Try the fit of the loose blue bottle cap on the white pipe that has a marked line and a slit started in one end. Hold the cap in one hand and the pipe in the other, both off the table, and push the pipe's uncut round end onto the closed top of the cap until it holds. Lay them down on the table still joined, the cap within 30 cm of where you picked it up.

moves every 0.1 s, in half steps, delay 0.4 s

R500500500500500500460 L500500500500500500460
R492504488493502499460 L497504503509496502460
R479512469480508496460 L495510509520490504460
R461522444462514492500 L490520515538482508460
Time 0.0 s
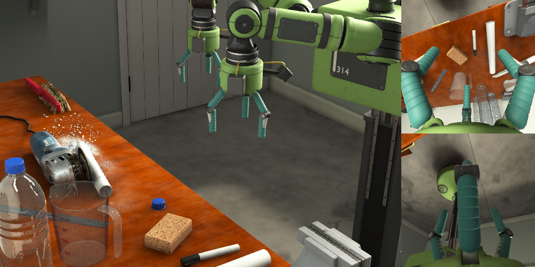C525 R502655672500600500428500570102e522589738 L521640561500600500572500431102e590595568

R444530420448520488500 L486526520554476511461
R434538398442528488464 L482532524564472514500
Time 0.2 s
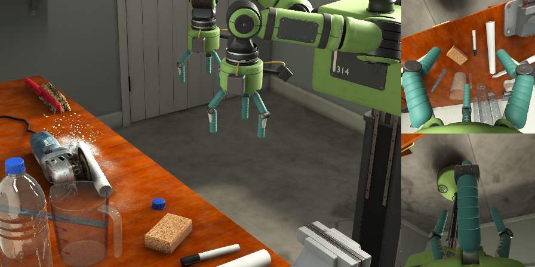C525 R502655672500600500428500570102e522589738 L521640561500600500572500431091e590595568

R428546383443536487500 L482532524568470515500
R436550382458540488500 L484530523564472514500
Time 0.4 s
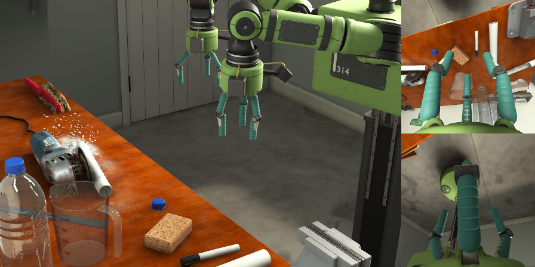C525 R501656669501600494430505571101e522591738 L521641562499600506574505433055e590596568

R447552394475542490500 L486524520558474512500
R459548406489542491500e442680432 L488520518549478510500
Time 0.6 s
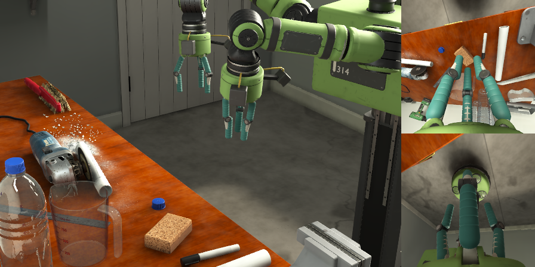C525 R496659663504598480434518573064e520595739 L520643564495598521578517440019e590599566

R463552410502546491500e450678407 L488520518546480510500
R466558399515554492500e450654365 L488522518551478511500
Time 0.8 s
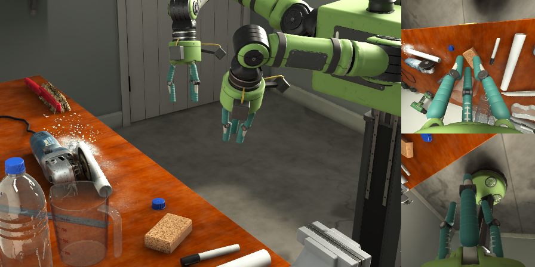C525 R490662653505593464443532576060e516602738 L518646566488592538582531451020e591604563

R471566388527560489500 L485524518557474513500
R471574375537568487500 L485526518564472514500
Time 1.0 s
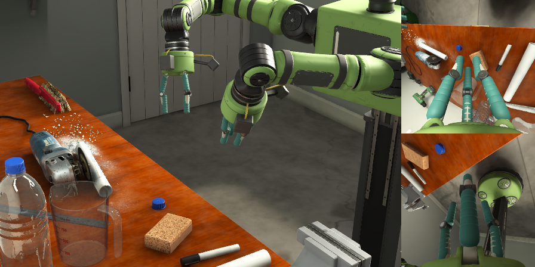C525 R486667645504591458453539579060e511614735 L517648567482584551584541463020e593609559

R474578369541572485500 L482528519567470514500
R474580369544574485500 L483528520568470515500
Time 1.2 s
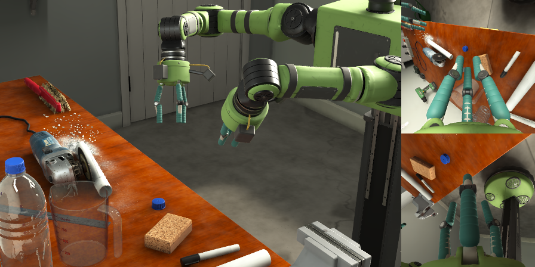C525 R483671638501591458464540584060e507630729 L516649569477576560584547473020e595613557

R477578377543570486500 L482526522568470515500
R482566397537560489500 L483526520568470515500
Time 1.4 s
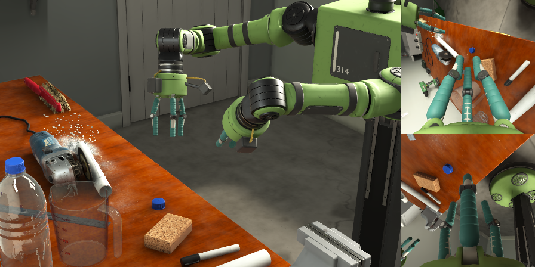C525 R481677629498594465481534592060e503642716 L515651571469565570584553488020e597618554

R487550422529546493500 L483524517567470514500
R491530454518530497500 L487522513558474512500
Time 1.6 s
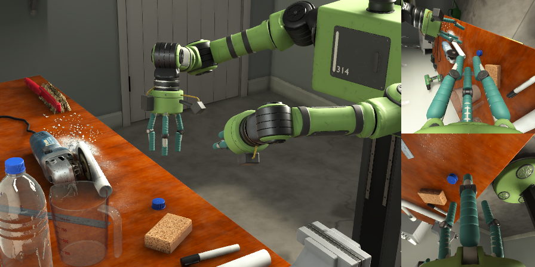C525 R478683618497597477501523597060e500648699 L513654572461549578582557505020e601625552

L490516512544480510500
L494510508526488506500
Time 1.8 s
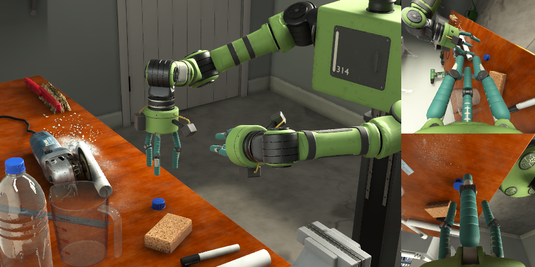C525 R477689608498599489521511597060e500651682 L512656574452532582578558523020e604634551

L496504505
hold
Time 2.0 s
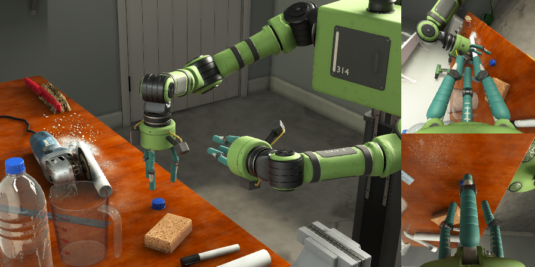C525 R476693601500600498533502594060e502650668 L510658575444515582573555540020e607642552

R500500500
hold
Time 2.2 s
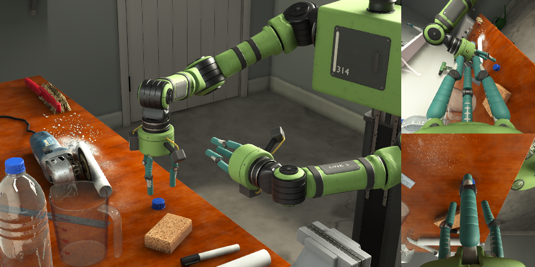C525 R475694600500600500537500593060e503649663 L510659576440503580569551551020e610649553

hold
hold
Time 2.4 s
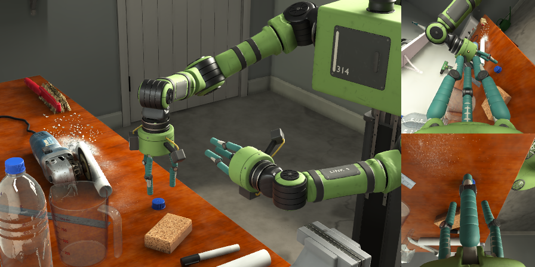C525 R475694600500600500537500593060e503649663 L509660576438500579568550553020e610652554

R500516500
R501532498
R503550500
R504554498
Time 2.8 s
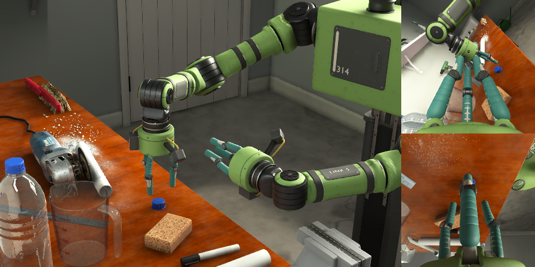C525 R475694600500600500537500593060e503649663 L509660576438500579568550553020e610652554

R506552499
R503544500
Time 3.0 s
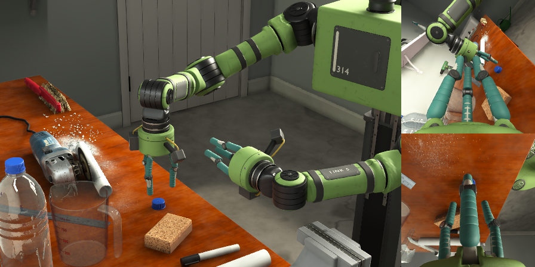C525 R475695600500600500537500593060e503649663 L509660576438500579568550553020e610652554

R503528500
hold
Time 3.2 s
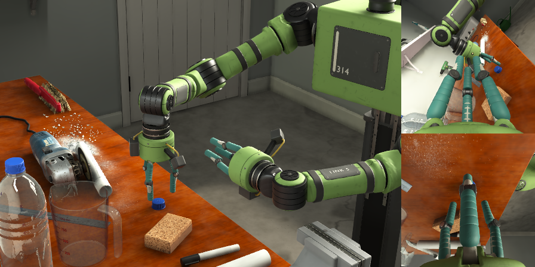C525 R476699600500600500537500593060e504651663 L509660576438500579568550553020e610652554

hold
hold
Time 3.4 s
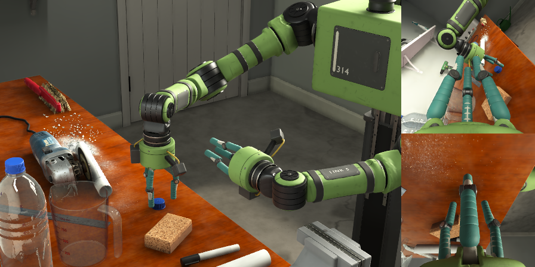C525 R476704600500600500537500593060e505652663 L509660576438500579568550553020e610652554

R500500500500500500460
R500500500500500500460
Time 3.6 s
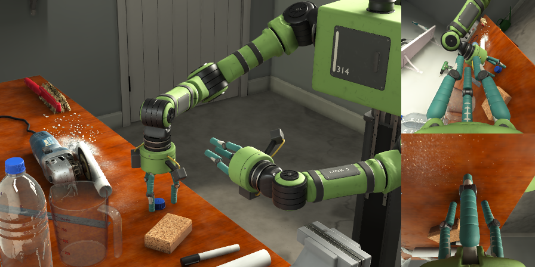C525 R476706600500600500537500593060e505654663 L509660576438500579568550553020e610652554

R500500500500500500460
R500500500500500500460
R500500500500500500490
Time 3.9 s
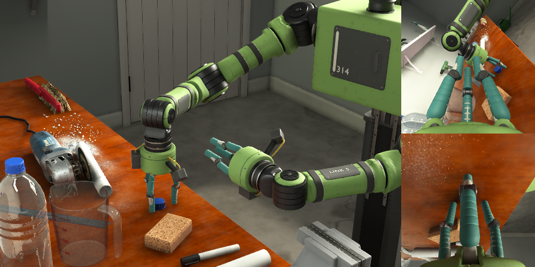C525 R476706600500600500537500593060e505654663 L509660576438500579568550553020e610652554

R500500500500500500490
R500500500500500500490
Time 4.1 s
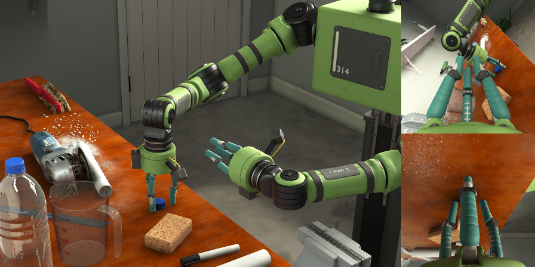C525 R476706600500600500537500593044e505654663 L509660576438500579568550553020e610652554

hold
hold
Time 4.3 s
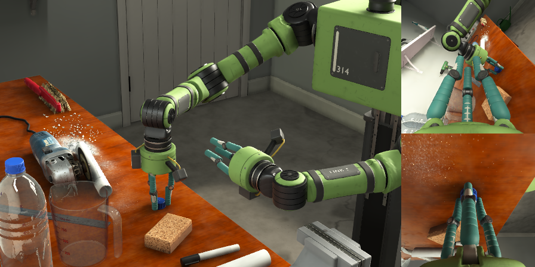C525 R476706600500600500537500593030e505654663 L509660576438500579568550553020e610652554

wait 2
R500472500
R500442500497500497500
R503408500489500491500
R507396504478500482500e476470529
R512408505466500472500
R515428507457500464500
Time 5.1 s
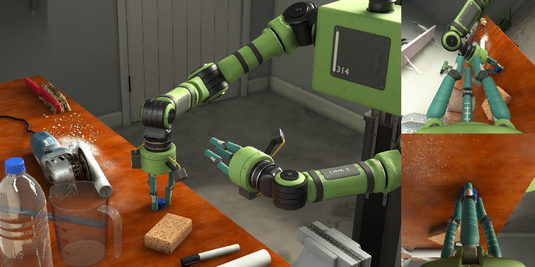C525 R476706600500600500537500593030e505654663 L509660576438500579568550553020e610652554

R518446507449498458500
R518452507446498458500
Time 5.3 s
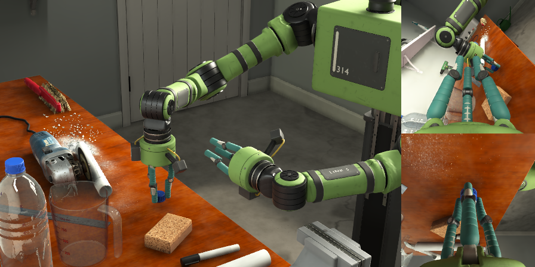C525 R476699599501600498537501593030e504652664 L509660576438500579568550553020e610652554

R516452506445500457500
R518452507445500457500 L499500502
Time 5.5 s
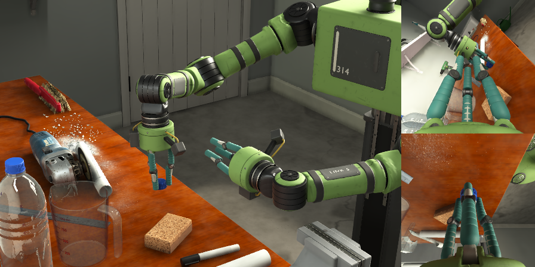C525 R477691600507599490538506592030e502650667 L509660576438500579568550553020e610652554

R518452507445500457500 L490500515
R516452508445500457500 L477500531
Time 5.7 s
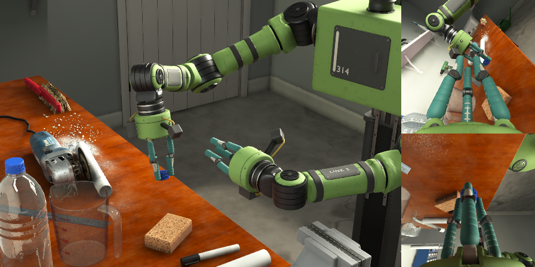C525 R479686600518596477539514591030e501650672 L509660576438500579568550553020e610652554

R515450507445500457500 L465500546
R515450510446500458500 L458500554
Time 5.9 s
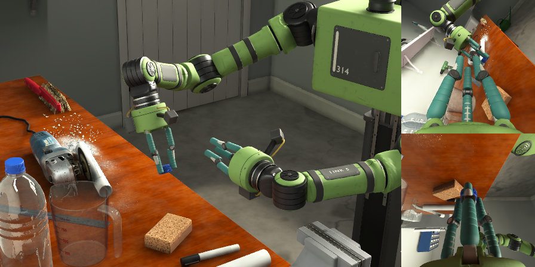C525 R480682601529588463541524588030e501653677 L509660576438500579568550553020e610652554

R515450510446500458500 L457500555
R515450510446500458500 L457500555
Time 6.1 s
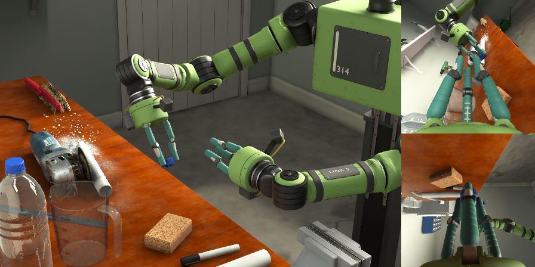C525 R481678601539577450544532584030e502655681 L509660577438500579568550553020e610652554

R514450511446500458500 L457500555
R512452510448500459500 L457500555e463494526
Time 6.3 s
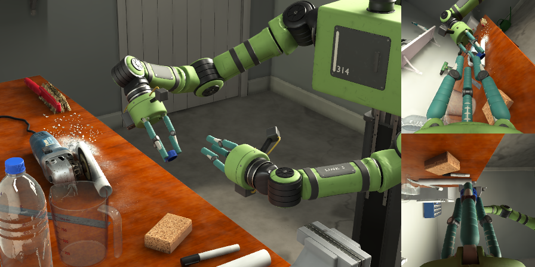C525 R483674602548563439548539578030e503658684 L507660580439500579568550553020e608652555

R511458509454500465500 L461500551
R509468508465498473500 L466500544
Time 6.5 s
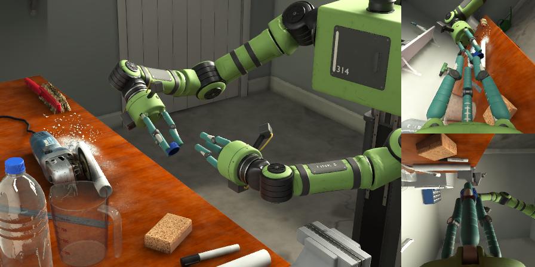C525 R484670603554547431553544572030e505661685 L503660585439500579568550553020e605652558

R506480505478498482500 L473500532
L480500525
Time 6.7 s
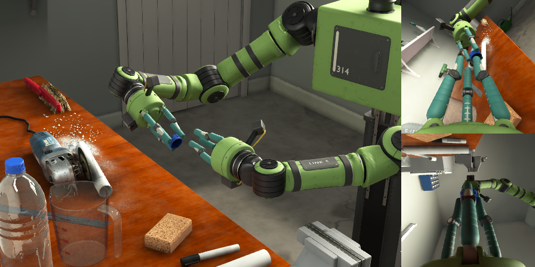C525 R485666604559529425559548565030e508664686 L499660589439500579568550553020e602652560

L486500517
L490500515
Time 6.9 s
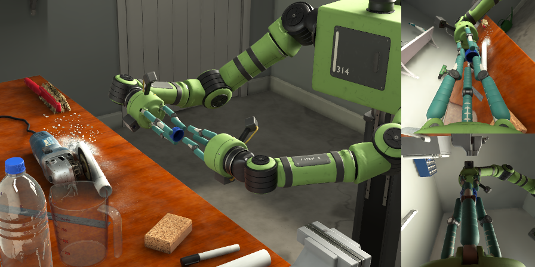C525 R486662605561512422565550558030e510668685 L496660594439500579568550553020e599651562

L492500509
L494500508
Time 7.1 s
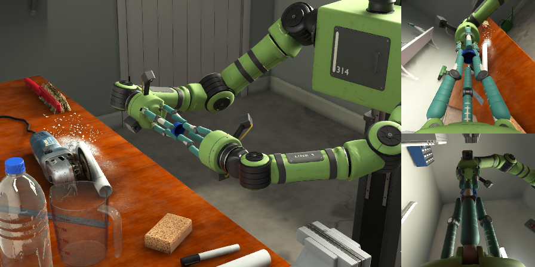C525 R487660605562502421567550554030e511669685 L493660597439500579568550553020e597651564

hold
L497500503
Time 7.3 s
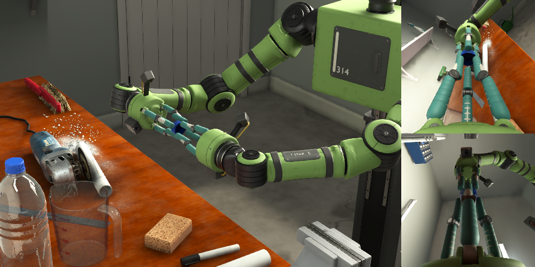C525 R487660605562500422568550554030e512670684 L492659598439500579568550553020e596651565

hold
hold
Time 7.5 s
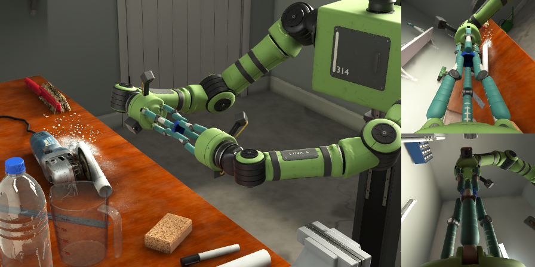C525 R487660605562500422568550554030e512670684 L491660599438500579568550553020e595651566

L500500503500500500521
hold
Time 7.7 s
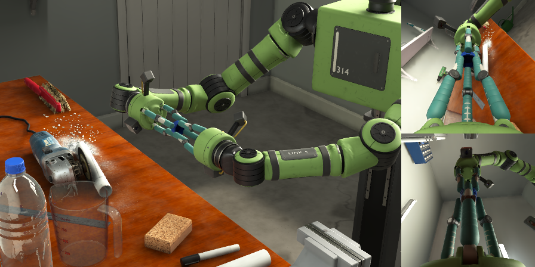C525 R487660605562500422568550554030e511669684 L491660600438500579568550553020e595651566

hold
R501500498500500500500 L500500500
hold
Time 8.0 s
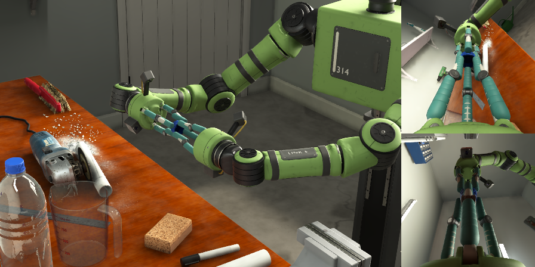C525 R487660605562500421568550554030e511669684 L491660600438500579568550553020e595651566

hold
hold
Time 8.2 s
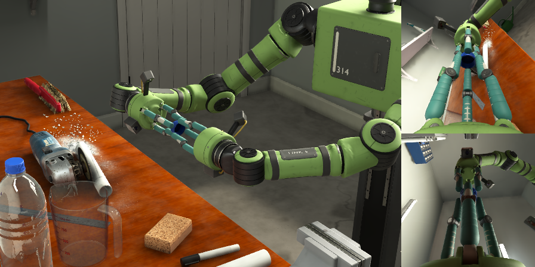C525 R487660605562500421568550554030e511669684 L491660600438500579568550553039e595651566

hold
L500500500500500500460
hold
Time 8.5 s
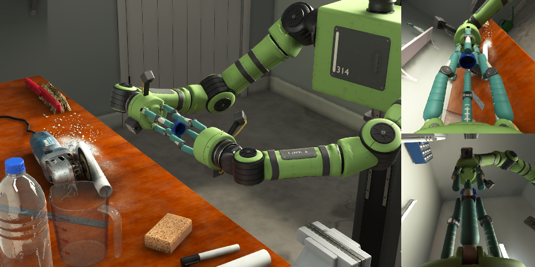C525 R487660605562500421568550554030e512670684 L491660600438500579568550553041e595651566

hold
hold
hold
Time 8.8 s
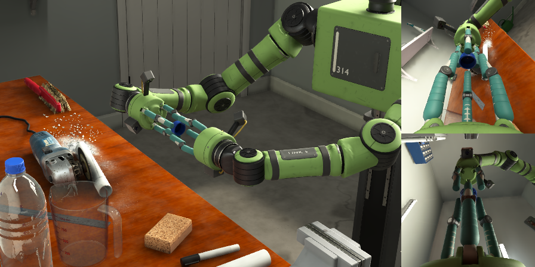C525 R487660605562500421568550554030e512670684 L491660600438500579568550553041e595651566

hold
hold
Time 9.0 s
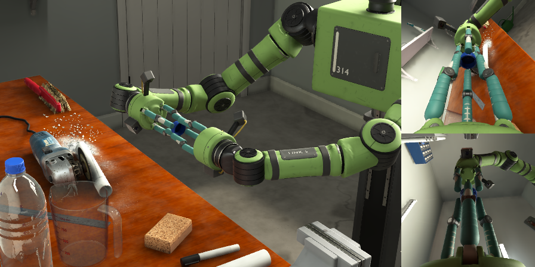C525 R487660605562500421568550554030e512670684 L491659600438500579568550553032e595651566

hold
R500498500500500500531
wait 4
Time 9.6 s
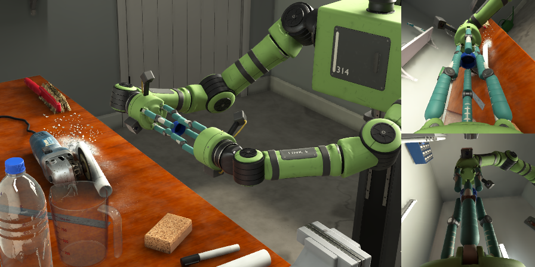C525 R487660605562500421568550554030e512669684 L491659600438500579568550553032e595651566

hold
R491502511
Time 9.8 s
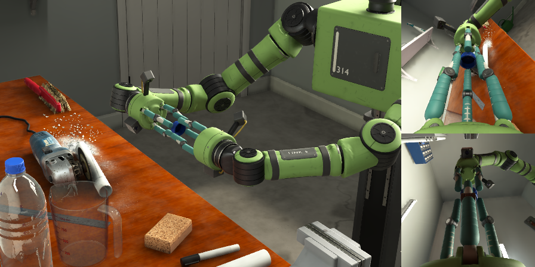C525 R487659605562500421568550554046e511669684 L491660600438500579568550553032e595651566

R475502534
R455504548507506504500
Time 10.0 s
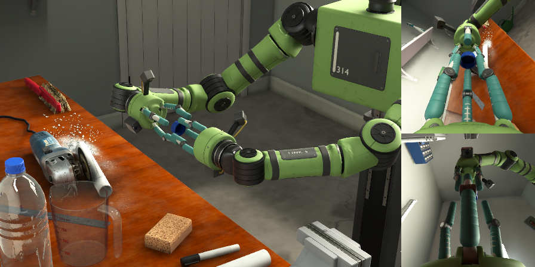C525 R487659605562500421568550554061e511669684 L491660600438500579568550553032e595651566

R441510552524512509500
R437518539540520515500
R442524522552526519500
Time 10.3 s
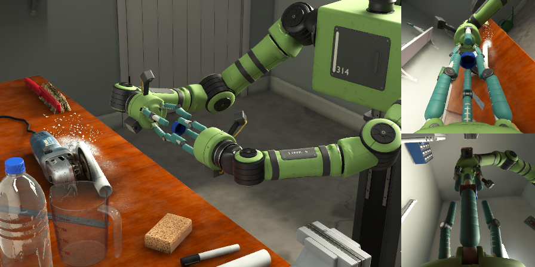C525 R486660606562500421568550554061e511669684 L491660600438500579568550553032e595651566

R447526508556530520500
R449528502559532520500
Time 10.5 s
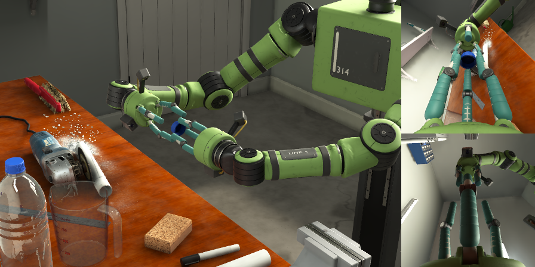C525 R482660610561502421568549554061e510668686 L491660600438500579568550553032e595651566

R449528502560532521500
R451528503560532521500
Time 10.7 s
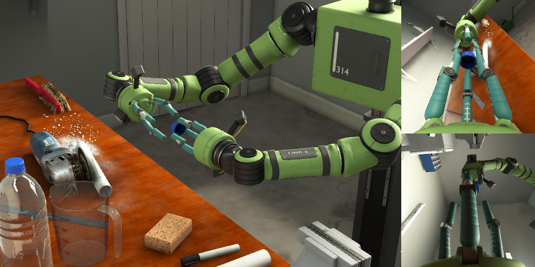C525 R477661613556514418569546555061e508665689 L491660600438500579568550553032e595651566

R451526503559532523500
R451526503559532523500
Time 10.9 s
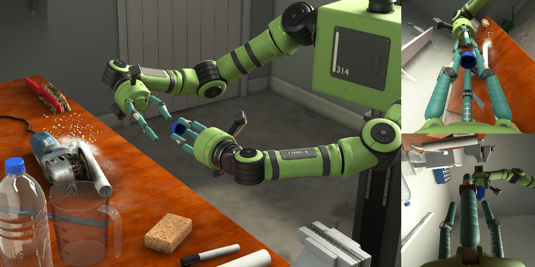C525 R473664614548530417572541556061e506662692 L491660600438500579568550553032e595651566

R449526505559532523500
R451526506560532521500
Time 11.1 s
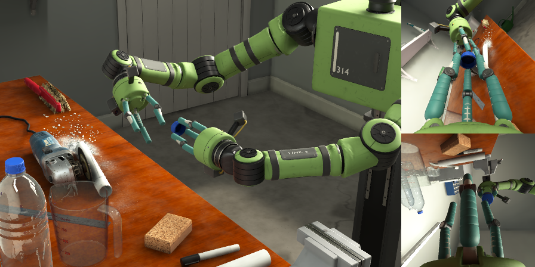C525 R469666614538547420574536557061e504659695 L491660600438500579568550553032e595651566

R450526508560532521500
R450524508560532521500
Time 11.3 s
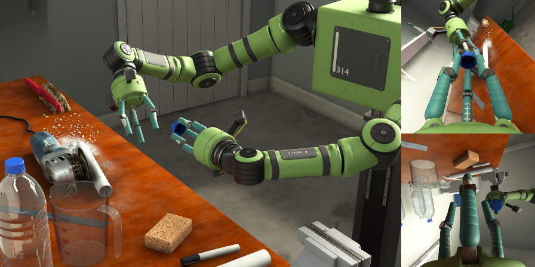C525 R465668614528562426577531556061e503656695 L491660600438500579568550553032e595651566

R450524508559532523500
R451524506559532523500
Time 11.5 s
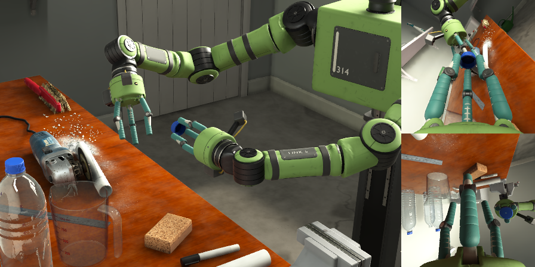C525 R461670614518575436580527554061e501652694 L491660600438500579568550553032e595651566

R452538507555530522500
R455564504550526518500
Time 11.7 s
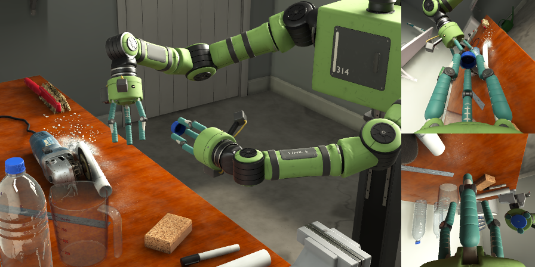C525 R457673615508585449583523550061e499649692 L491660600438500579568550553032e595651566

R463584503538520513500
R474588500524512509500
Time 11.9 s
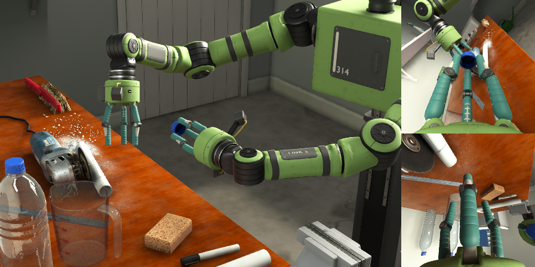C525 R453675616498593463586520546061e498646687 L491660600438500579568550553032e595651566

R487570500
R494542501
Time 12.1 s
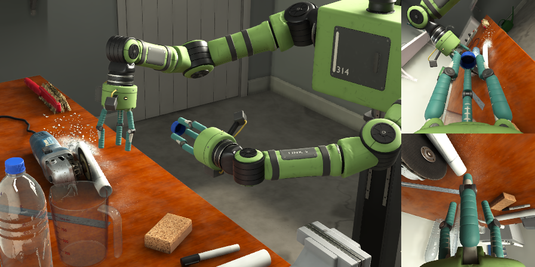C525 R449677616490597479589518542061e497643681 L491660600438500579568550553032e595651566

R499518502
hold
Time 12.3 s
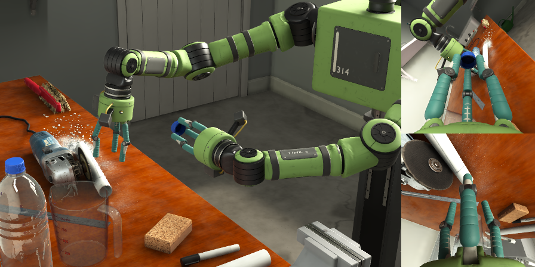C525 R446684616486599490591517539061e497643675 L491660600438500579568550553032e595651566

R501502498500500500500
hold
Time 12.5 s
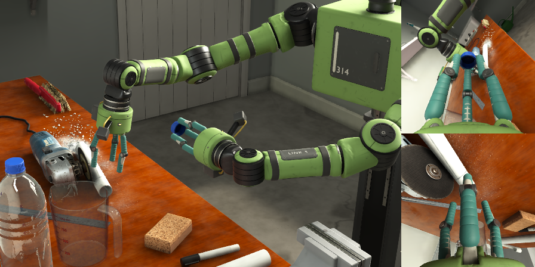C525 R445690616484599493591517538061e498644673 L491660600438500579568550553032e595651566

R500500500
R500502500
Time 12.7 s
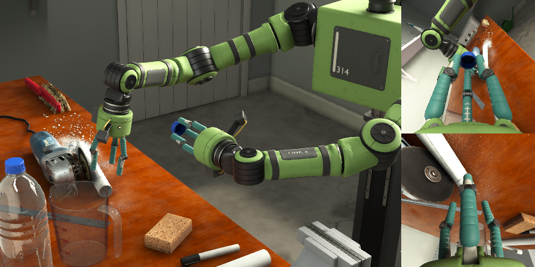C525 R444691616484598493591517538061e499645673 L491660600438500579568550553032e595651566

R498518499
R497538495500502500500
R497560495
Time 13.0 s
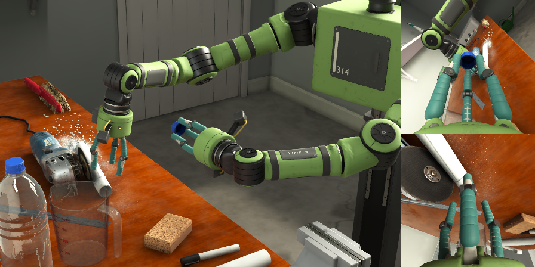C525 R444692616484598493591517538061e499645673 L491660600438500579568550553032e595651566

R494568495
R496562499e506512492
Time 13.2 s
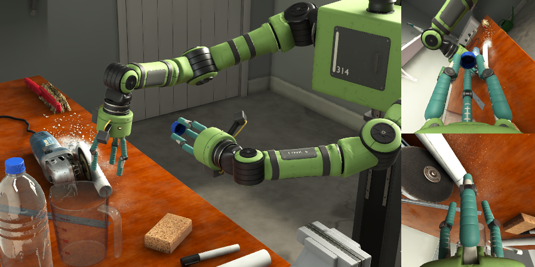C525 R444692616484598493591517538061e499645673 L491660600438500579568550553032e595651566

R497546500
R503530503
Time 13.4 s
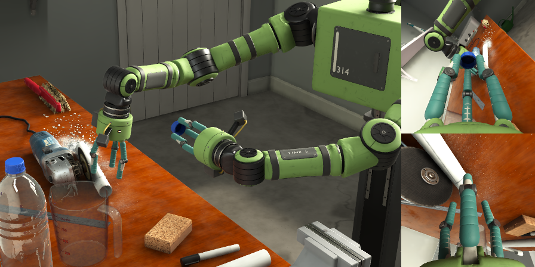C525 R444695616484599493591517538061e499646672 L491659600438500579568550553032e595651566

R507516504
R513508506
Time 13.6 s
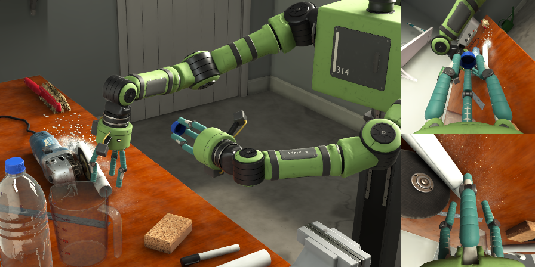C525 R444701616484599494591517537061e500648671 L491660600438500579568550553032e595651566

R516502508
R518500512
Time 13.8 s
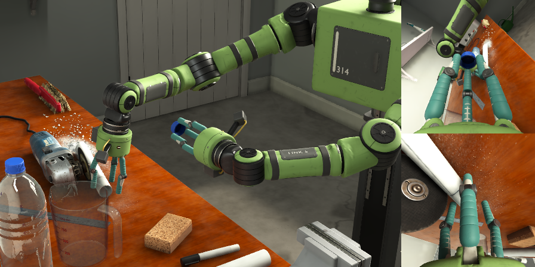C525 R444704615484599494591517537061e501648670 L491660600438500579568550553032e595651566

R518500512
R514500509
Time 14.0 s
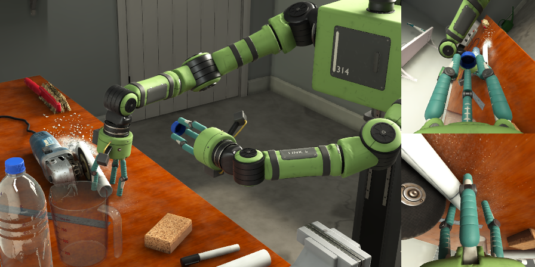C525 R444706616484598494591517537061e501649671 L491660600438500579568550553032e595651566

hold
hold
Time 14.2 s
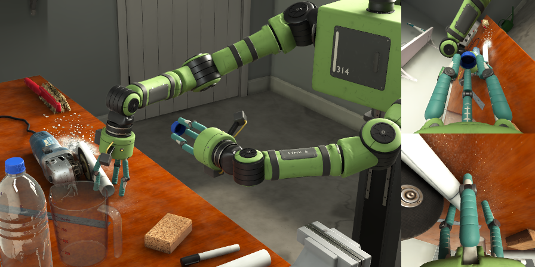C525 R446706616484598493591518537061e501650672 L491660600438500579568550553032e595651566

hold
R501500506500496500500
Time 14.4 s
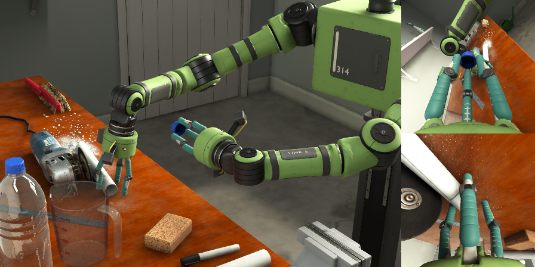C525 R447706618484598493591518537061e501651675 L491660600438500579568550553032e595651566

R500500513500492500500
R495500525500490500500
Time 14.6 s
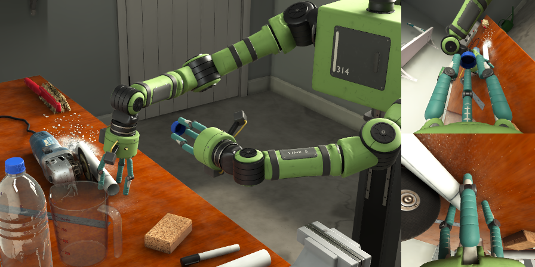C525 R448706618484598494591517537061e501652676 L491660600438500579568550553032e595651566

R487500531500488500500
R482500534500490500500
R480502533500492500500
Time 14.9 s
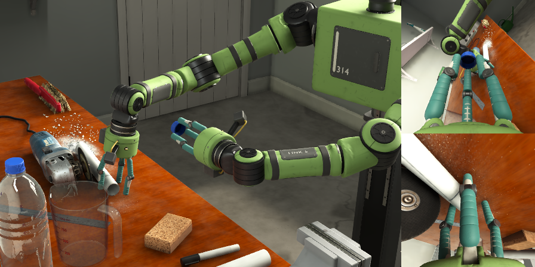C525 R448706618484598493591517538061e501652676 L491660600438500579568550553032e595651566

R486502523
hold
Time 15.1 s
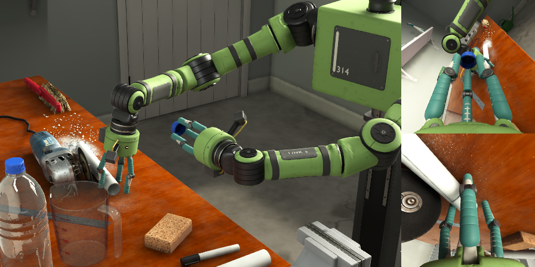C525 R447706620484598493590517541061e501652678 L491660600438500579568550553032e595651566

hold
hold
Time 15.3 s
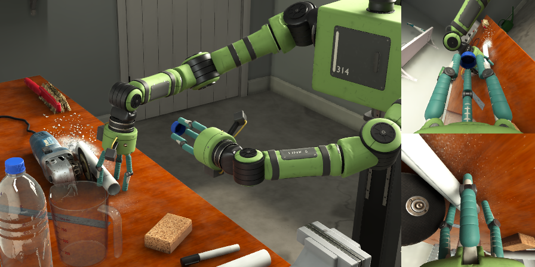C525 R446706623484598492588518543061e500652680 L491660600438500579568550553032e595651566

hold
hold
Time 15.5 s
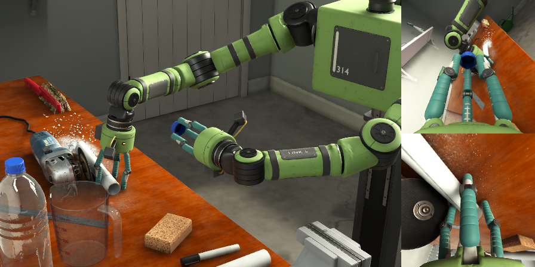C525 R445706625484598492588517544061e500651681 L491660600438500579568550553032e595651566

hold
hold
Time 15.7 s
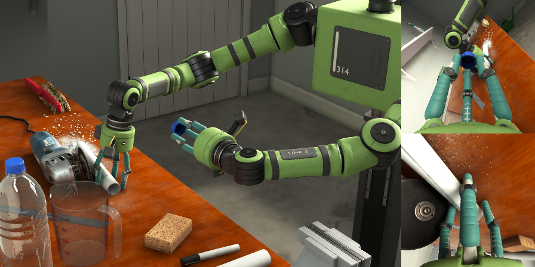C525 R444706625484598492588517544061e500651682 L491660600438500579568550553032e595651566

hold
hold
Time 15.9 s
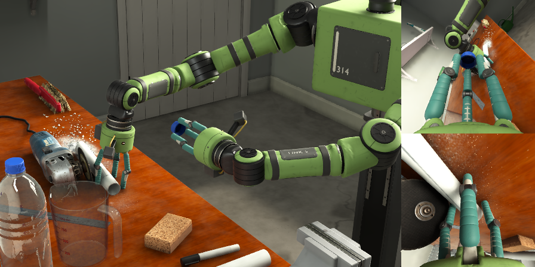C525 R444706625484598492588517544061e500651682 L491660600438500579568550553032e595651566

hold
hold
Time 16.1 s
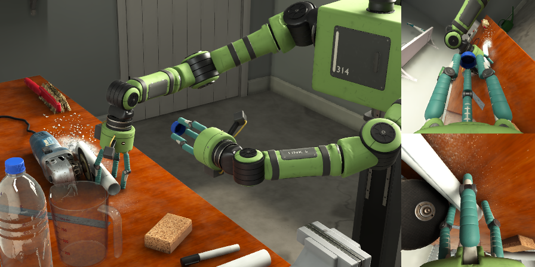C525 R444706625484598492588517544061e500651682 L491660600438500579568550553032e595651566

hold
R500500500500500500460
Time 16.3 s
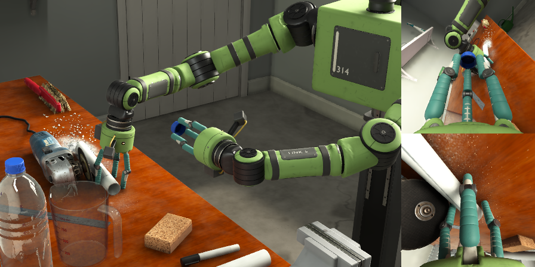C525 R444706625484598492588517544061e500651682 L491660600438500579568550553032e595651566

R500500500500500500460
R500500500500500500460
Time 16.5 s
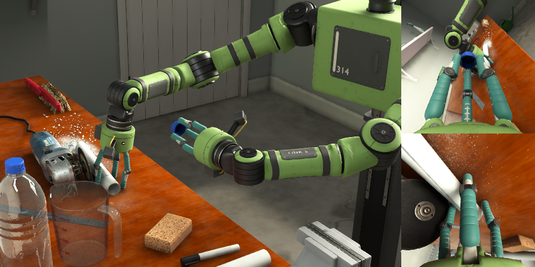C525 R444706625484598492588517544061e500651682 L491660600438500579568550553032e595651566

R502500501500500500460
R502500501500500500490
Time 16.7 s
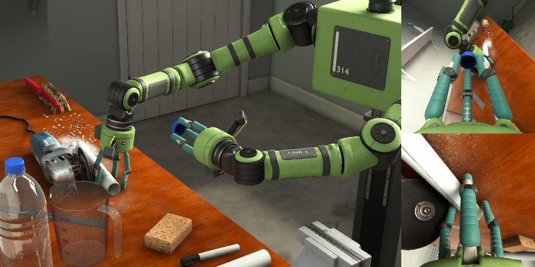C525 R444706625484598492588517544061e500651682 L491660600438500579568550553032e595651566

R499500502500500500490
R499500502500500500490
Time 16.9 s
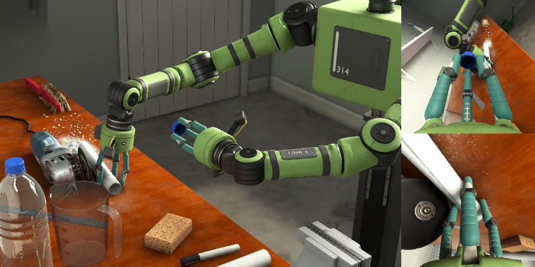C525 R444706625484598492588517544050e500651682 L491660600438500579568550553032e595651566

hold
hold
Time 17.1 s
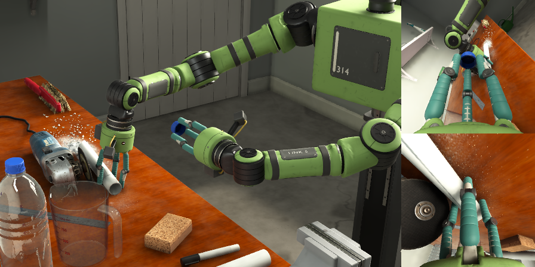C525 R445706625484598492588518544049e500651682 L491660600438500579568550553032e595651566

hold
hold
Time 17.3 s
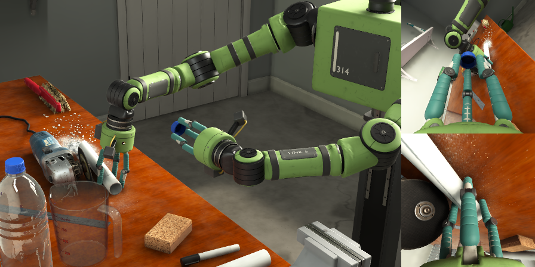C525 R445706625484598492588517544049e500651682 L491660600438500579568550553032e595651566

R503474500
R506444502
R507406504
R512382505
R525370505497496503500
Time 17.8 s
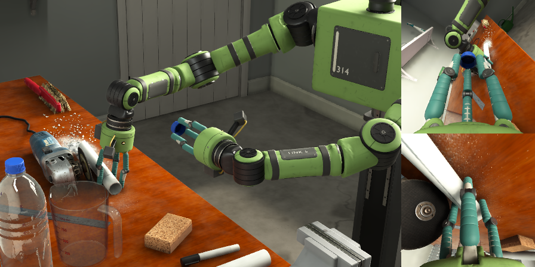C525 R444706625484598492588518544049e500651682 L491660600438500579568550553032e595651566

R539370503495494506500e486464533
R561378504491488514500e492474553
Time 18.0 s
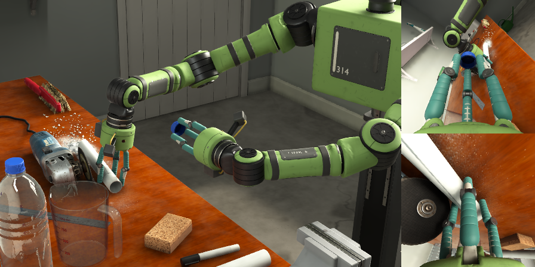C525 R445703625484598492588518545049e500651683 L491660600438500579568550553032e595651566

R582388501489484519500e496478564
R605402499485478524500e504492571
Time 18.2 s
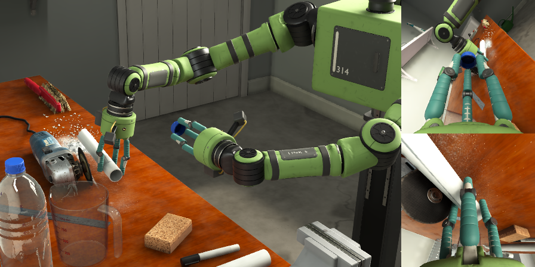C525 R445694626484598492588518544049e499648684 L491660600438500579568550553032e595651566

R617416493483476527500e506494565
R616436482485478524500
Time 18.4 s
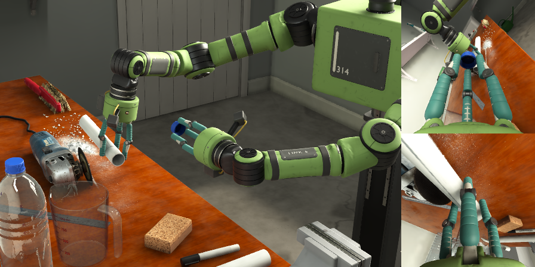C525 R448684626483598490587520545049e497645686 L491660600438500579568550553032e595651566

R605454467488482518500
R583474457
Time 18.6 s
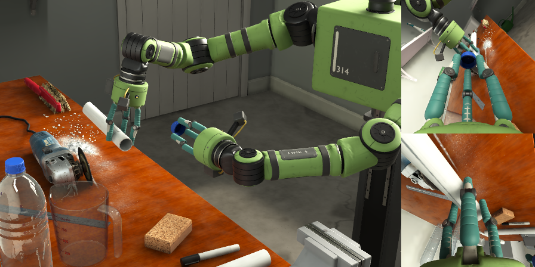C525 R454674626478597487584526548049e497643691 L491660600438500579568550553032e595651566

R561488452496494505500e495502462
R535496464e494496469
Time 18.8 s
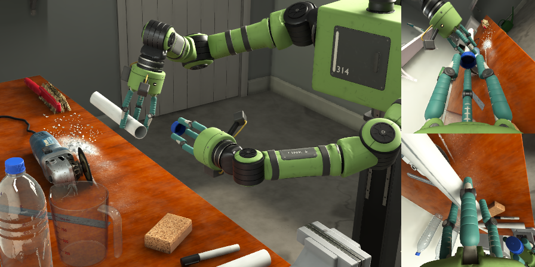C525 R463666626472594481578534552049e497643697 L491660600438500579568550553032e595651566

hold
hold
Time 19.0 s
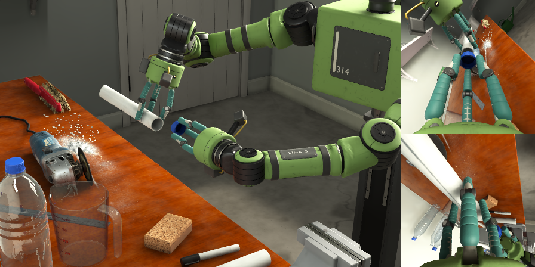C525 R472662624467591475573542554049e498643699 L491659600438500579568550553032e595651566

hold
hold
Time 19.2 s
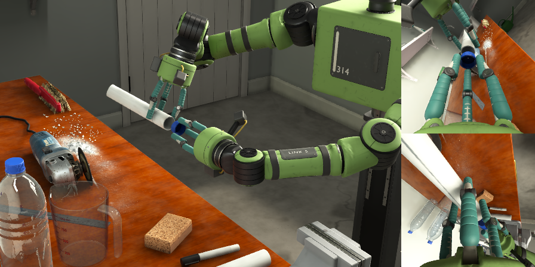C525 R477660620466590473571543555049e497644696 L491660600438500579568550553032e595651566

hold
R503502497
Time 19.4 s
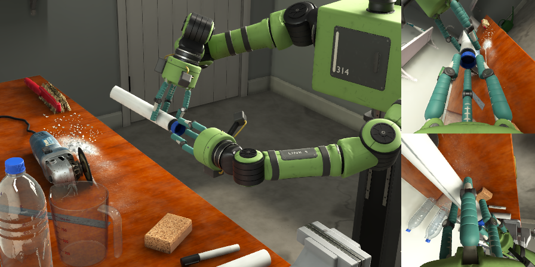C525 R479660618465590473571544555049e497643694 L491660600438500579568550553032e595651566

R505502494
R506502492 L500500500499500502500
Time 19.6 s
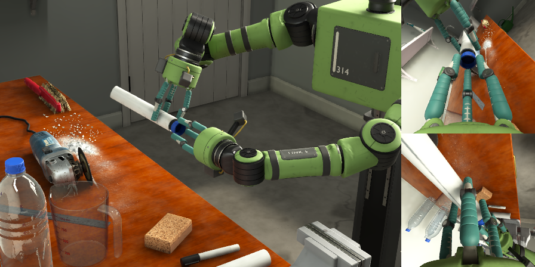C525 R480660618465590473571544555049e497643694 L491660600438500579568550553032e595651566

R506502492 L500500500497500503500
R505500494 L500500500493500512500
R505500494 L500500500488500518500
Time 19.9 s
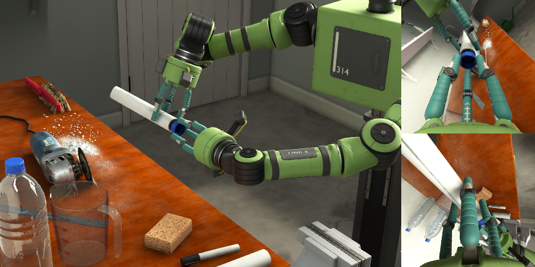C525 R480660618466590473571544555049e497643694 L491660600438500579568550553032e595651566

R505500494 L500500500481500526500
R505500494 L500500500477500528500
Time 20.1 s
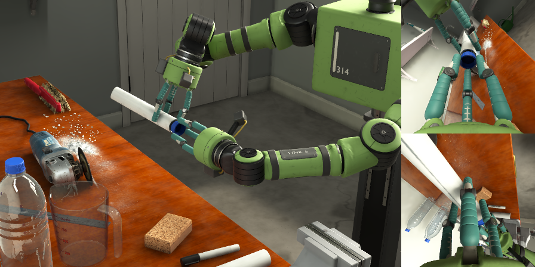C525 R480660617466590473571544555049e497643694 L491660600438500579568550553032e595651566

R506500492 L500500500477500528500
R506500492 L500498500478500526500
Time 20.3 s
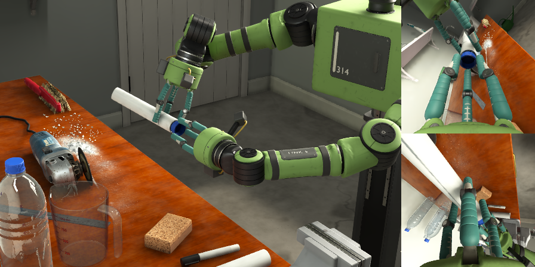C525 R480660617466590473571544555049e497643693 L491660600438500579567552553032e595651566

L500498500486500520500
R505500494
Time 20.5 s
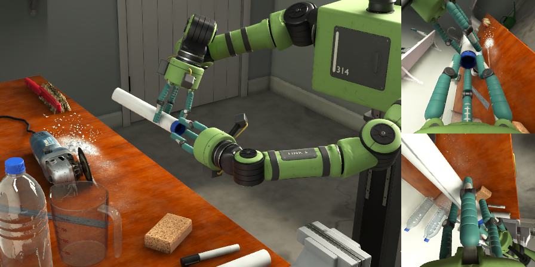C525 R481660616465590473571544555049e497643693 L491660600438500579564559550032e595651566

hold
hold
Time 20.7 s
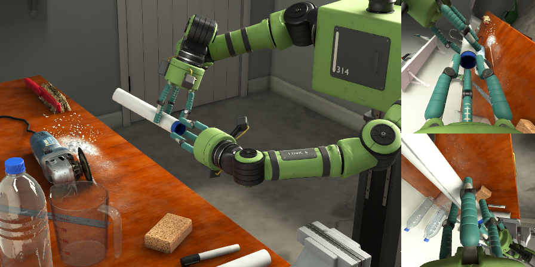C525 R481660616465590473571544555049e497643692 L491660600438500579559567546032e595652567

hold
R504500495 L498498506506500492500
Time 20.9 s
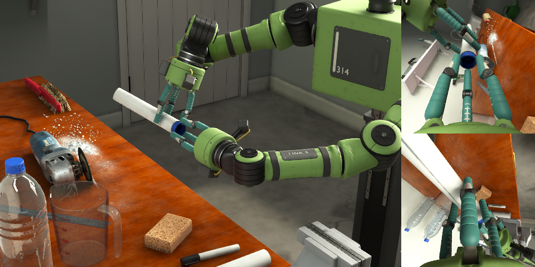C525 R481660615465590473571544555049e497644691 L491660599438500579554573542032e595652567

R505500494 L498498506513500485500
R506500492 L498498506518500476500
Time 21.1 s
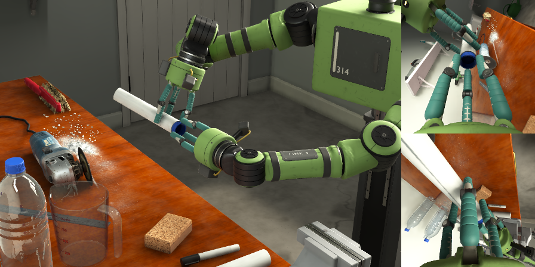C525 R481660615465590473571544555049e497644691 L491660599438500579552574541032e595652567

R505500494 L499498502520500473500
R505500494 L501500498520500473500
R505500494 L501500498520500475500
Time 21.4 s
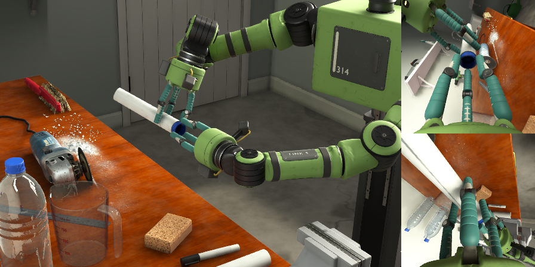C525 R482660615465590473571544555049e497644691 L491660599438500579554573542032e595652567

L500500500514500483500
hold
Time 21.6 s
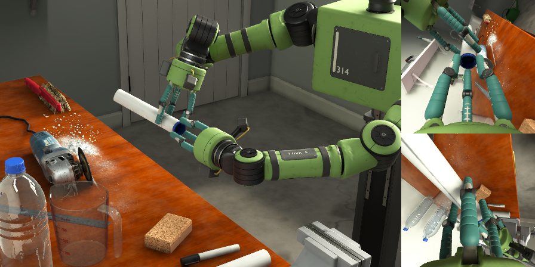C525 R482660614466590473571544555049e497644691 L491660600438500579559567546032e595652567

hold
hold
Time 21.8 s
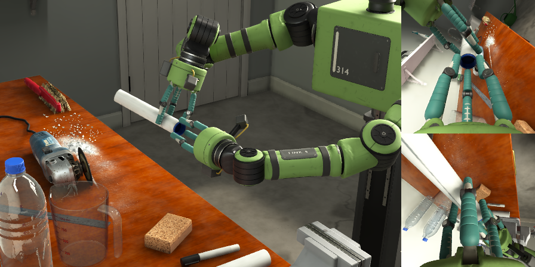C525 R483660614466590473571544555049e497644690 L491660600438501579563559549032e595652566

hold
hold
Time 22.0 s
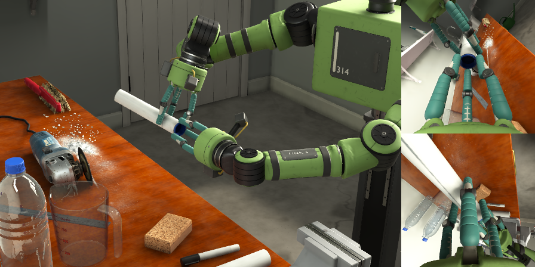C525 R483660613465590473571544555049e497644689 L491660600438500579566554552032e595652566

R511500486498496499500
R520502473
R532502459497492497500
R538502451495490496500
R538502451
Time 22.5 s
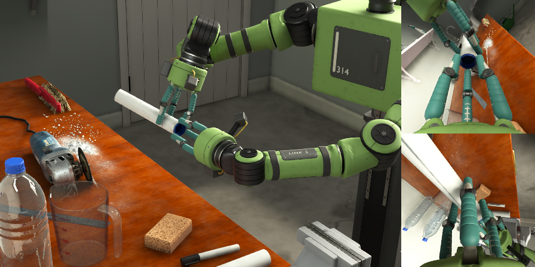C525 R483660613465590473571544555049e497644689 L491660600438500579567553552032e595651566

R536502457494488495500
R532500464
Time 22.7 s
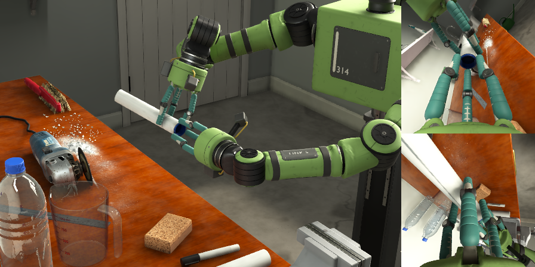C525 R483660613465590473571544555049e497644688 L491660599438500578567553552032e595651566

R527500473
R515498494495490496500e498492509
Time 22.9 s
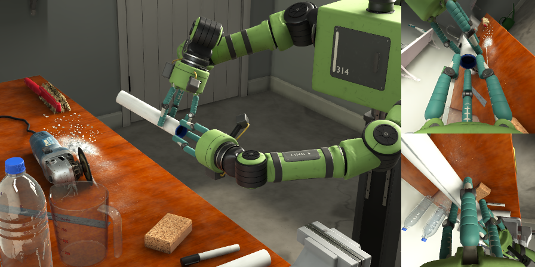C525 R484661611465590473571544555049e497645686 L492660597438501578567553553032e596651565

R501496514497494497500e492478535
R491496529498496499500e492472548
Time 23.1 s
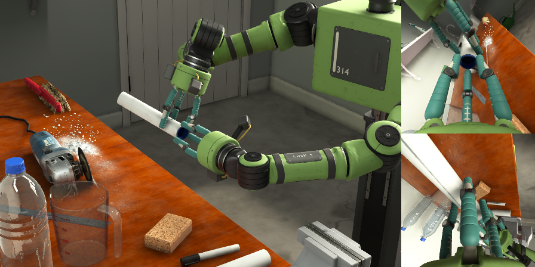C525 R485661609465590473571544555049e497645684 L493660596437501578566553553032e597651564

R485498534500498500500
R485498527
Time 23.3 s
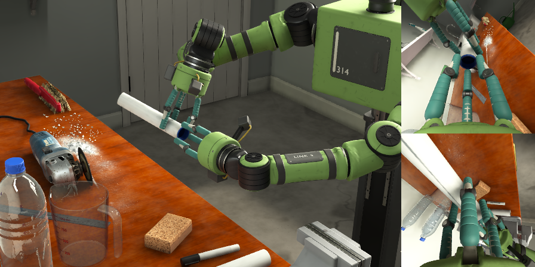C525 R485661608465590473571544555049e497645683 L493660595437501578566553553032e597651564

R489500517
R492500509
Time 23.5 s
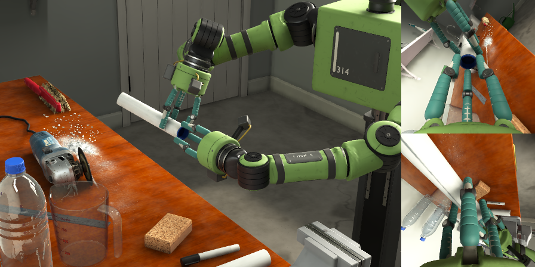C525 R485661609465590473571544555049e497644686 L493660596438501578567553553032e596651565

hold
hold
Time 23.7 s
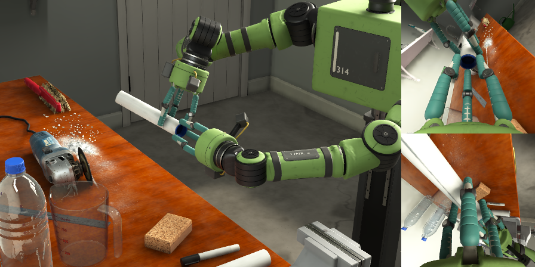C525 R483660612465590472571544555049e496642690 L491660599438501578567553552032e595651566

L505500494502502501540
hold
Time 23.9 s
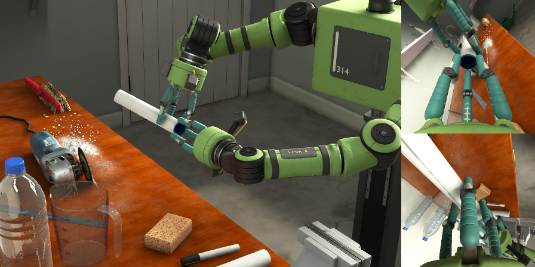C525 R483660614466590472571544555049e496641691 L491659601438501578567553552032e595651566

R497500503
L500500500
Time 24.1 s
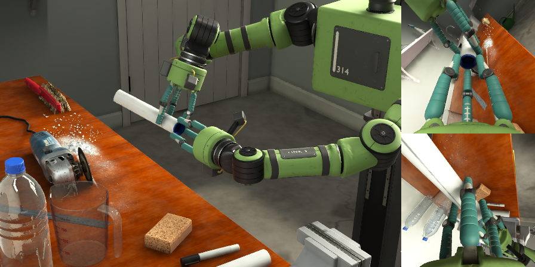C525 R483660614466590472571544555049e496641692 L490660601438501578567553553032e595651566

R496500505 L501500498
R481502523503502500500 L511500486
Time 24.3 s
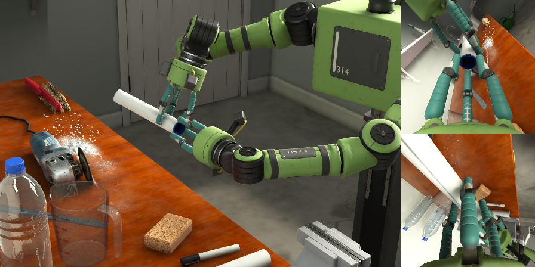C525 R482660614466590472571544556049e496641692 L491659600438500578567553553038e595651566

R457506542503504497500 L523500469
R424524554508510491500 L534500456
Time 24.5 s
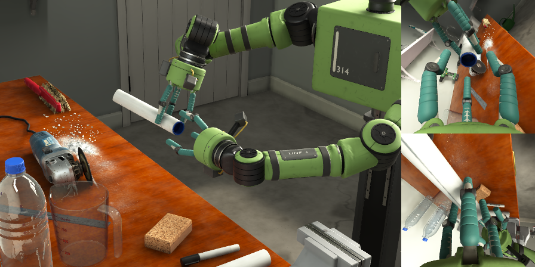C525 R482660614466590472570544556049e496641692 L491660600438500579567553552072e595651566

R397544552512516482500 L539500449
R378566544516522474500 L538500451
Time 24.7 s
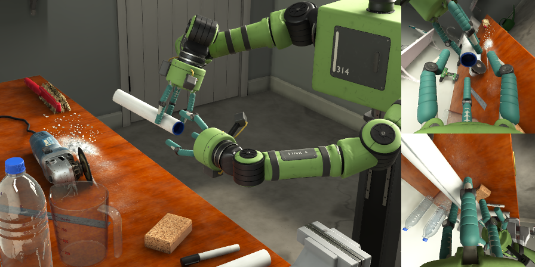C525 R482660615466590472570544556049e496641692 L491660600438500579567553552072e595651567

R375582534519524471500 L534502453
R389600525516522474500 L524500468
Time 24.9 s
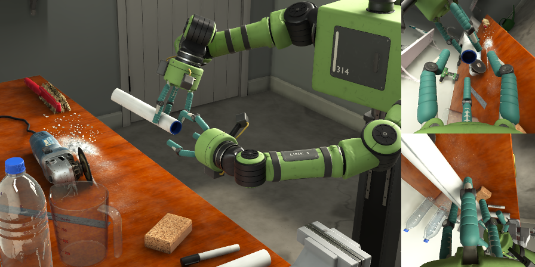C525 R480661617466590473571543556049e496641695 L492660598438500579567553552072e596652565

R408614520514518480500
R436626512510514488500
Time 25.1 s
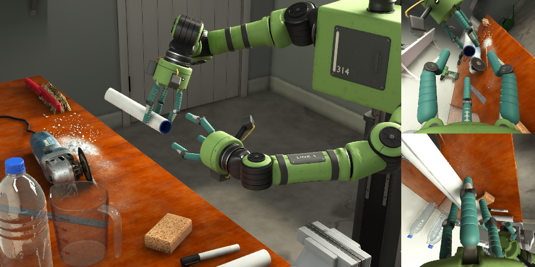C525 R472663622469592477575539554049e497640698 L496659594438500579567553552072e599652563

R458632504
R478624498e509534479
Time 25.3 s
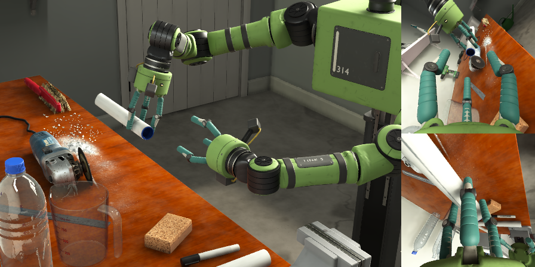C525 R462670625476596483581529551049e497641696 L498660590438500579567553552072e602652560

R488610495
R494582495
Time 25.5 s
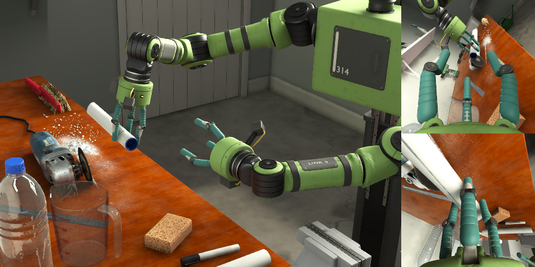C525 R453678626482598489586521547049e497642692 L500660588438500579567553552072e603652559

R497556497
R498530499
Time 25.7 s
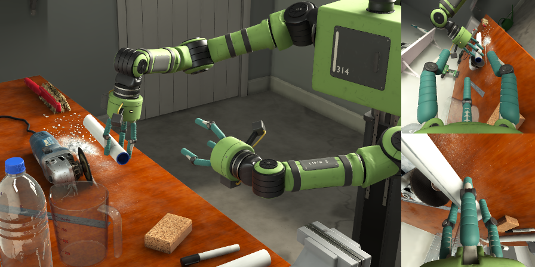C525 R449689627485598491588517544049e497645689 L500659588438500579567553552072e603652559

hold
hold
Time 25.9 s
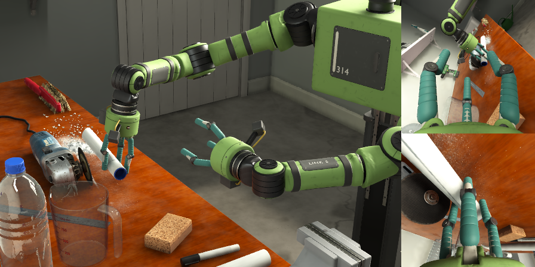C525 R448699627485599492588517544049e498647688 L500660588438500579567553552072e603652559

R501500498
hold
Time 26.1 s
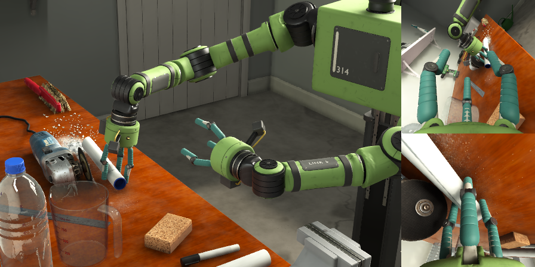C525 R447704627484598492588518544049e499649687 L500659588438500579567553552072e603652559

hold
R501500498501500498511
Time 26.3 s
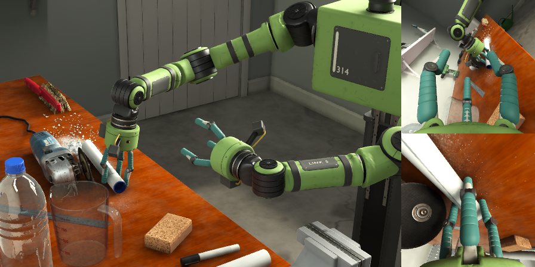C525 R447706627484598492588518544049e499650687 L500659588438500579567553552072e603652559

hold
hold
R500500500
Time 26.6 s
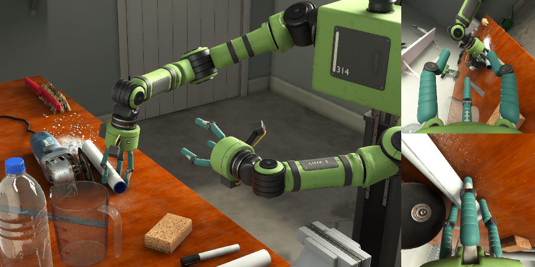C525 R447706627484598492588518544049e499650687 L500659588438500579567553552072e603652559

hold
hold
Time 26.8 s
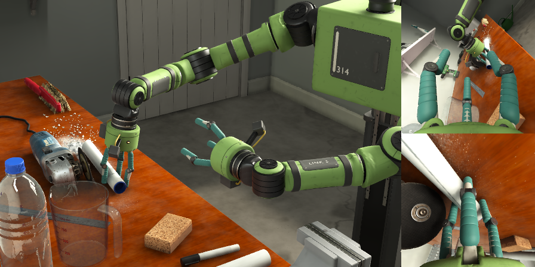C525 R447706627484598492588517544056e499650686 L500659588438500579567553552072e603652559

R500484500
R502456501
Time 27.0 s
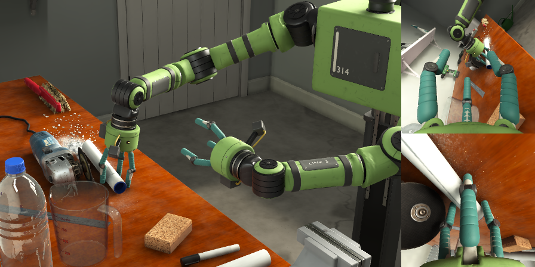C525 R447706627485599493588517544060e499650686 L500659588438500579567553552072e603652559

R506420502
R509392505
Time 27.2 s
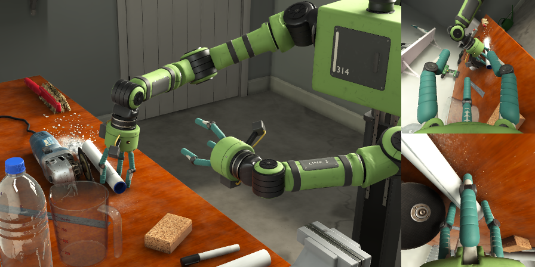C525 R447706627485599493588517544060e499650686 L500659588438500579567553552072e603652559

R509384505
R509394505
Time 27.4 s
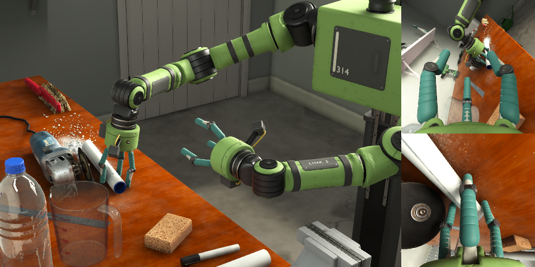C525 R447705627485599493588517544060e499650686 L500659588438500579567553552072e603652559

R506424505
R503458503
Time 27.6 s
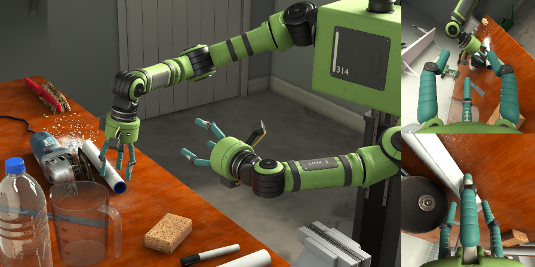C525 R448699627485599493588517544060e498648687 L500659588438500579567553552072e603652559

hold
hold
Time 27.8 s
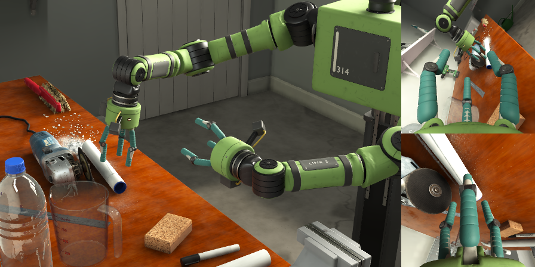C525 R449689627484598492588517544060e497645688 L500659588438500579567553552072e603652559

hold
R500500500
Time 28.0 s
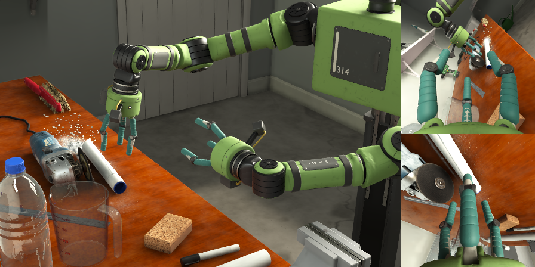C525 R449682628484598492588517544060e496642688 L500659588438500579567553552072e603652559

hold
hold
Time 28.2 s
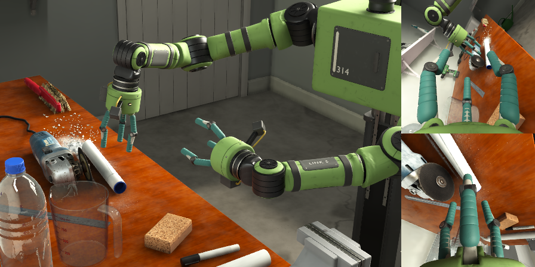C525 R449681628484599493588517544060e496642688 L500659588438500579567553552072e603652559

hold
hold
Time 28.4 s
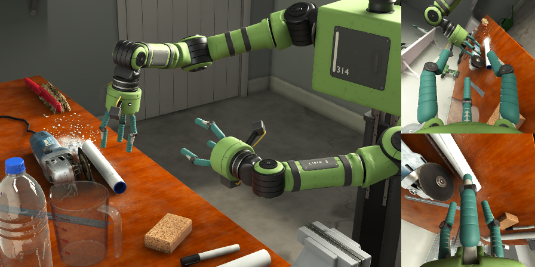C525 R449681628485599493588517544060e496642688 L500659588438500579567553552072e603652559

hold
hold
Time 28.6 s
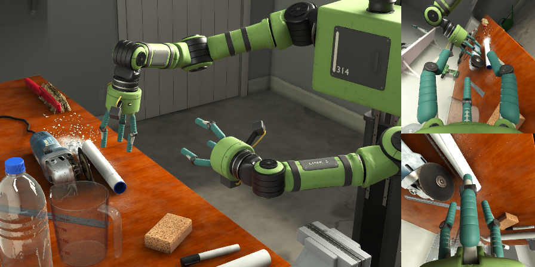C525 R449681628485599493588517544060e496642688 L500659588438500579567553552072e603652559

hold
hold
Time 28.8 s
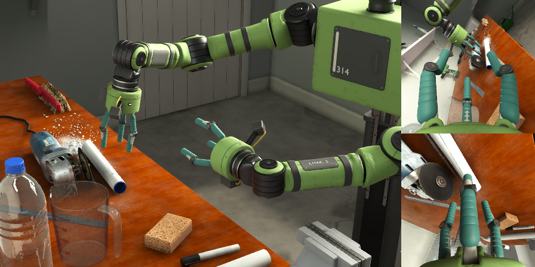C525 R449681628485599493588517544060e496642688 L500659588438500579567553552072e603652559

hold
hold
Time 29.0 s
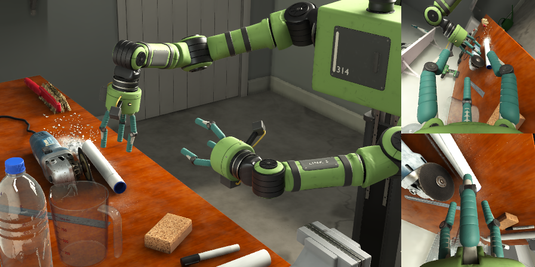C525 R449681628485599493588517544060e496642688 L500659588438500579567553552072e603652559

done
